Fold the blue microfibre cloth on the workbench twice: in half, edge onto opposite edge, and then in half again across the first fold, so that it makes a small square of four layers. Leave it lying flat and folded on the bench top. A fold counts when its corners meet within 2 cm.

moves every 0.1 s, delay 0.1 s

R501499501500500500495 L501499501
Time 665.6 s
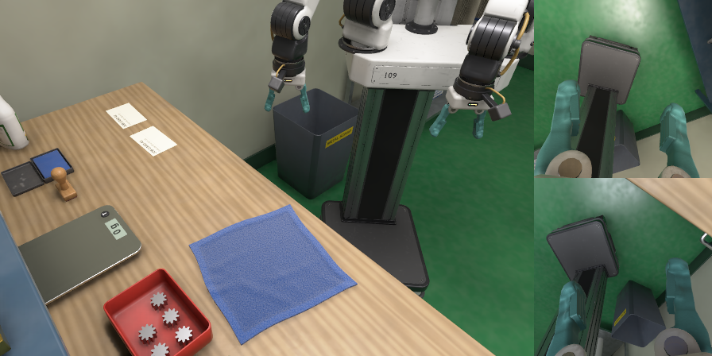C541 R514628449500600500400500509072e551521491 L600625418500600500400500508072e637527470

R500501493499505500500
R498504481499512501491
R496508467498518501500
R494511458498520502494
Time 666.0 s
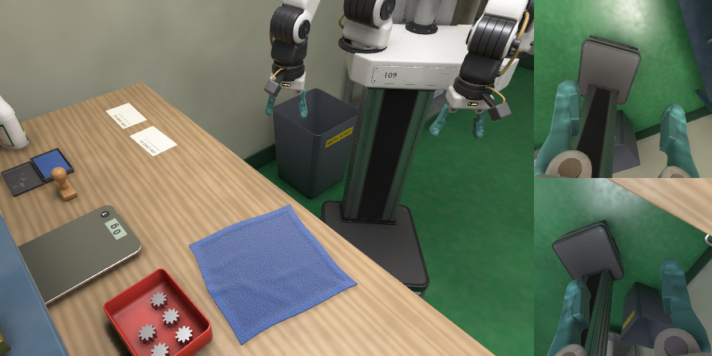C541 R512631440499600499403500526059e548523487 L600625418500600500400500508072e637527470

R493514452498521502500
R493515451498520502495
R494517452497520502500
R494518453497520502497
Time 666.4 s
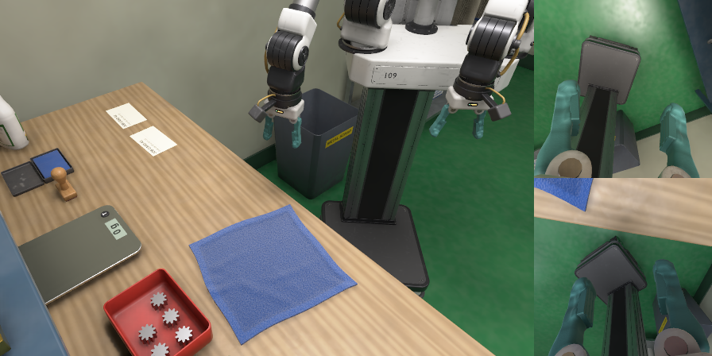C541 R509637422497600498413498548053e543532473 L599625418500600500400500508072e637527470

R494521454497521502500
R493524454497521502500
R494527455497520502500
R494528457497520502500
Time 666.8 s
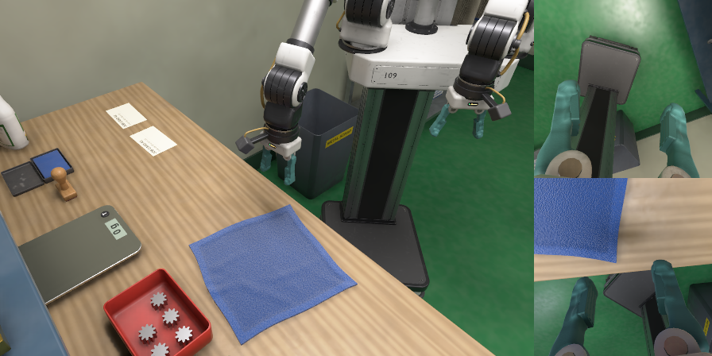C541 R506648402494600497432498573050e541545459 L600625418500600500400500508072e637527470

R495526463497520502500
R496522469496520502500
R497514480497515502500
R499506491498508501500
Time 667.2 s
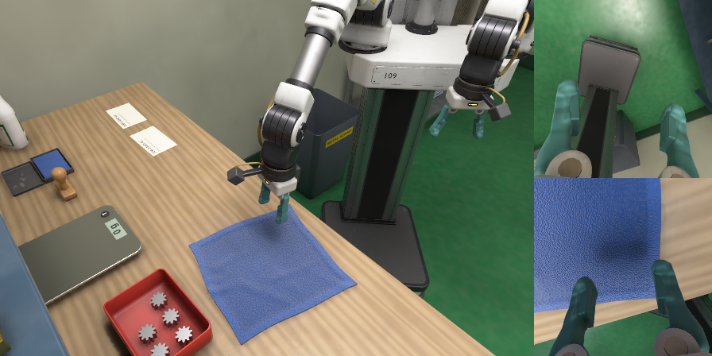C541 R504656391491600496450499587050e541559450 L600625418500600500400500508072e637527470

hold
hold
hold
hold
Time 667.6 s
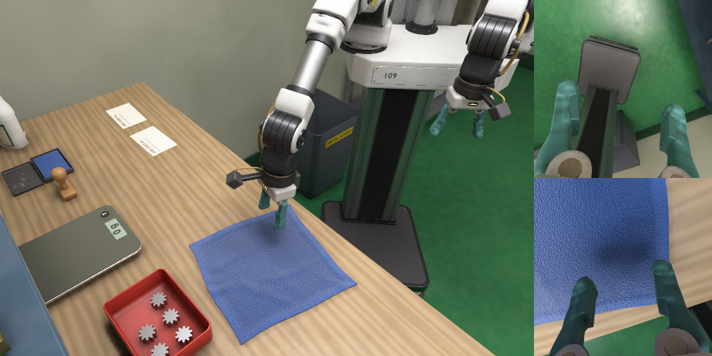C541 R504656390491599495452500588050e541559449 L600625418500600500400500508072e637527470

hold
R502498501
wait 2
R501498502
hold
R501498501
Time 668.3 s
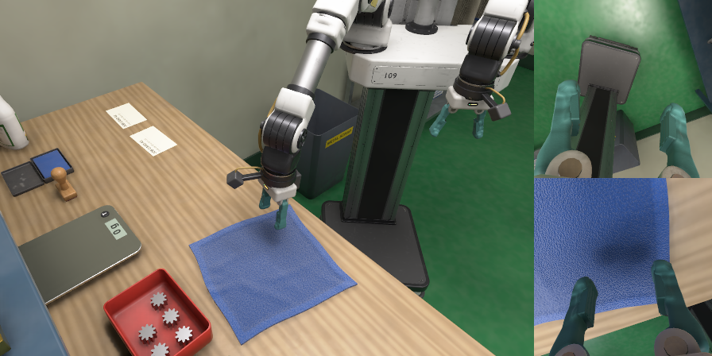C541 R504656391491599495452500588050e542559449 L600625418500600500400500508072e637527470

R500501500
R494510497
R489519495
R487522495
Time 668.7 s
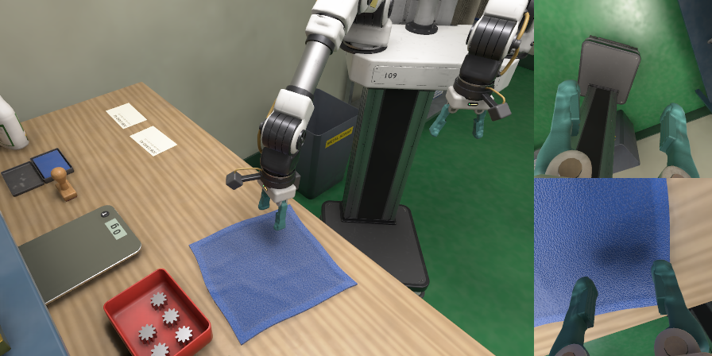C541 R502660389491599495452500588050e540564448 L600625418500600500400500508072e637527470

R489520496
R494514498
R499509500
R501504501
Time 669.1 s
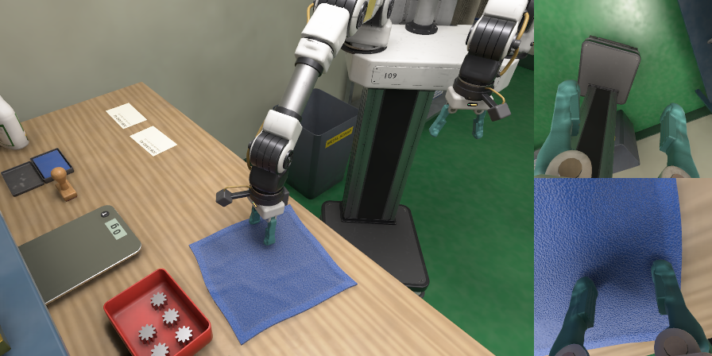C541 R499666388491599495452500588050e538571447 L599625418500600500400500508072e637527470

R501502501
hold
hold
hold
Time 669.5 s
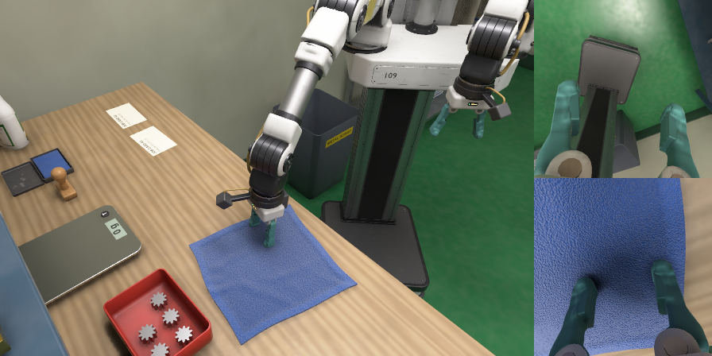C541 R499667388491599495452500588050e537572447 L600625418500600500400500508072e637527470

R499500504500499500500
R496499507500498500500
R491499512500496500500
R487499517500495500500
R484499521500494500500
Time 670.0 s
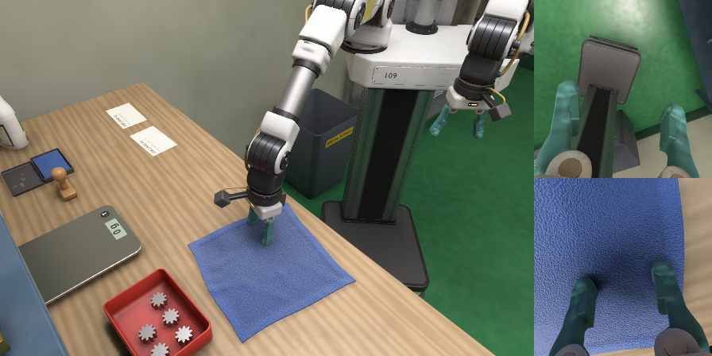C541 R496667391491599494449500586050e535569449 L600625418500600500400500508072e637527470

R482499522500494500500
R483499521500494500500
R484500519500494500500
R488499516500495500500
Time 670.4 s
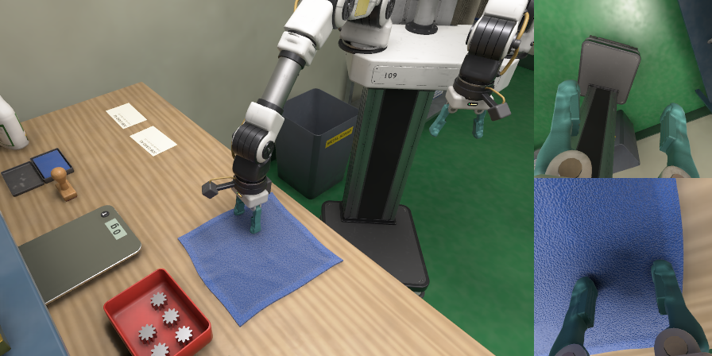C541 R489667399492599494442500581050e530567453 L599625418500600500400500508072e637527470

R492499512
R497499506500499501500
hold
hold
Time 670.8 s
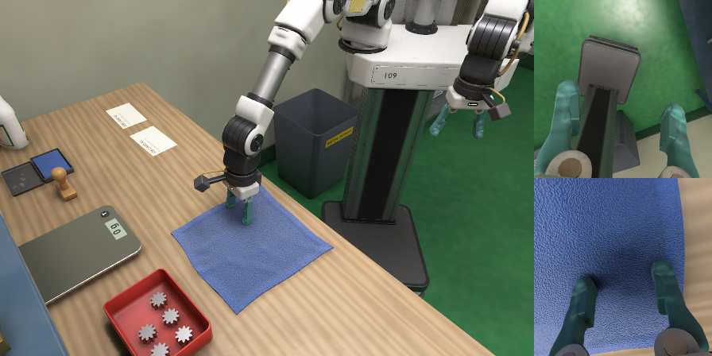C541 R486667403491599493439500579050e529566454 L599625418500600500400500508072e637527470

R501500501
hold
hold
R502491501
R504482500500500500494
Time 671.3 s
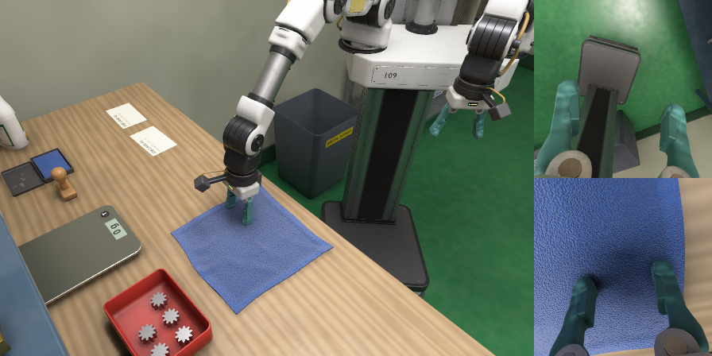C541 R486666403491599493439500579050e529565454 L600625418500600500400500508072e637527470

R510472497
R519467493501500500492
R532467488
R543473484501500501496
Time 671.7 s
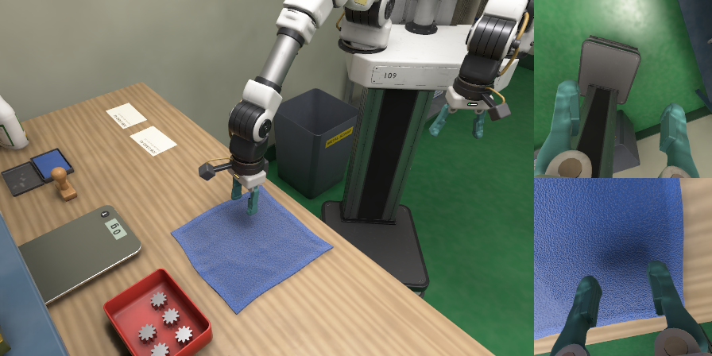C541 R495654399491599494439499579039e534556454 L600625418500600500400500508072e637527470

R551480482501500501500
R553487481501500501496
R554495480501500500500
R553501480501501500500
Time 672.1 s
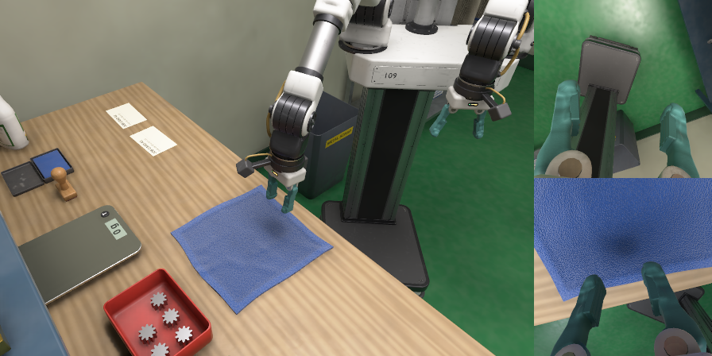C541 R513650392490599495439498579034e547551451 L600625418500600500400500508072e637527470

R551507481501501500500
R550511481501500501500
R545513484
R536512487501500501500
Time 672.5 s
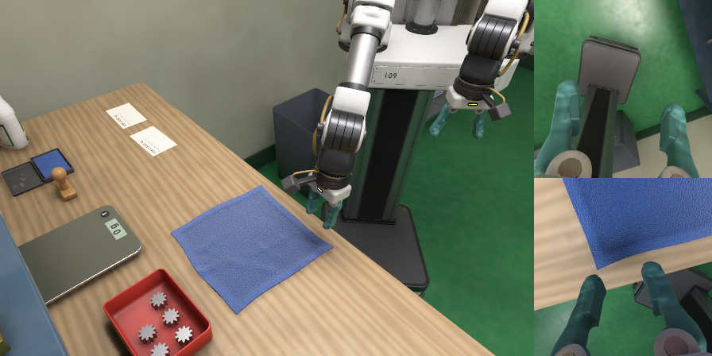C541 R533654384489599497439496579034e557555447 L600625418500600500400500508072e637527470

R520507494
hold
R500499501
hold
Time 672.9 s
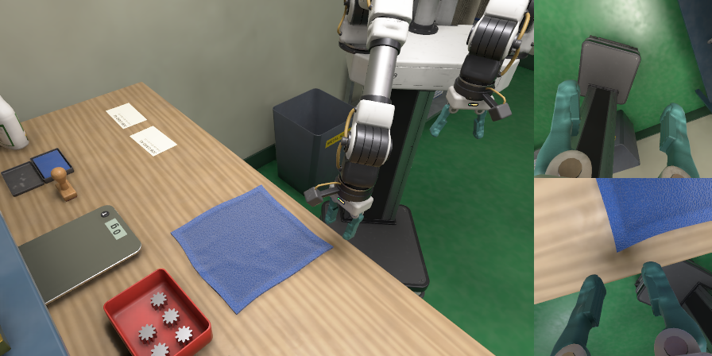C541 R538656382488599498440495579034e559558445 L600625418500600500400500508072e637527470

hold
R495509498
R489519495
R486524494
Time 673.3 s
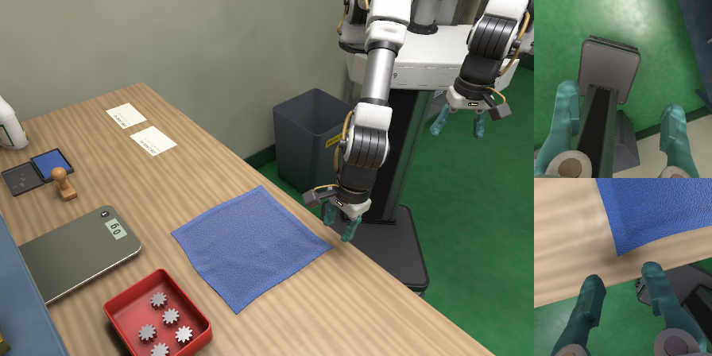C541 R535660381488599498439495579034e558561444 L600625418500600500400500508072e637527470

R488521495
R493515498
R498510500
R501505501
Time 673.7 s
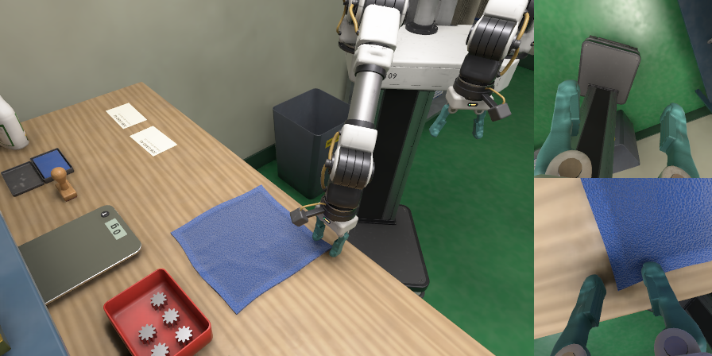C541 R532667379489599498439495579034e556568442 L600625418500600500400500508072e637527470

R501503501499500500489
R500501503500500500500
R498500505501500501477
R497500507502500502500
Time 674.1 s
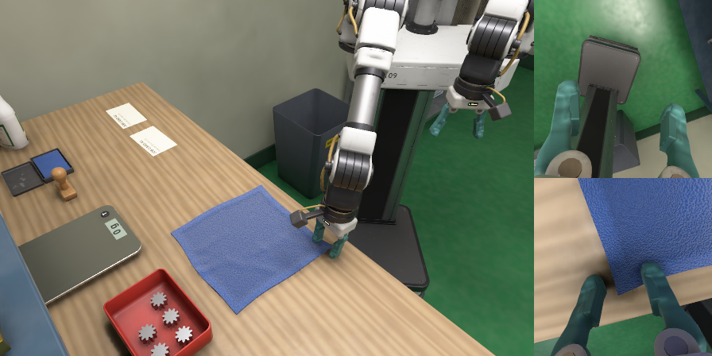C541 R531668380488599498440494579016e555569442 L600625418500600500400500508072e637527470

R497500506503500502492
R497500506504500503495
R497500505504500503500
hold
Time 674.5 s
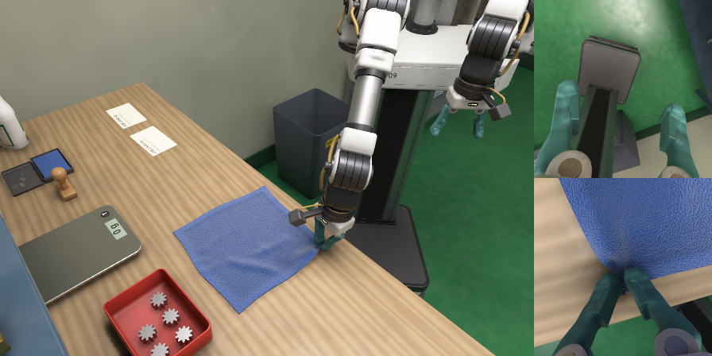C541 R530668382485599503440488579004e557570441 L600625418500600500400500508072e637527470

R500500503501500501500
R500500502
hold
hold
R498492505
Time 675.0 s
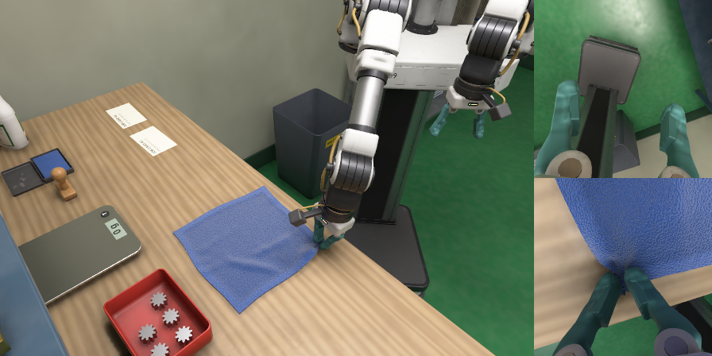C541 R530668382484599503440487579004e557570441 L600625418500600500400500508072e637527470

R494483509
R489473515500500499500
R486467519501501498500
R483467523501501497500
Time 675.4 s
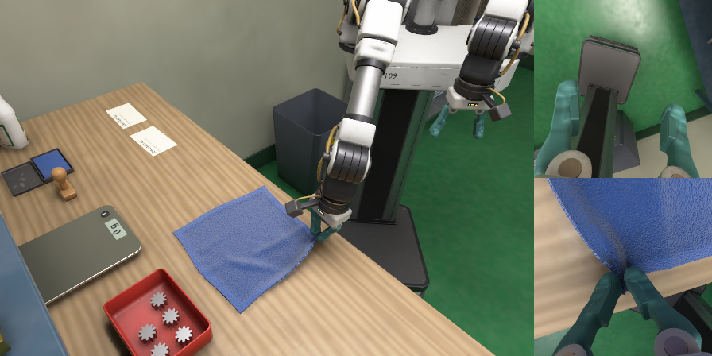C541 R526659387485599504440488579004e555560445 L600625418500600500400500508072e637527470

R480470526501500497500
R477477530501500497500
R475486532501500497500
R473497534
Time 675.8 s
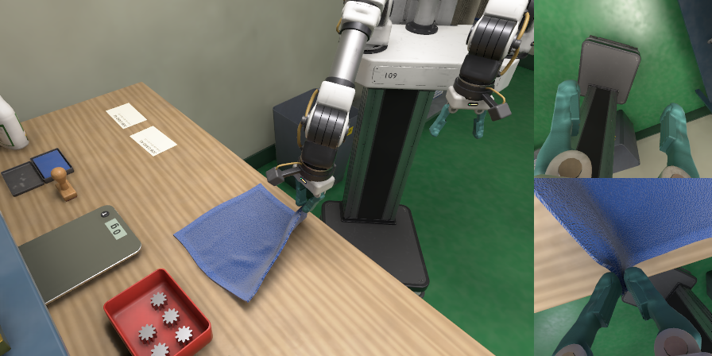C541 R518650396489599504440490579004e550549452 L600625418500600500400500508072e637527470

R473505534501500497500
R475514533
R477519530501501497500
R482520524501501497500
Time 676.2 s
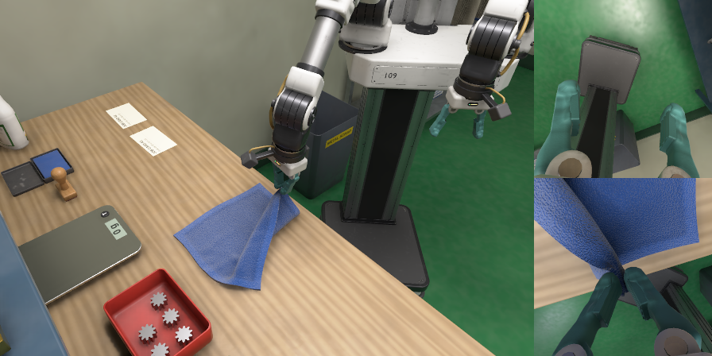C541 R508654409492600505439491579004e542548455 L600625418500600500400500508072e637527470

R488516517500500497500
R495508510
R499502504
hold
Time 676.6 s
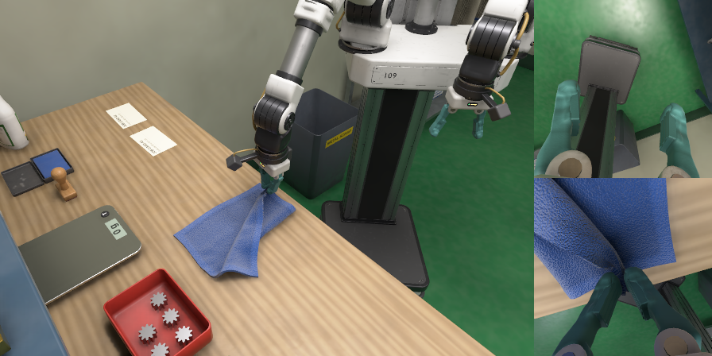C541 R503660415496600505439493579004e538550456 L599625418500600500400500508072e637527470

hold
hold
R497490509
R494483516e496486513
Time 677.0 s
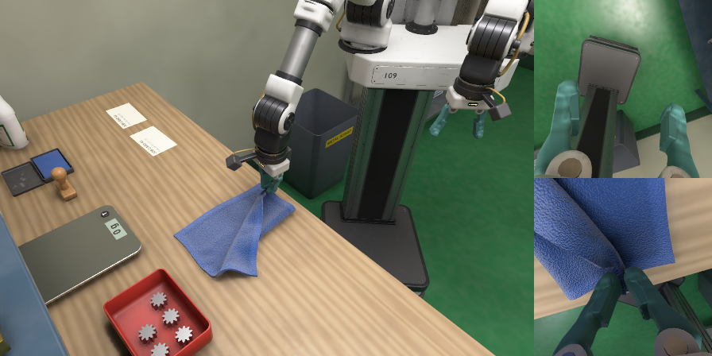C541 R502659416496600505439493579004e538550457 L599625418500600500400500508072e637527470

R493492517
R495508514
R498519508
R500521502
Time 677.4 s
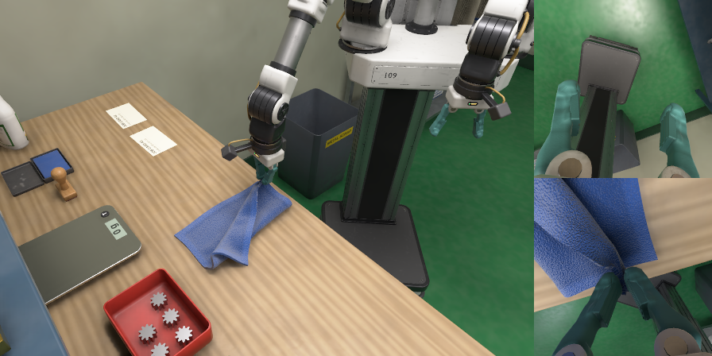C541 R500661421496600505439493579004e535549459 L599625418500600500400500508072e637527470

R501518500
R501513501
R501508501
R501504502500500500507
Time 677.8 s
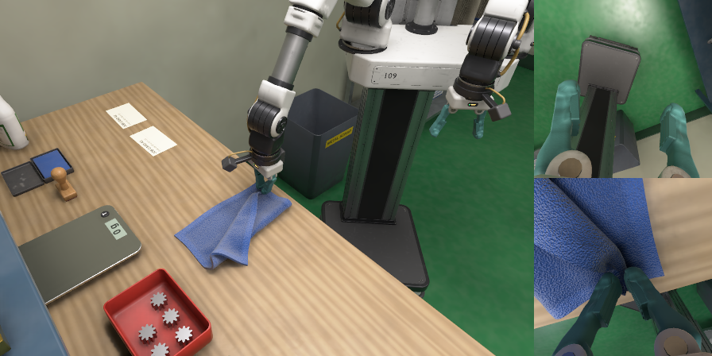C541 R500666421496600506439493579004e534553457 L600625418500600500400500508072e637527470

R500501503
R498500505500500500518
R497499506
R496499507500500500529
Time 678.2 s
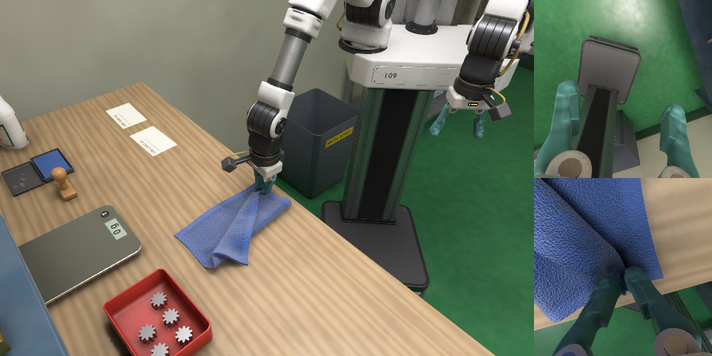C541 R499666423496600506439493579028e533553457 L600625418500600500400500508072e637527470

R496498507
R497498506
R498499504
hold
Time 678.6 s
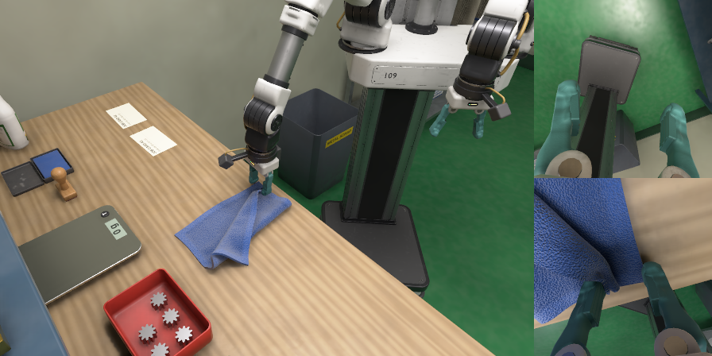C541 R498666424496600505439493579034e532552458 L600625418500600500400500508072e637527470

hold
hold
R500492501
R501483499500501501500
R501474493497501504500
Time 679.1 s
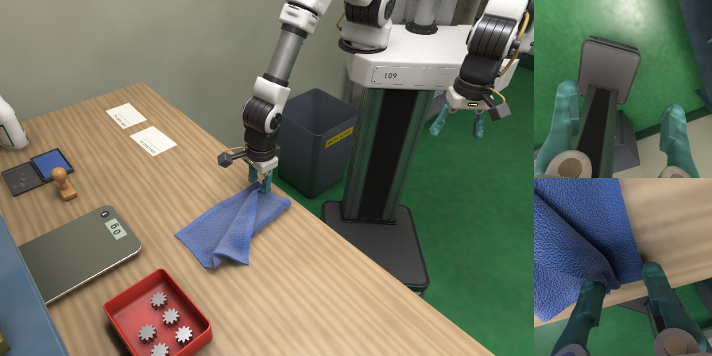C541 R497663424496600505439493579034e533551459 L599625418500600500400500508072e637527470

R501470484495500506500
R501471470494500507500
R502475459494500508500
R502482452494500508500
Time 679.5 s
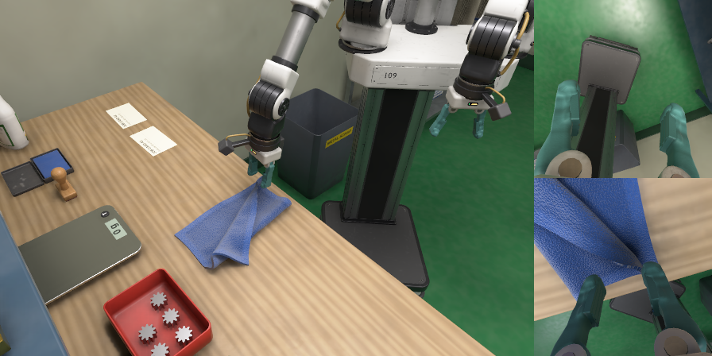C541 R497652413487599498440494580034e540546459 L600625418500600500400500508072e637527470

R502488450493501508503
R502495450493501508500
R502500450493500508500
R502509451493500508500
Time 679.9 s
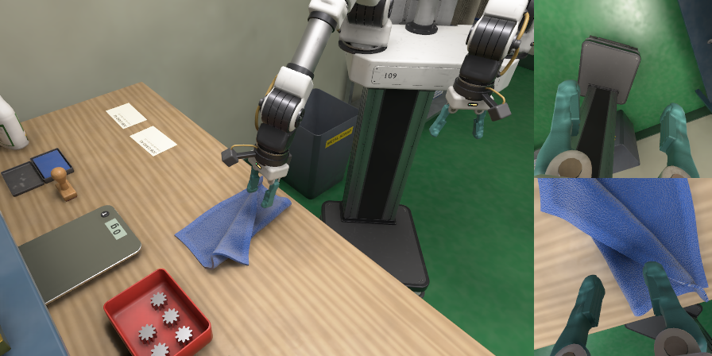C541 R498650393476597490442494581037e545553451 L600625418500600500400500508072e637527470

R502516452493500508500
R501518461493500508500
R501516469493500508500
R501510483
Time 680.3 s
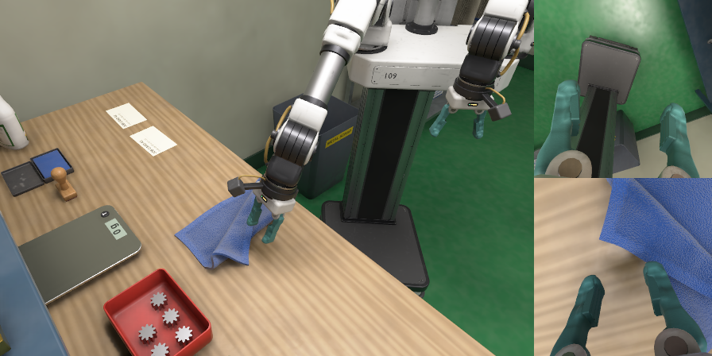C541 R498656376466592482443495582037e548566444 L599625418500600500400500508072e637527470

R501504495497500503500
hold
hold
R501499501
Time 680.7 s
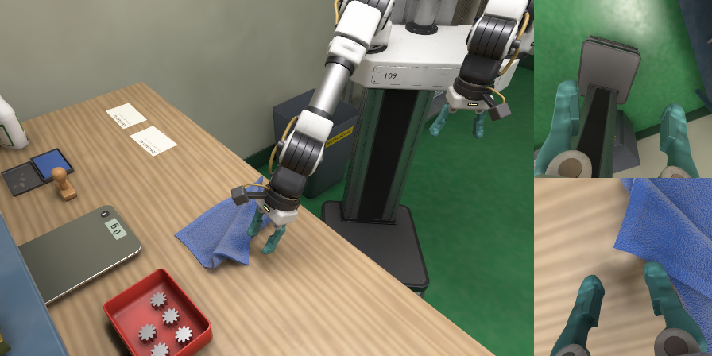C541 R498658375464591480443496582037e549568443 L600625418500600500400500508072e637527470

R499501499500498499500
R494505496501493499500
R490508494502489499500
R489510494502487499500
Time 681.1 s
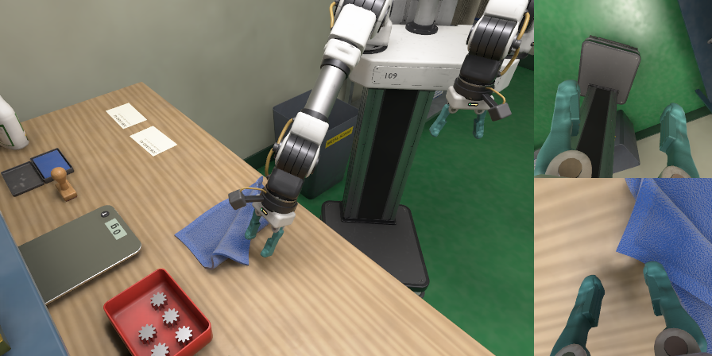C541 R496660373467592478436495577037e545572444 L600625418500600500400500508072e637527470

R489510492501485498500
R487511490501484498500
R488511492501487498500
R494510497501493499500
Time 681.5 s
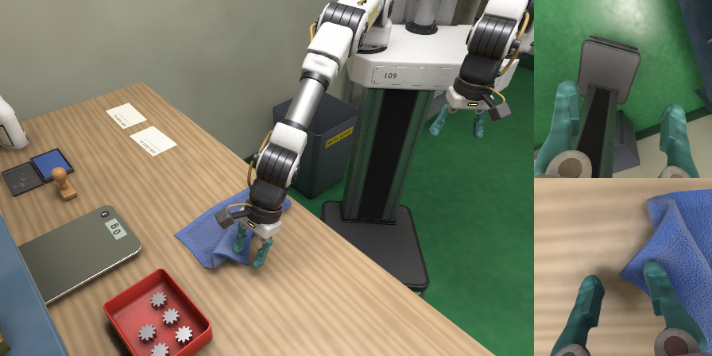C541 R490665369474593475422495563037e537582445 L599625418500600500400500508072e637527470

R499507500
R501503502
R500501503499500501487
R498500504500500501500
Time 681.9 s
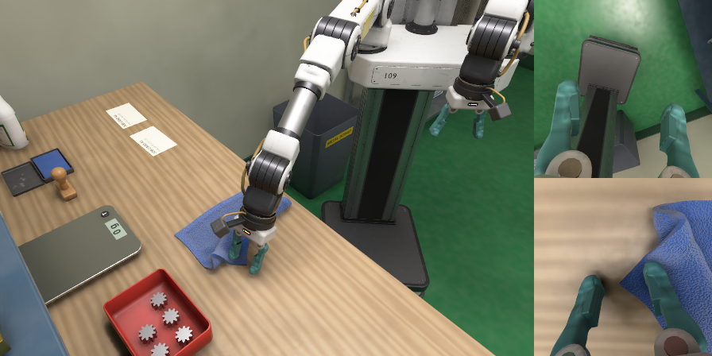C541 R490667369475593474421495561037e537585446 L600625418500600500400500508072e637527470

R496499505501500502475
R495500506502500503500
R496499505502500504494
R497499505503500504494
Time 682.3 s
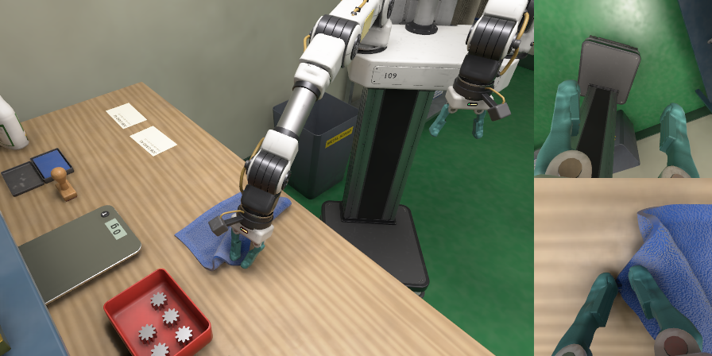C541 R487667371471593477421490561003e537585445 L599625418500600500400500508072e637527470

R498499503503500503500
R500499502
R501499502500500501500
hold
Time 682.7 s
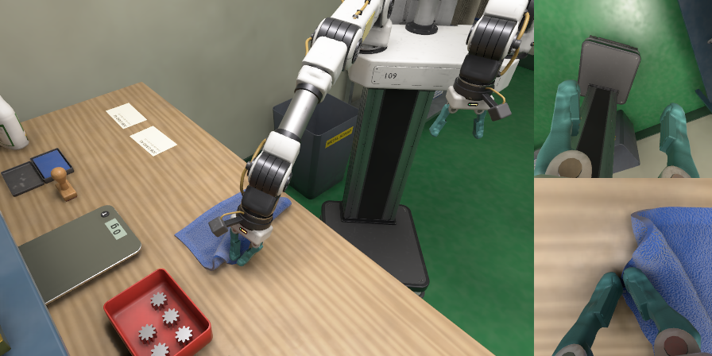C541 R487667371469593479421487560003e538586445 L600625418500600500400500508072e637527470

hold
R501498501
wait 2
R499489503
R496478504500499501500
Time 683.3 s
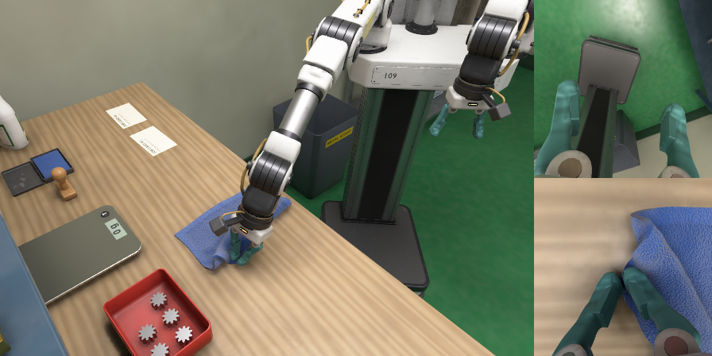C541 R487667371469593479421487560003e538585445 L599625418500600500400500508072e637527470

R490466506501494503500
R486462508502489506500
R479462511503486508500
R472467514503485508500
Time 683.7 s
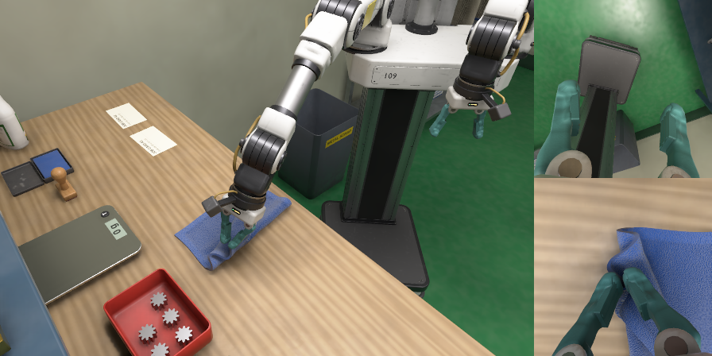C541 R479651375464590476414479547002e536572447 L600625418500600500400500508072e637527470

R465479517503484508500
R462494518503485508500
R463510518502485509500
R468520516502485509500
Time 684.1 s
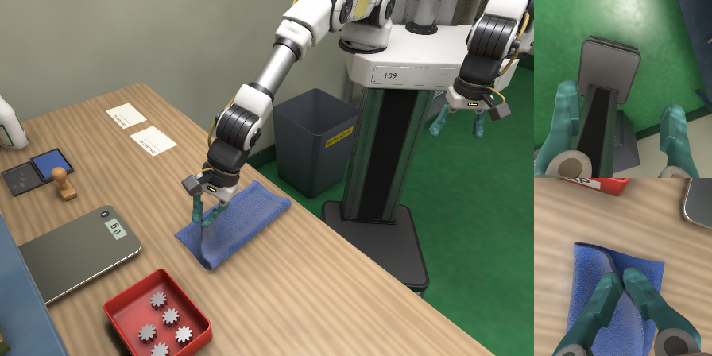C541 R466649380461587472410469529002e529570452 L599625418500600500400500508072e637527470

R477524513503485509495
R486520508502486508500
R493511505501491505500
R499503503500496502500
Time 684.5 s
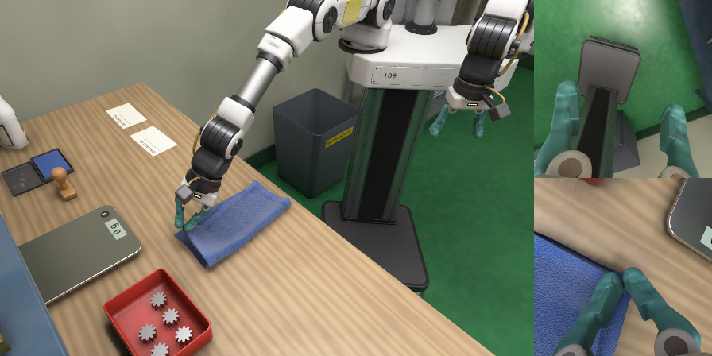C541 R458658384458584467410459512001e524575454 L599625418500600500400500508072e637527470

hold
hold
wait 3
R495489503
R490483505
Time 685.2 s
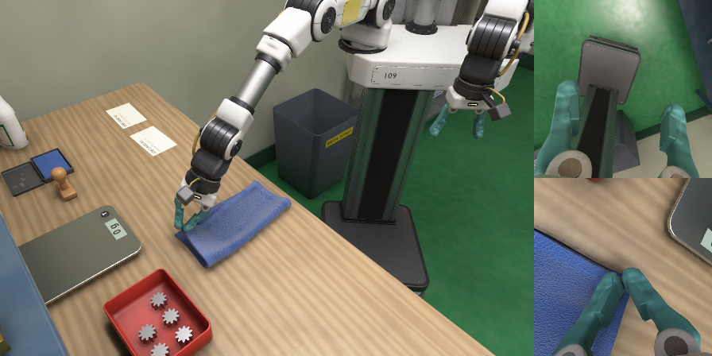C541 R458658384458584467410459511001e524575455 L599625418500600500400500508072e637527470

R489491506
R492508506
R496519504
R499521502
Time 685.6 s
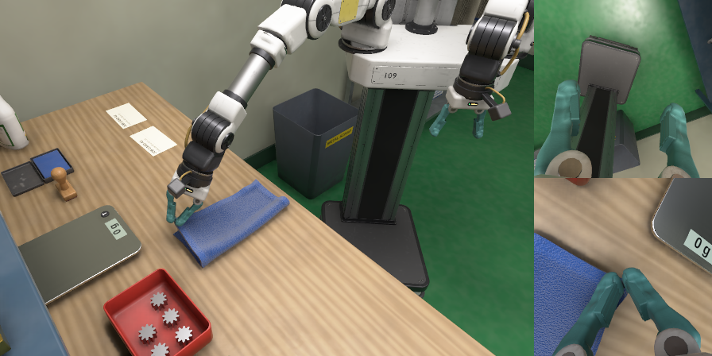C541 R454658386458584467409459511001e522578456 L600625418500600500400500508072e637527470

R501517501
R501513501
R501507501
R501504501500500500510
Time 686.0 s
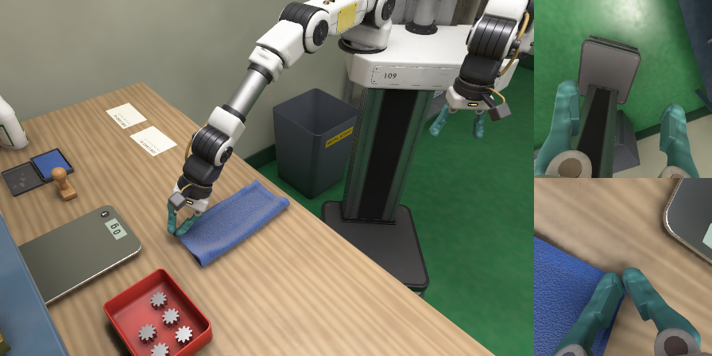C541 R454665386458584467409459511001e521584456 L600625418500600500400500508072e637527470

R500500501500500500508
R498498502500500500515
R497497502
R497497502500500501513
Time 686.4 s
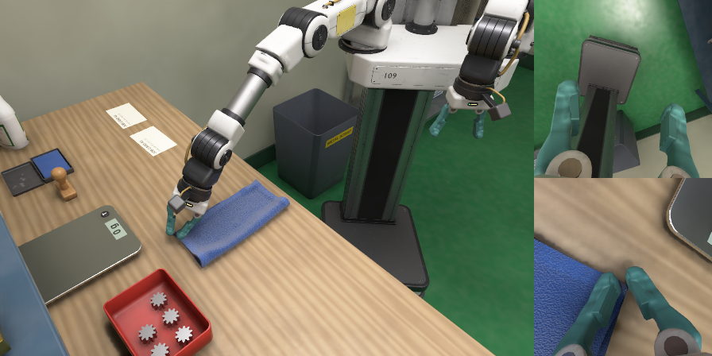C541 R453665386458584467409459511011e521585456 L600625418500600500400500508072e637527470

R497496502
R497495502
hold
R500498501
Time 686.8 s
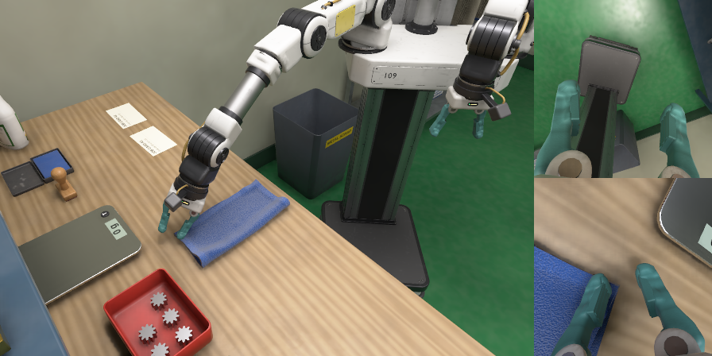C541 R451664386457584467410458511024e521585457 L600625418500600500400500508072e637527470

hold
hold
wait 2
R502491501
R503483503501499499503
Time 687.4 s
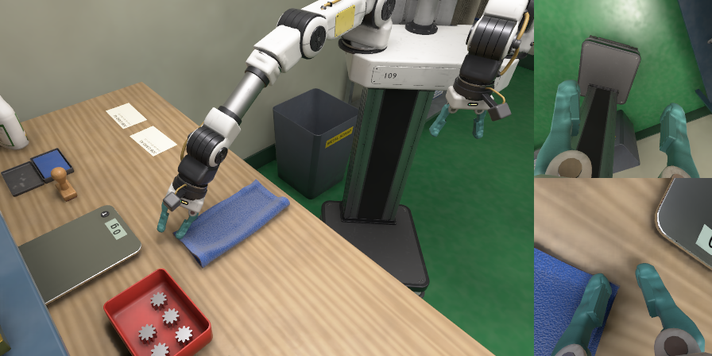C541 R451664386457584467410458511024e521585457 L600625418500600500400500508072e637527470

R509475507504494498500
R517472513507489497506
R527475522509485496500
R535481529510484496503
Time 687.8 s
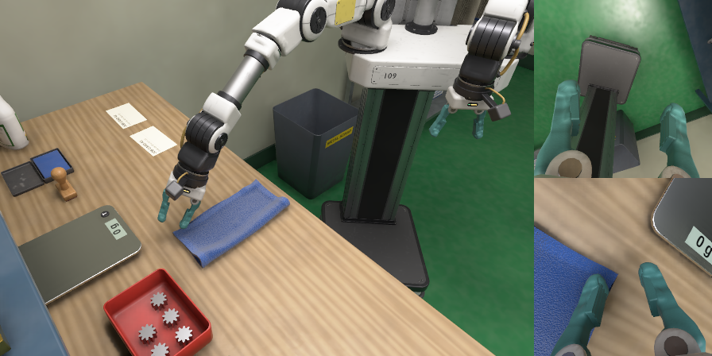C541 R457653391464588468408461496030e520569460 L600625418500600500400500508072e637527470

R540487532510484495500
R542491533510485495503
R543495534511485495500
R543497534511485495500
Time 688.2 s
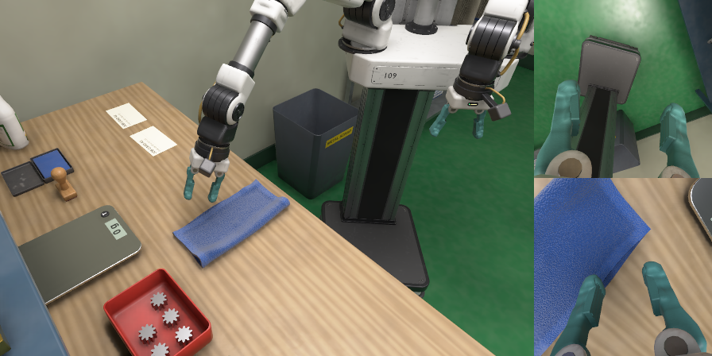C541 R473650403475593474409468472036e523553467 L600625418500600500400500508072e637527470

R542500534511484495500
R541503534510484495500
R542508535510484495500
R540510533510485495503
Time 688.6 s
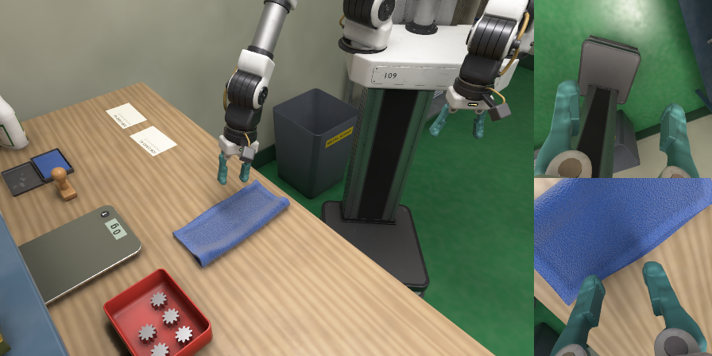C541 R487650415484597482415477452036e526544472 L600625418500600500400500508072e637527470

R535511528511485495500
R528510523510486496500
R517506514507490497500
hold
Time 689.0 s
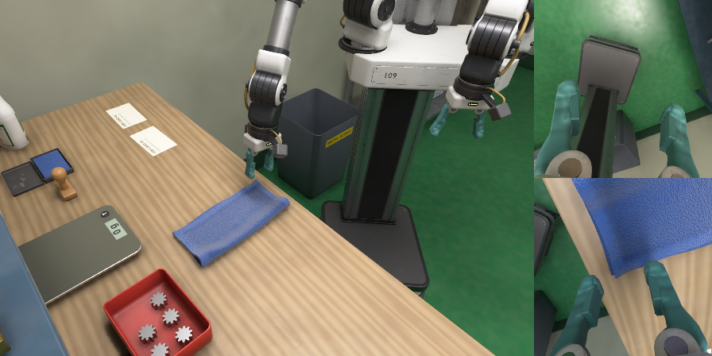C541 R500655425492599493426489434039e527542473 L600625418500600500400500508072e637527470

hold
hold
hold
hold
R506510492
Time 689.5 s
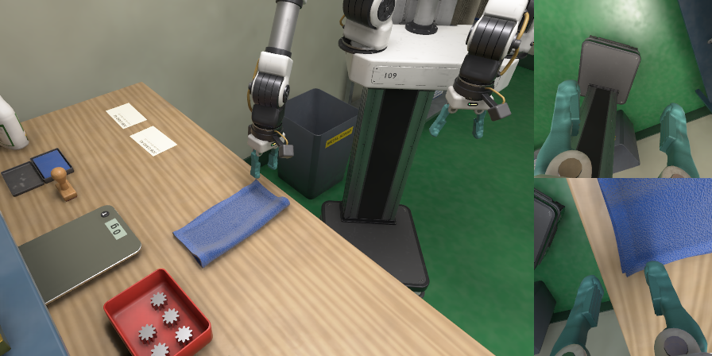C541 R500655426494600494427491432039e527542473 L600625418500600500400500508072e637527470

R511520482
R513525478
R511522481
R507516490e498515489
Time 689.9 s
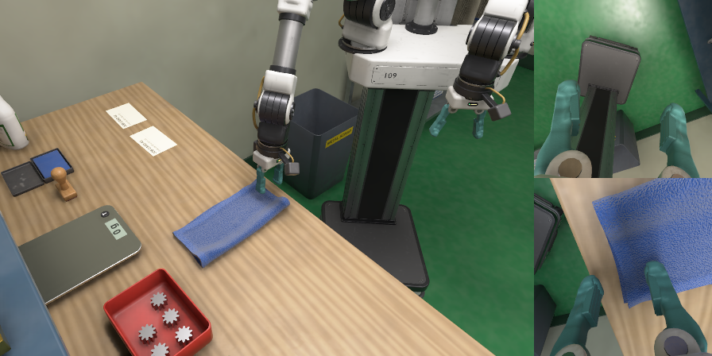C541 R504664418494600495427492432039e526550465 L600625418500600500400500508072e637527470

R504510497
R501505501
R500502501499500501487
R499501499498500502500
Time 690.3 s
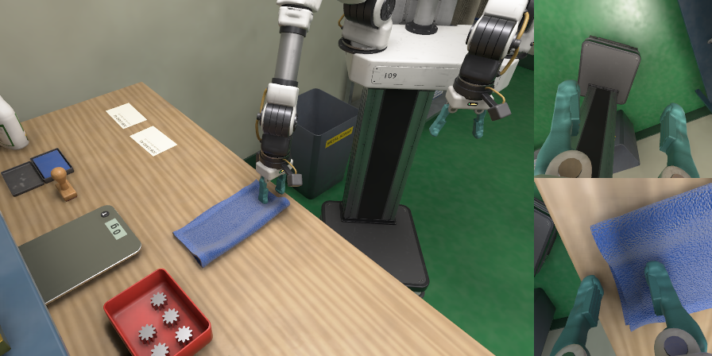C541 R504667417493600494427490432039e526552464 L600625418500600500400500508072e637527470

R497501497498500503474
R495501496497500504500
R494501495495500505464
R496501496493500507500
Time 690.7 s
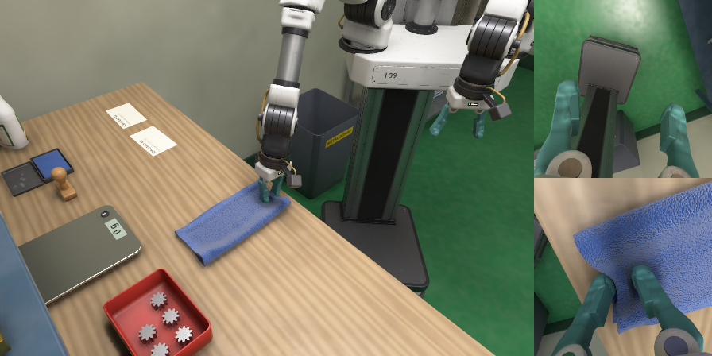C541 R502668415487598488428483433005e527552462 L599625418500600500400500508072e637527470

R498500498492500508500
R499500499494500506500
hold
R500500500
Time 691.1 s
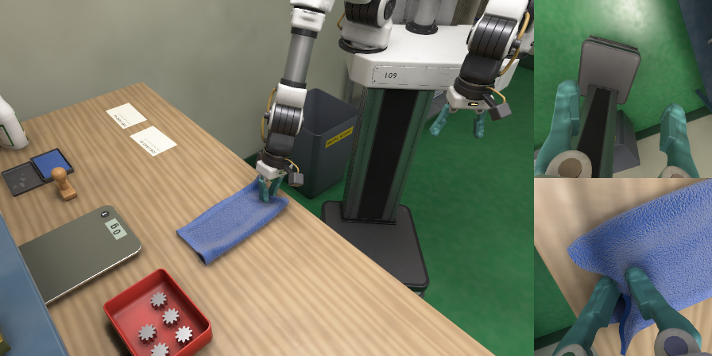C541 R502668415481596482429474435005e532551460 L600625418500600500400500508072e637527470

hold
hold
R499490499
R496479496
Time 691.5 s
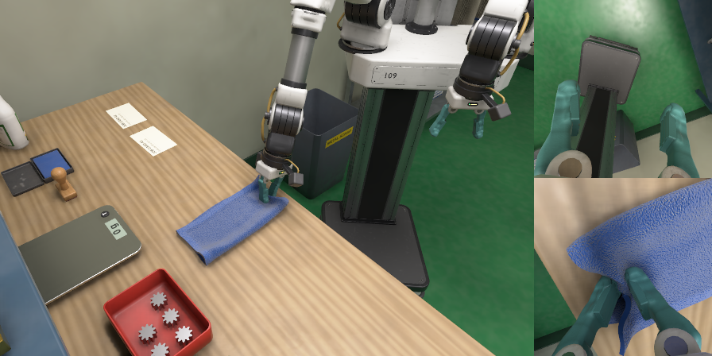C541 R501667414481596482429473435004e532550460 L600625418500600500400500508072e637527470

R493468493499500501500
R490461490499500502500
R486458486498500502500
R482460481498500502500
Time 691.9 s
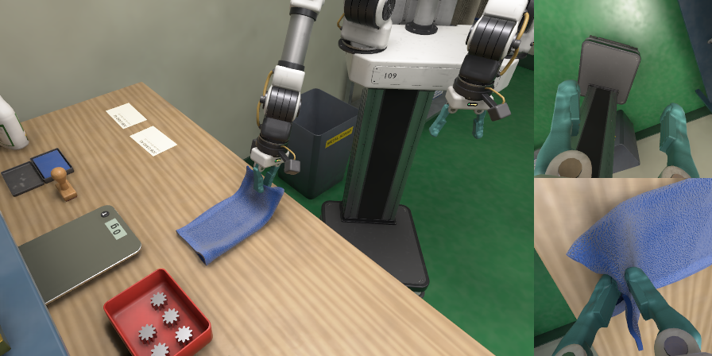C541 R497653410479596481430471435004e532543466 L600625418500600500400500508072e637527470

R477467477498500502500
R473476473498500502500
R471493472498500502500
R471508471497500503500
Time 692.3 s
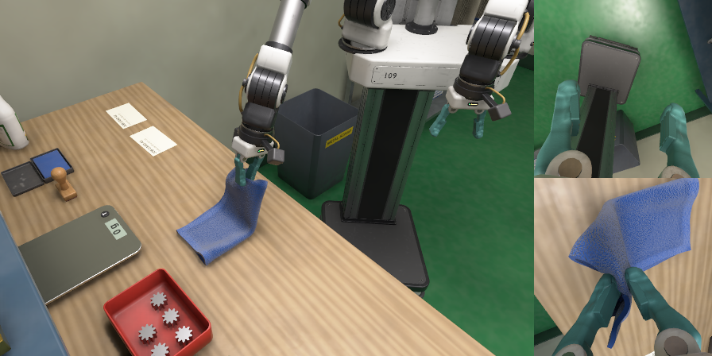C541 R487643400477595479430469436004e528547466 L600625418500600500400500508072e637527470

R472522473497500503500
R475528476497500503500
R481526482497500503500
R487520487
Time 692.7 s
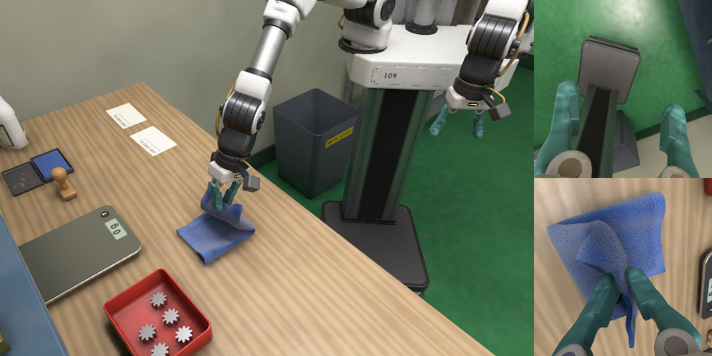C541 R476653390474594476431465437004e523562460 L599625418500600500400500508072e637527470

R494511493
R499504498499500502500
hold
hold
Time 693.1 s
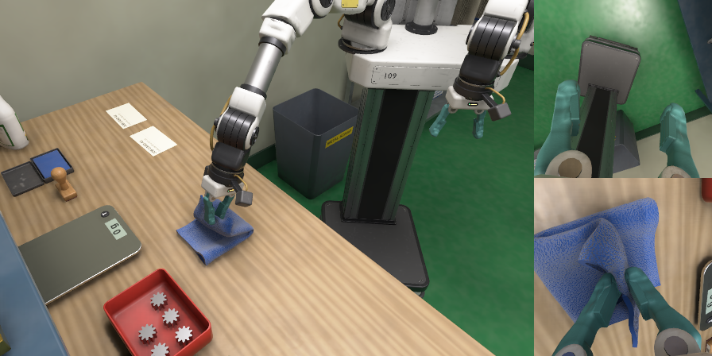C541 R474656388472593475432462437004e523566458 L600625418500600500400500508072e637527470

hold
R498509498
R495519496
R496521496
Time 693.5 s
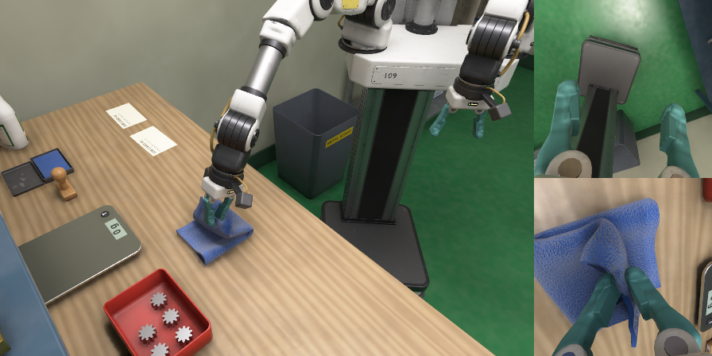C541 R473660387472593475432463437004e522571457 L600625418500600500400500508072e637527470

R499514499
R501508501
R501504501500499500510
R499501499500500500508
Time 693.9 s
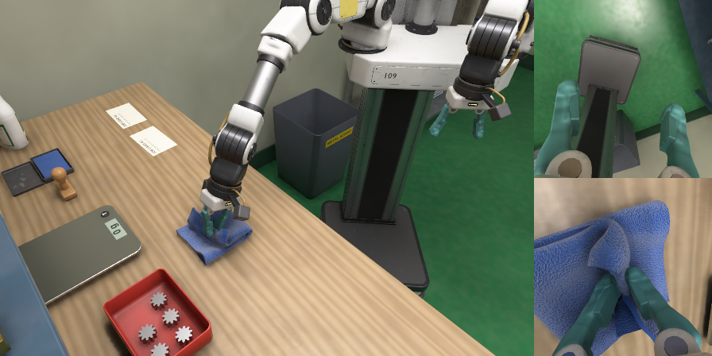C541 R473664386472593475432462437004e522575456 L600625418500600500400500508072e637527470

R497498497500500500521
R495497496
R495497496500500500532
R496496496
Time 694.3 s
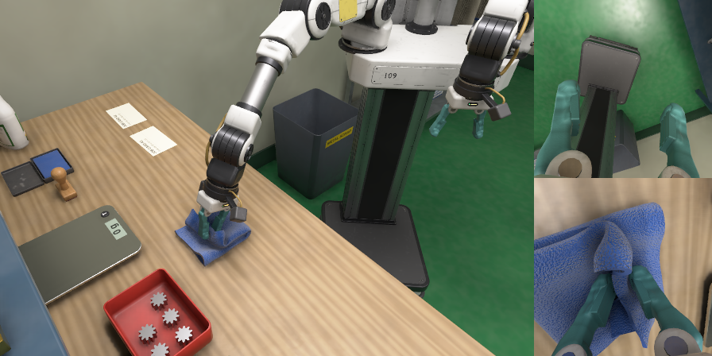C541 R470663384472593475432462437027e522577456 L599625418500600500400500508072e637527470

R496495497
hold
R500499500
hold
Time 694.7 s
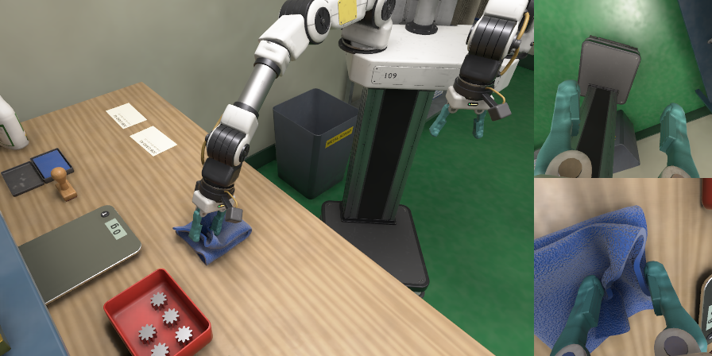C541 R469663383472593475432463437038e522579456 L600625418500600500400500508072e637527470

hold
R501491501
R502481501
R508474501
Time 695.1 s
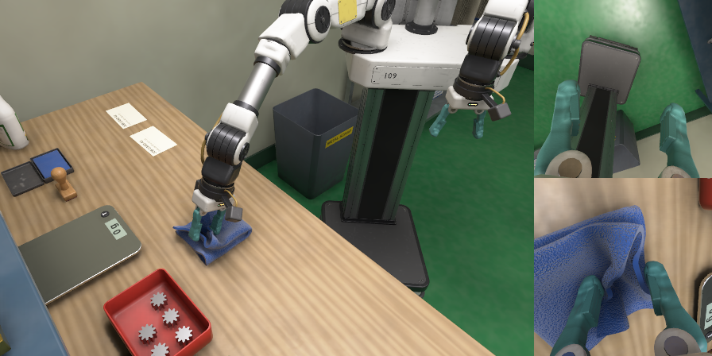C541 R470658383472593475432462437038e522576456 L599625418500600500400500508072e637527470

R513472500500500500490
R512478488500500500488
R508489475500500500478
R505505474498500501500
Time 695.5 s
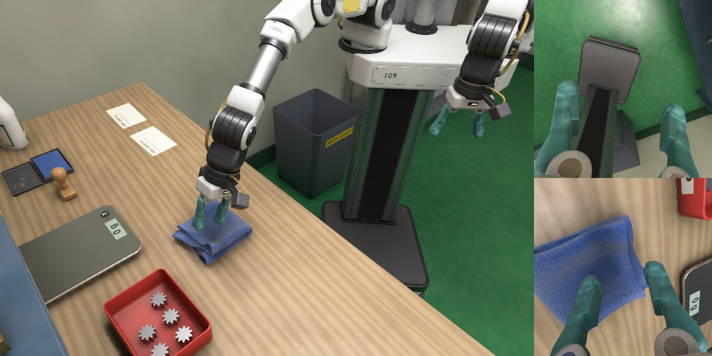C541 R473652377472593475432462437020e525574455 L600625418500600500400500508072e637527470

R504517481497500502500
R503523491496500503500
R502522496496499503500
R501517498500499500500
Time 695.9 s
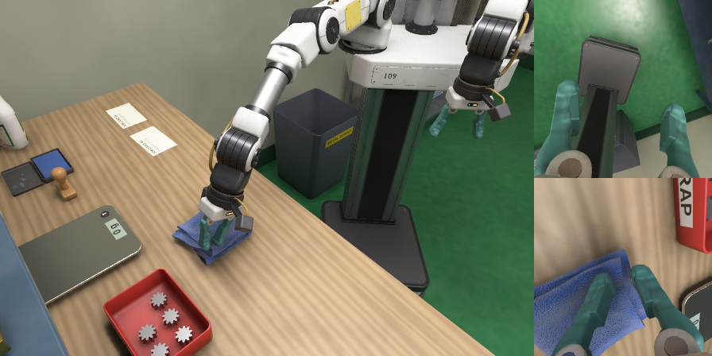C541 R474660373470591471433458439016e527584452 L599625418500600500400500508072e637527470

R501511501504500497500
R502506503
hold
R501498503500500500500
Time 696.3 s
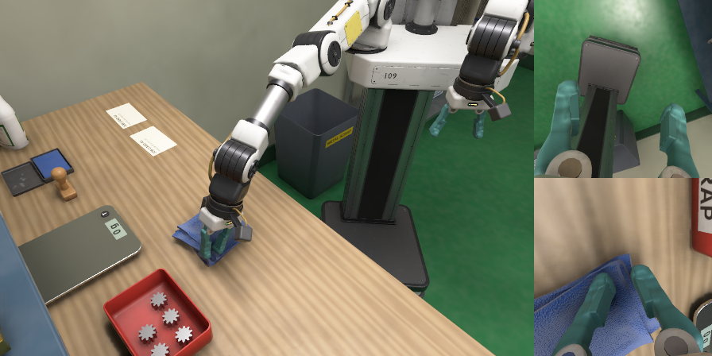C541 R474663373472593474432462437016e528594451 L600625418500600500400500508072e637527470

R501498503
hold
hold
hold
R501491501497500503500
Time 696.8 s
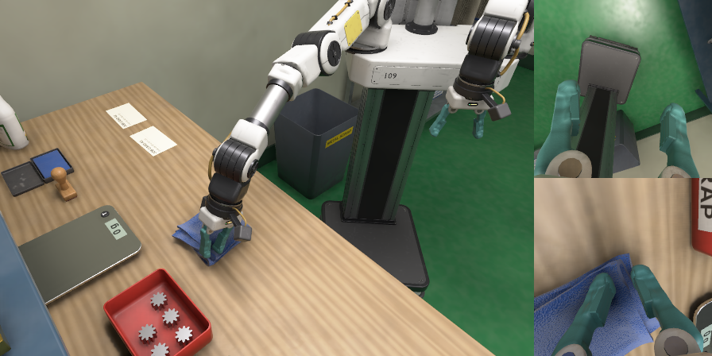C541 R474663373473593474432462437016e528594451 L600625418500600500400500508072e637527470

R501482503495500504510
R500470509498500501500
R499463514503500497521
R495458521506500494500
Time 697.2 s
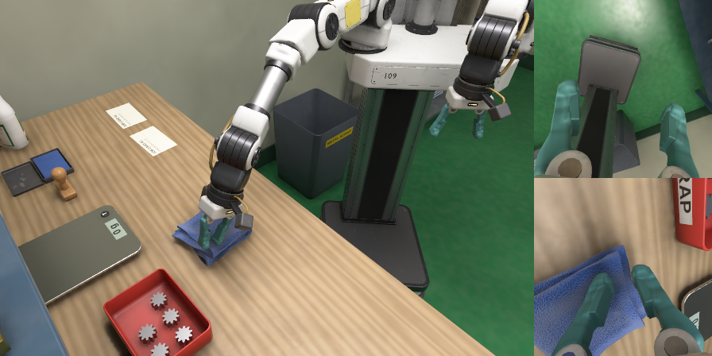C541 R473654375471592472433460438034e525577453 L600625418500600500400500508072e637527470

R493457528507500494513
R489462537506500494500
R488470544505500495503
R486480549504500496500
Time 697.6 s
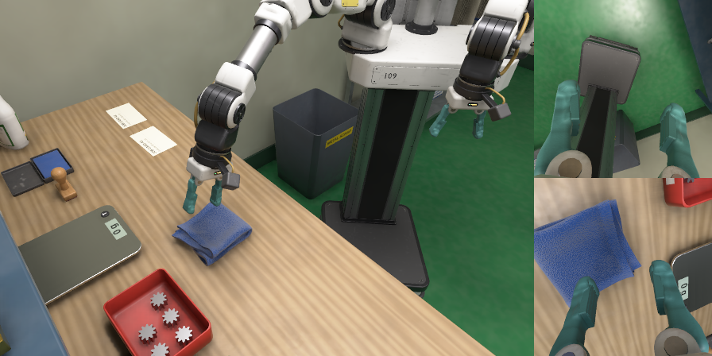C541 R468638391478596480430470435050e521563461 L599625418500600500400500508072e637527470

R485488550504500497500e487476530
R487496545504500496500
R489501536503500496500
R494502521
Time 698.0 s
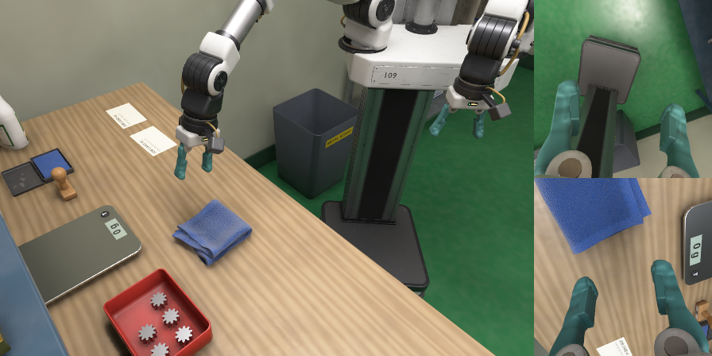C541 R463637406482597483429476434050e517555472 L600625418500600500400500508072e637527470

R499501509501500499500
hold
hold
R501498501
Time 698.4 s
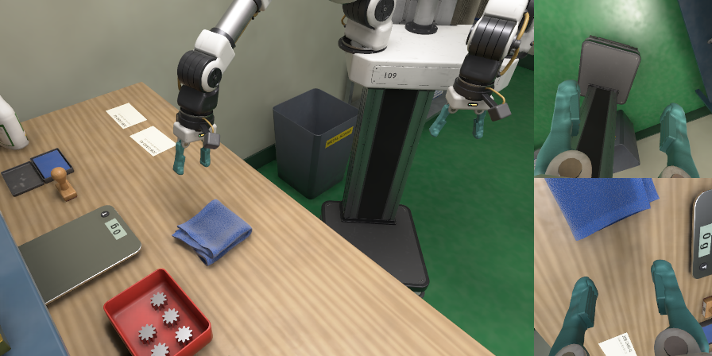C541 R463638408483597484428477434050e516555473 L600625418500600500400500508072e637527470

R501499501499504499497
R501501499497510498500
R502503497496515498495
R502504495495517497500
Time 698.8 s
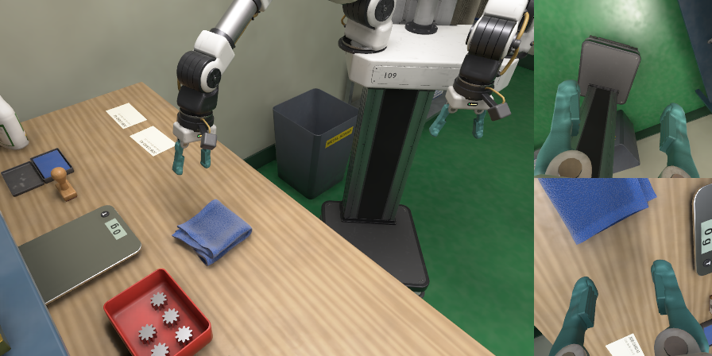C541 R463639407483597483419477446048e517555472 L599625418500600500400500508072e637527470

R503505495495518497500
R503505495495518497496
R503505495495518497494
R502505495495518497500
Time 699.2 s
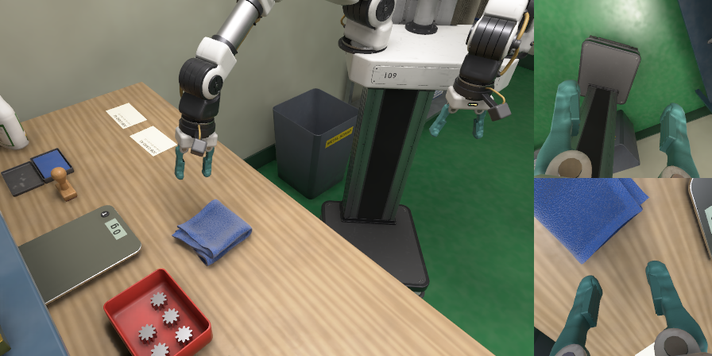C541 R463641404483597481407478470039e517557470 L600625418500600500400500508072e637527470

R502505496495518498496
R502506495495518498500
R502506496495518497500
R503506496495517497500
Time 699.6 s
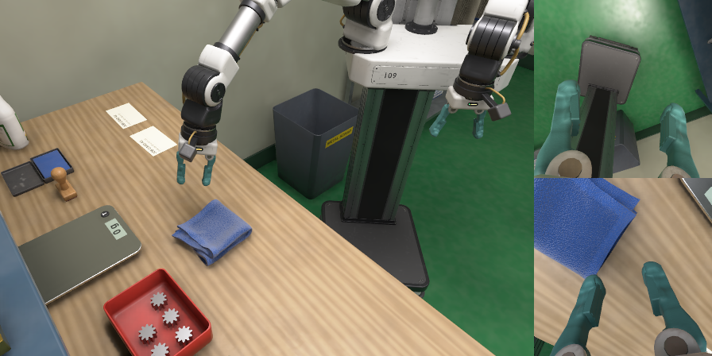C541 R464644402482596479402480493035e518558468 L600625418500600500400500508072e637527470

R502506497495517497495
R502506497495517497500
R502506497495518497496
R502507497495518498500
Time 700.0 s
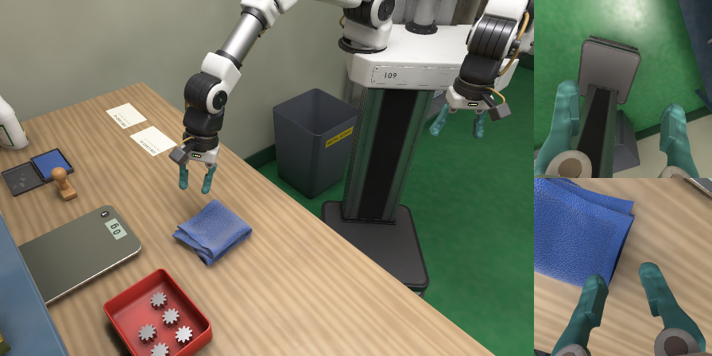C541 R464647401480595477403484518026e519560466 L600625418500600500400500508072e637527470

R502507498495518498500
R502507497495517497500
R501506498495518497500
R501506498494518497500
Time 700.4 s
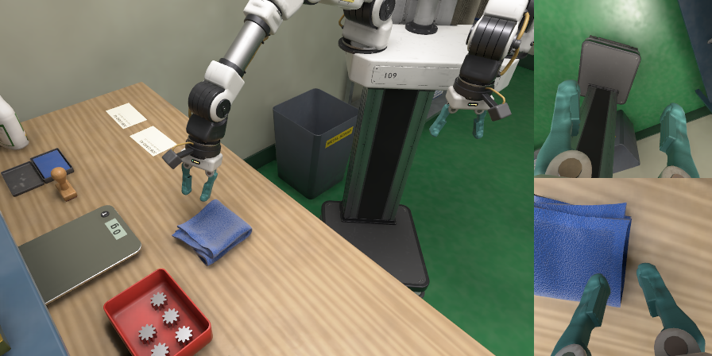C541 R464650399478595476410490543026e520561463 L600625418500600500400500508072e637527470

R502507498495518498500
R502507498495518497500
R502506498495517497500
R501505499495517497500
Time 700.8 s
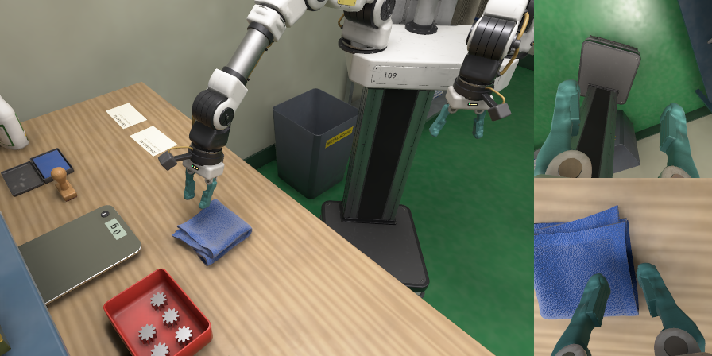C541 R464654398476594475423498564026e522563461 L600625418500600500400500508072e637527470

R498508496496514498500
R491514490
R485518486
R484517485
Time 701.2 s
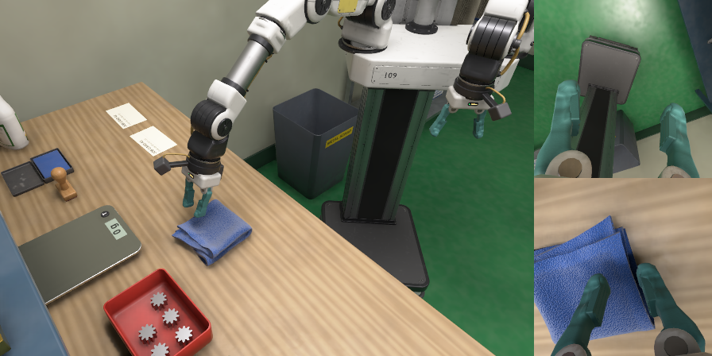C541 R461659394475594475432501573026e521572458 L600625418500600500400500508072e637527470

R489513489
R496510496
R500506500
R501503501
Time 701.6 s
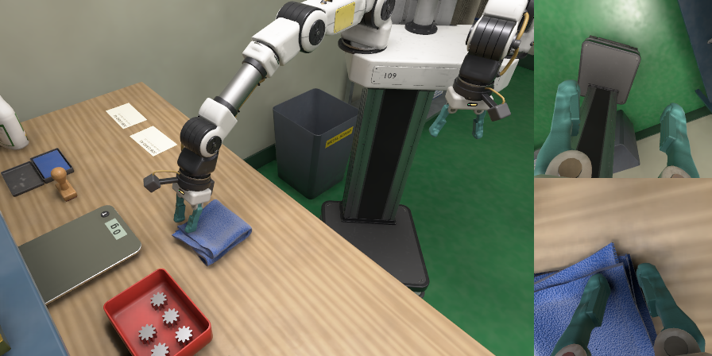C541 R458664391475593475432501573026e520583457 L600625418500600500400500508072e637527470

R501501501
hold
hold
hold
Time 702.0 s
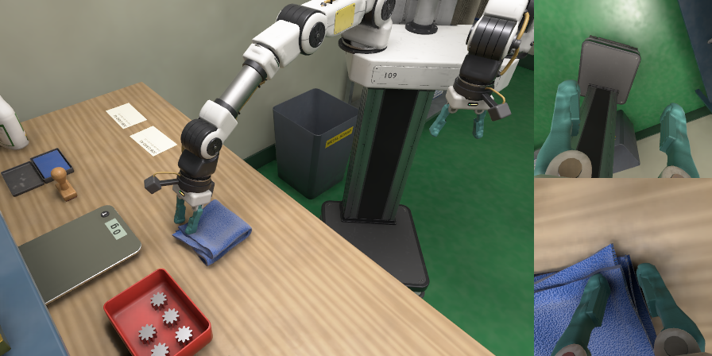C541 R458665391475593475432501573026e520584457 L600625418500600500400500508072e637527470

R503499500503500503492
R504499498506500506484
R506499496506500506500
R506499496504500505475
R505500498503500503500
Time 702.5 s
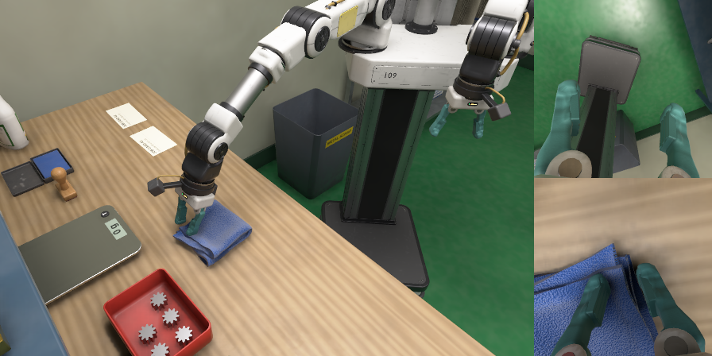C541 R459664390469593481432493573016e523585454 L600625418500600500400500508072e637527470

R503500500503500503500
R502499501
hold
hold
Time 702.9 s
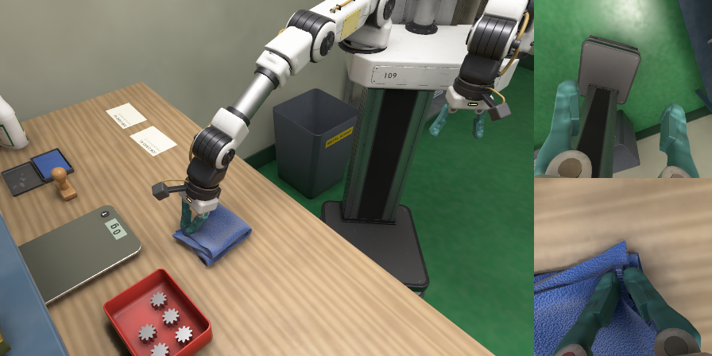C541 R460665389466593484432488573002e525586453 L600625418500600500400500508072e637527470

hold
R501495500
R501491499
R499489498
R497491497
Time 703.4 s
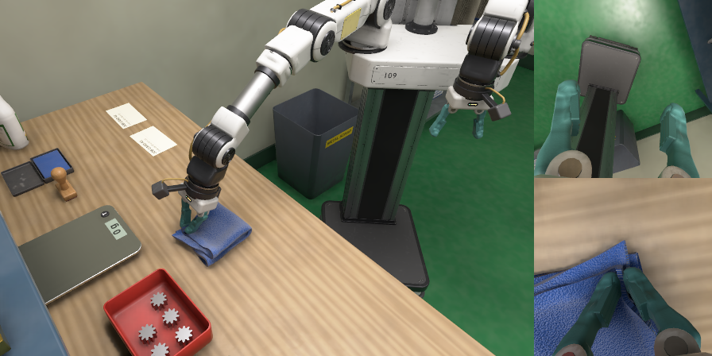C541 R460663389466593483432488573002e525585453 L600625418500600500400500508072e637527470

R498495498
R500497500
hold
hold
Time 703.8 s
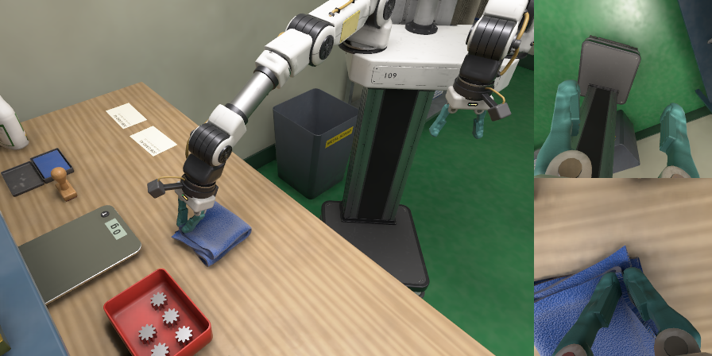C541 R458661388466593484432488573002e524587453 L599625418500600500400500508072e637527470

hold
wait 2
R502498502
hold
hold
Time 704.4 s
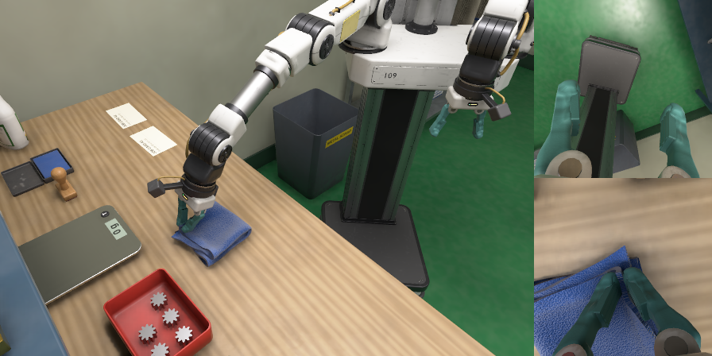C541 R459661388466593484432488573002e524587453 L599625418500600500400500508072e637527470

hold
R498499498
R497499497
R498499499
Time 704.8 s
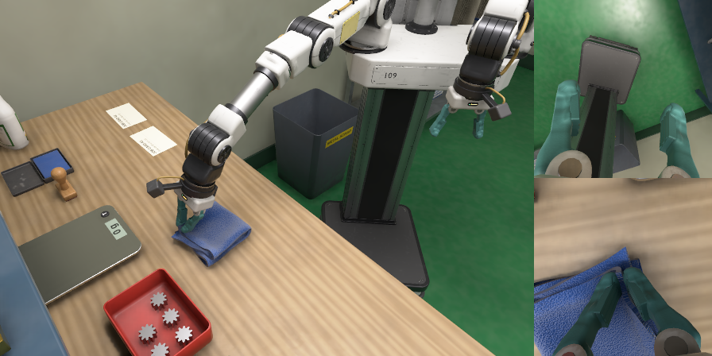C541 R457661387466593484432488573002e524593454 L600625418500600500400500508072e637527470

R500498501
hold
hold
hold
R501503501498500502500
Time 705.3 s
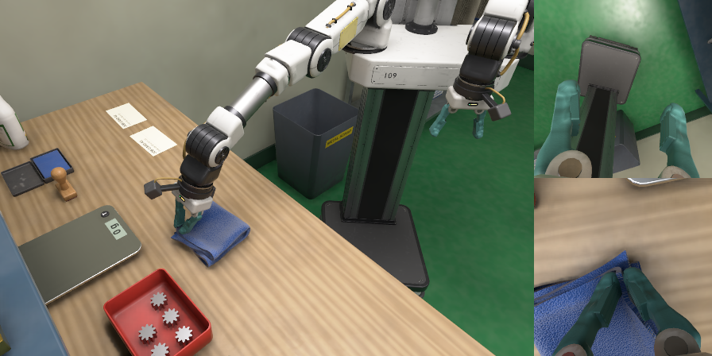C541 R457661386466593484432488573002e524595454 L600625418500600500400500508072e637527470

R501507502497500503500
R502507502497500503500
R502504502498500503511
R501501503
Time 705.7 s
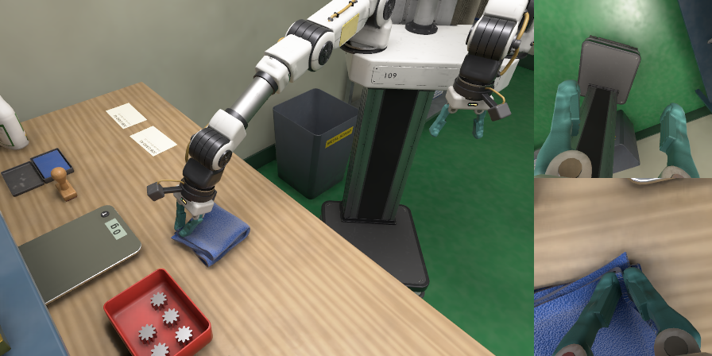C541 R457664387463591481433488573002e525589453 L600625418500600500400500508072e637527470

R499499505499500501524
R497498507
R496497507
R497495506
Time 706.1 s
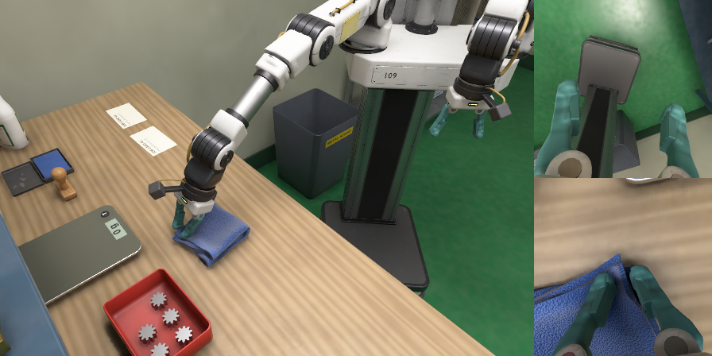C541 R456664388462590480433488573026e524587454 L600625418500600500400500508072e637527470

R496493505499500501500
R492494504497500503500
R488496504496500505500
R490501504497500504500
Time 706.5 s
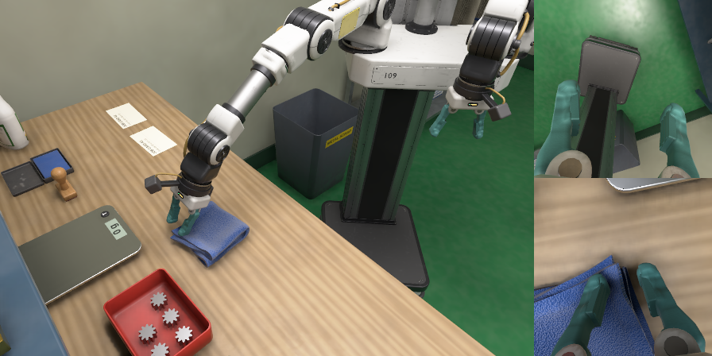C541 R453662389460589477433488573026e523584455 L600625418500600500400500508072e637527470

R494503503
hold
hold
hold
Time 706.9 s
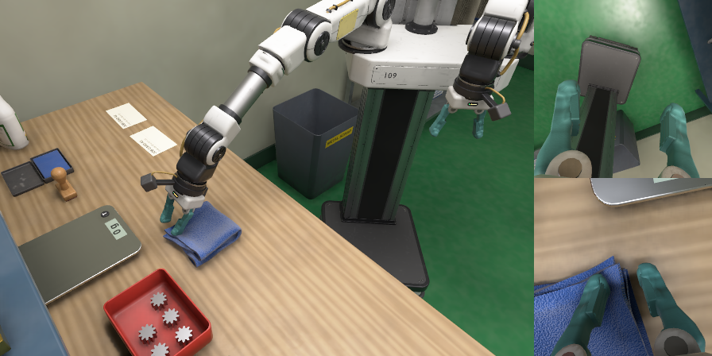C541 R451663390457587476433488574026e522586455 L600625418500600500400500508072e637527470

R502492502
R503483503500500500509
R507473506501500498500
R512467511503500495518
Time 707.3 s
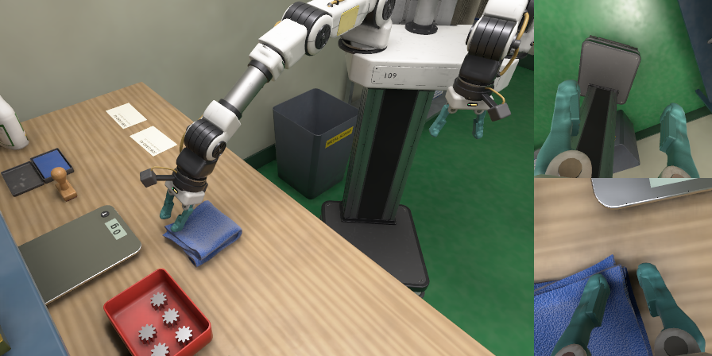C541 R452657392459588476433489574040e523579455 L599625418500600500400500508072e637527470

R520464519504500494500
R526465526504500493506
R531467531504499493500
R531470532504499493500
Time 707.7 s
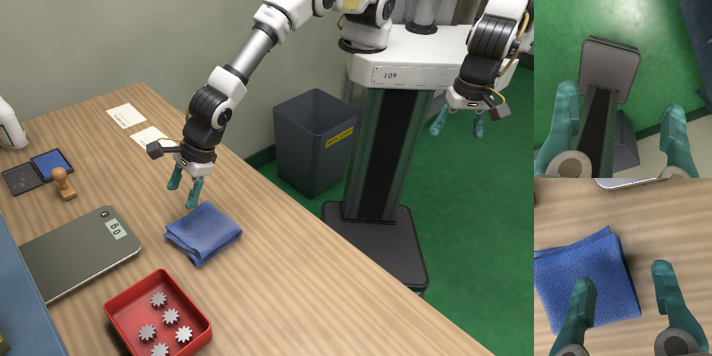C541 R460645400466592480432491573050e526558459 L600625418500600500400500508072e637527470

R529475529504500493500
R524481524504500493500
R514489515
R506495507502500498500
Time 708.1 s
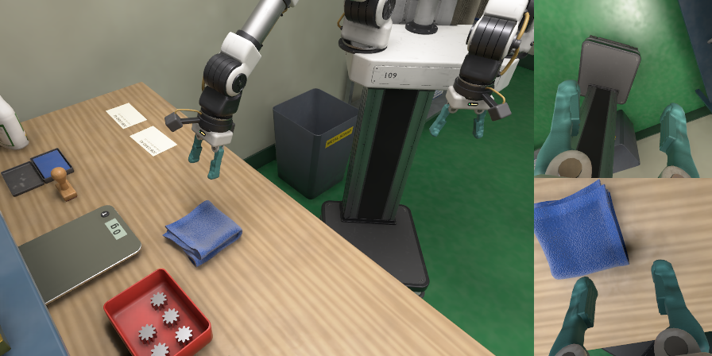C541 R470637409473595484431493572050e530546465 L600625418500600500400500508072e637527470

hold
hold
hold
R496500496500494503494
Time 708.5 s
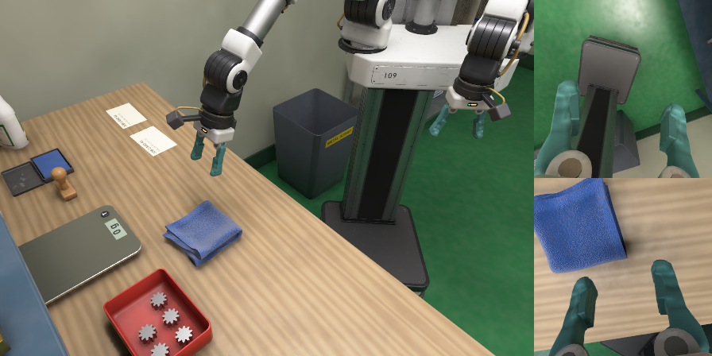C541 R470637409474595485431492572050e530546465 L599625418500600500400500508072e637527470

R490502491500488507487
R484505486500484509500
R481507483500484509481
R480508483500484509500
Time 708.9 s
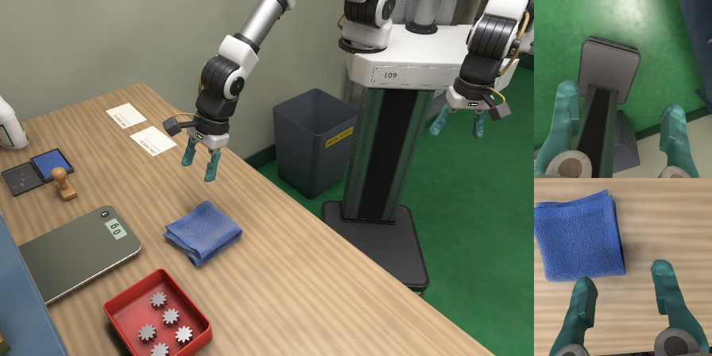C541 R464639404468592480420485558034e527551463 L600625418500600500400500508072e637527470

R480508483500484510490
R481509483500484510500
R482510483500484509496
R482512484500484509500
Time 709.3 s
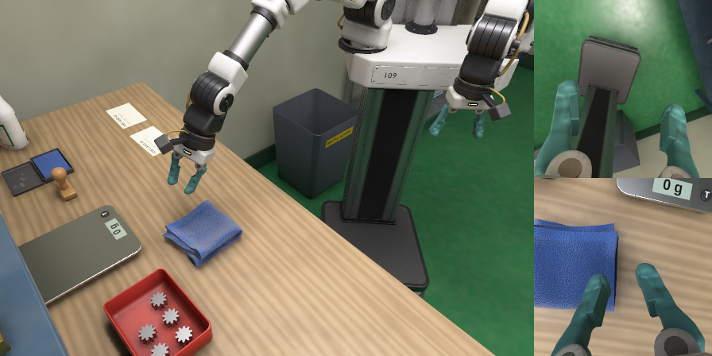C541 R456644397462588473412474539020e523560461 L600625418500600500400500508072e637527470

R483514484499484509500
R484515485499484509500
R484515486499484510500
R486513488500484510500
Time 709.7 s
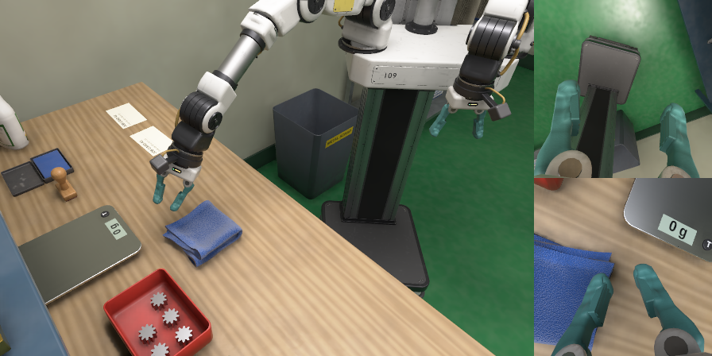C541 R448650390459583464409463519020e518572461 L599625418500600500400500508072e637527470

R490510490499485509500
R494505494499490506500
hold
R501498501500499501500
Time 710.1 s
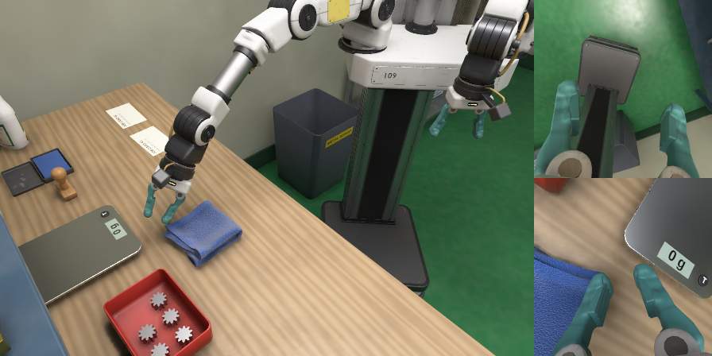C541 R445653387457580457411456506020e516579462 L599625418500600500400500508072e637527470

hold
hold
R501507501
R501516500
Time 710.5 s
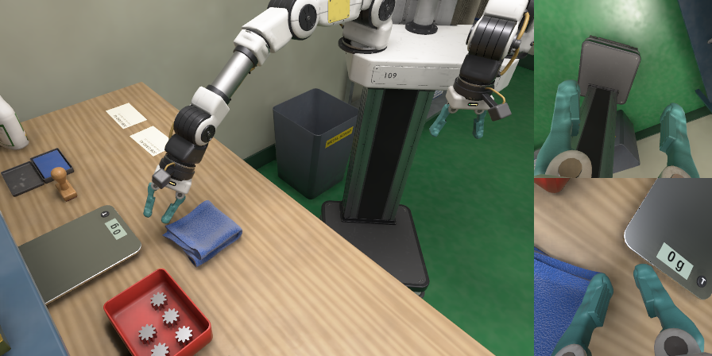C541 R445654387457580457411455506020e516579462 L600625418500600500400500508072e637527470

R501519500
R501517501
R502512502
R502508502
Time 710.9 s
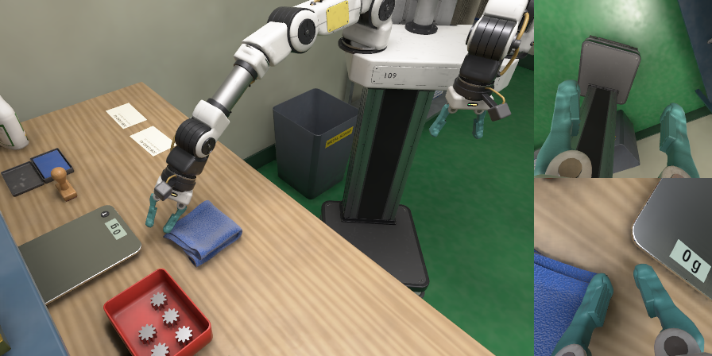C541 R445662387458580458411456506020e516586461 L599625418500600500400500508072e637527470

hold
hold
hold
hold
R502492502
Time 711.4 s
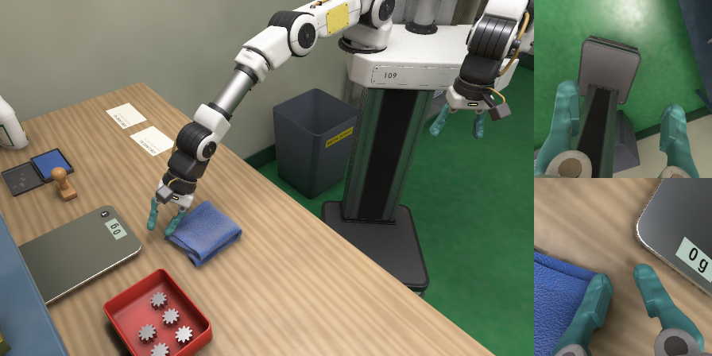C541 R445663387457580457411455506020e516587461 L600625418500600500400500508072e637527470

R502483503500500500511
R504474508502499498500
R507468514505499495522
R511465522507498494500
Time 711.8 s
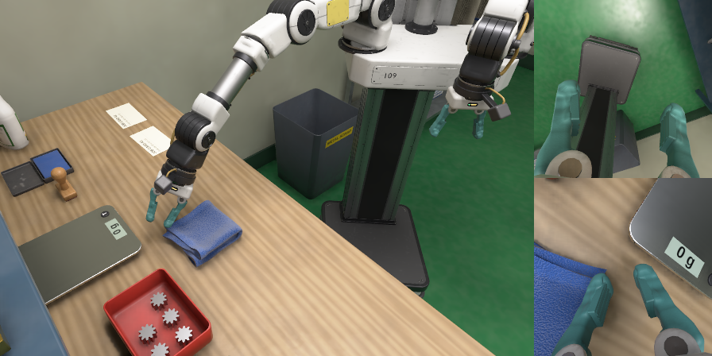C541 R446654390460582459409458504021e515577463 L599625418500600500400500508072e637527470

R513465530507498494529
R516467537507498493500
R516471539507499493500
R515475535508499493500
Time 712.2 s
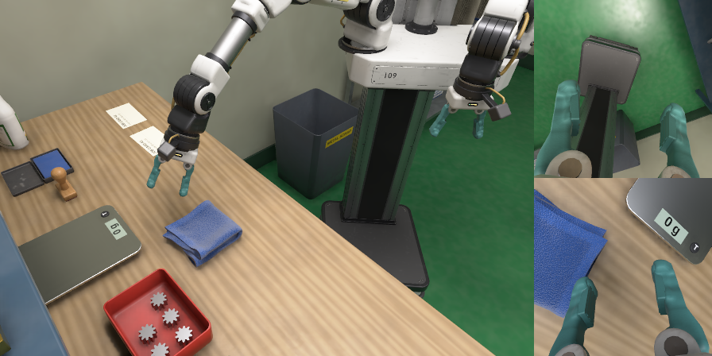C541 R452642403468589466406465498050e516558471 L600625418500600500400500508072e637527470

R513481529508499494500
R508489517505499496500
R504495507502499498500
hold
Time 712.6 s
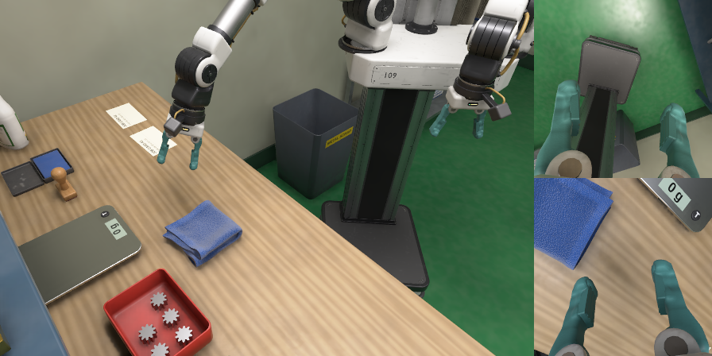C541 R455637410473592472404471495050e517552475 L600625418500600500400500508072e637527470

hold
R501499501
hold
hold
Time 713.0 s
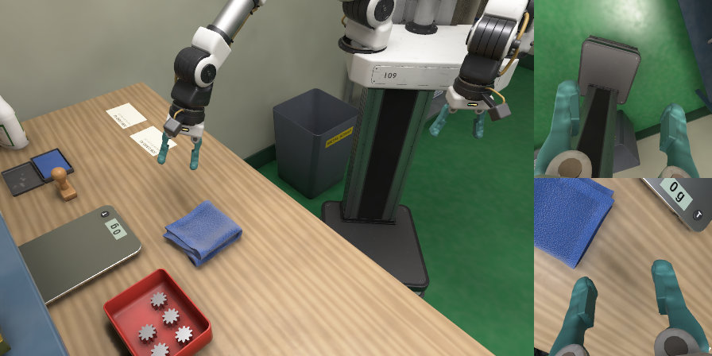C541 R455637410474592472404471495050e517552475 L600625418500600500400500508072e637527470

hold
hold
hold
hold
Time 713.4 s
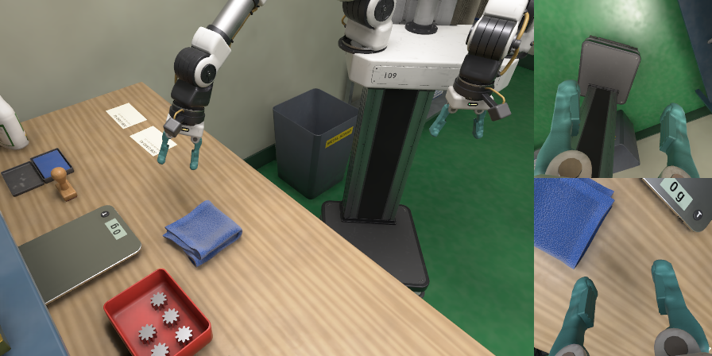C541 R455637410474592473404471495050e517552475 L599625418500600500400500508072e637527470

hold
hold
hold
hold
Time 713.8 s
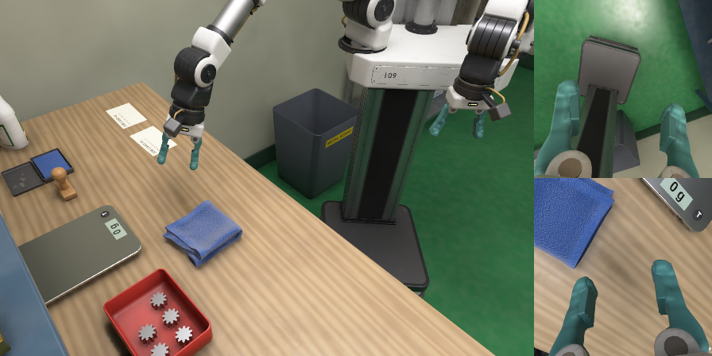C541 R455637410474592473404471495050e517552475 L600625418500600500400500508072e637527470

done
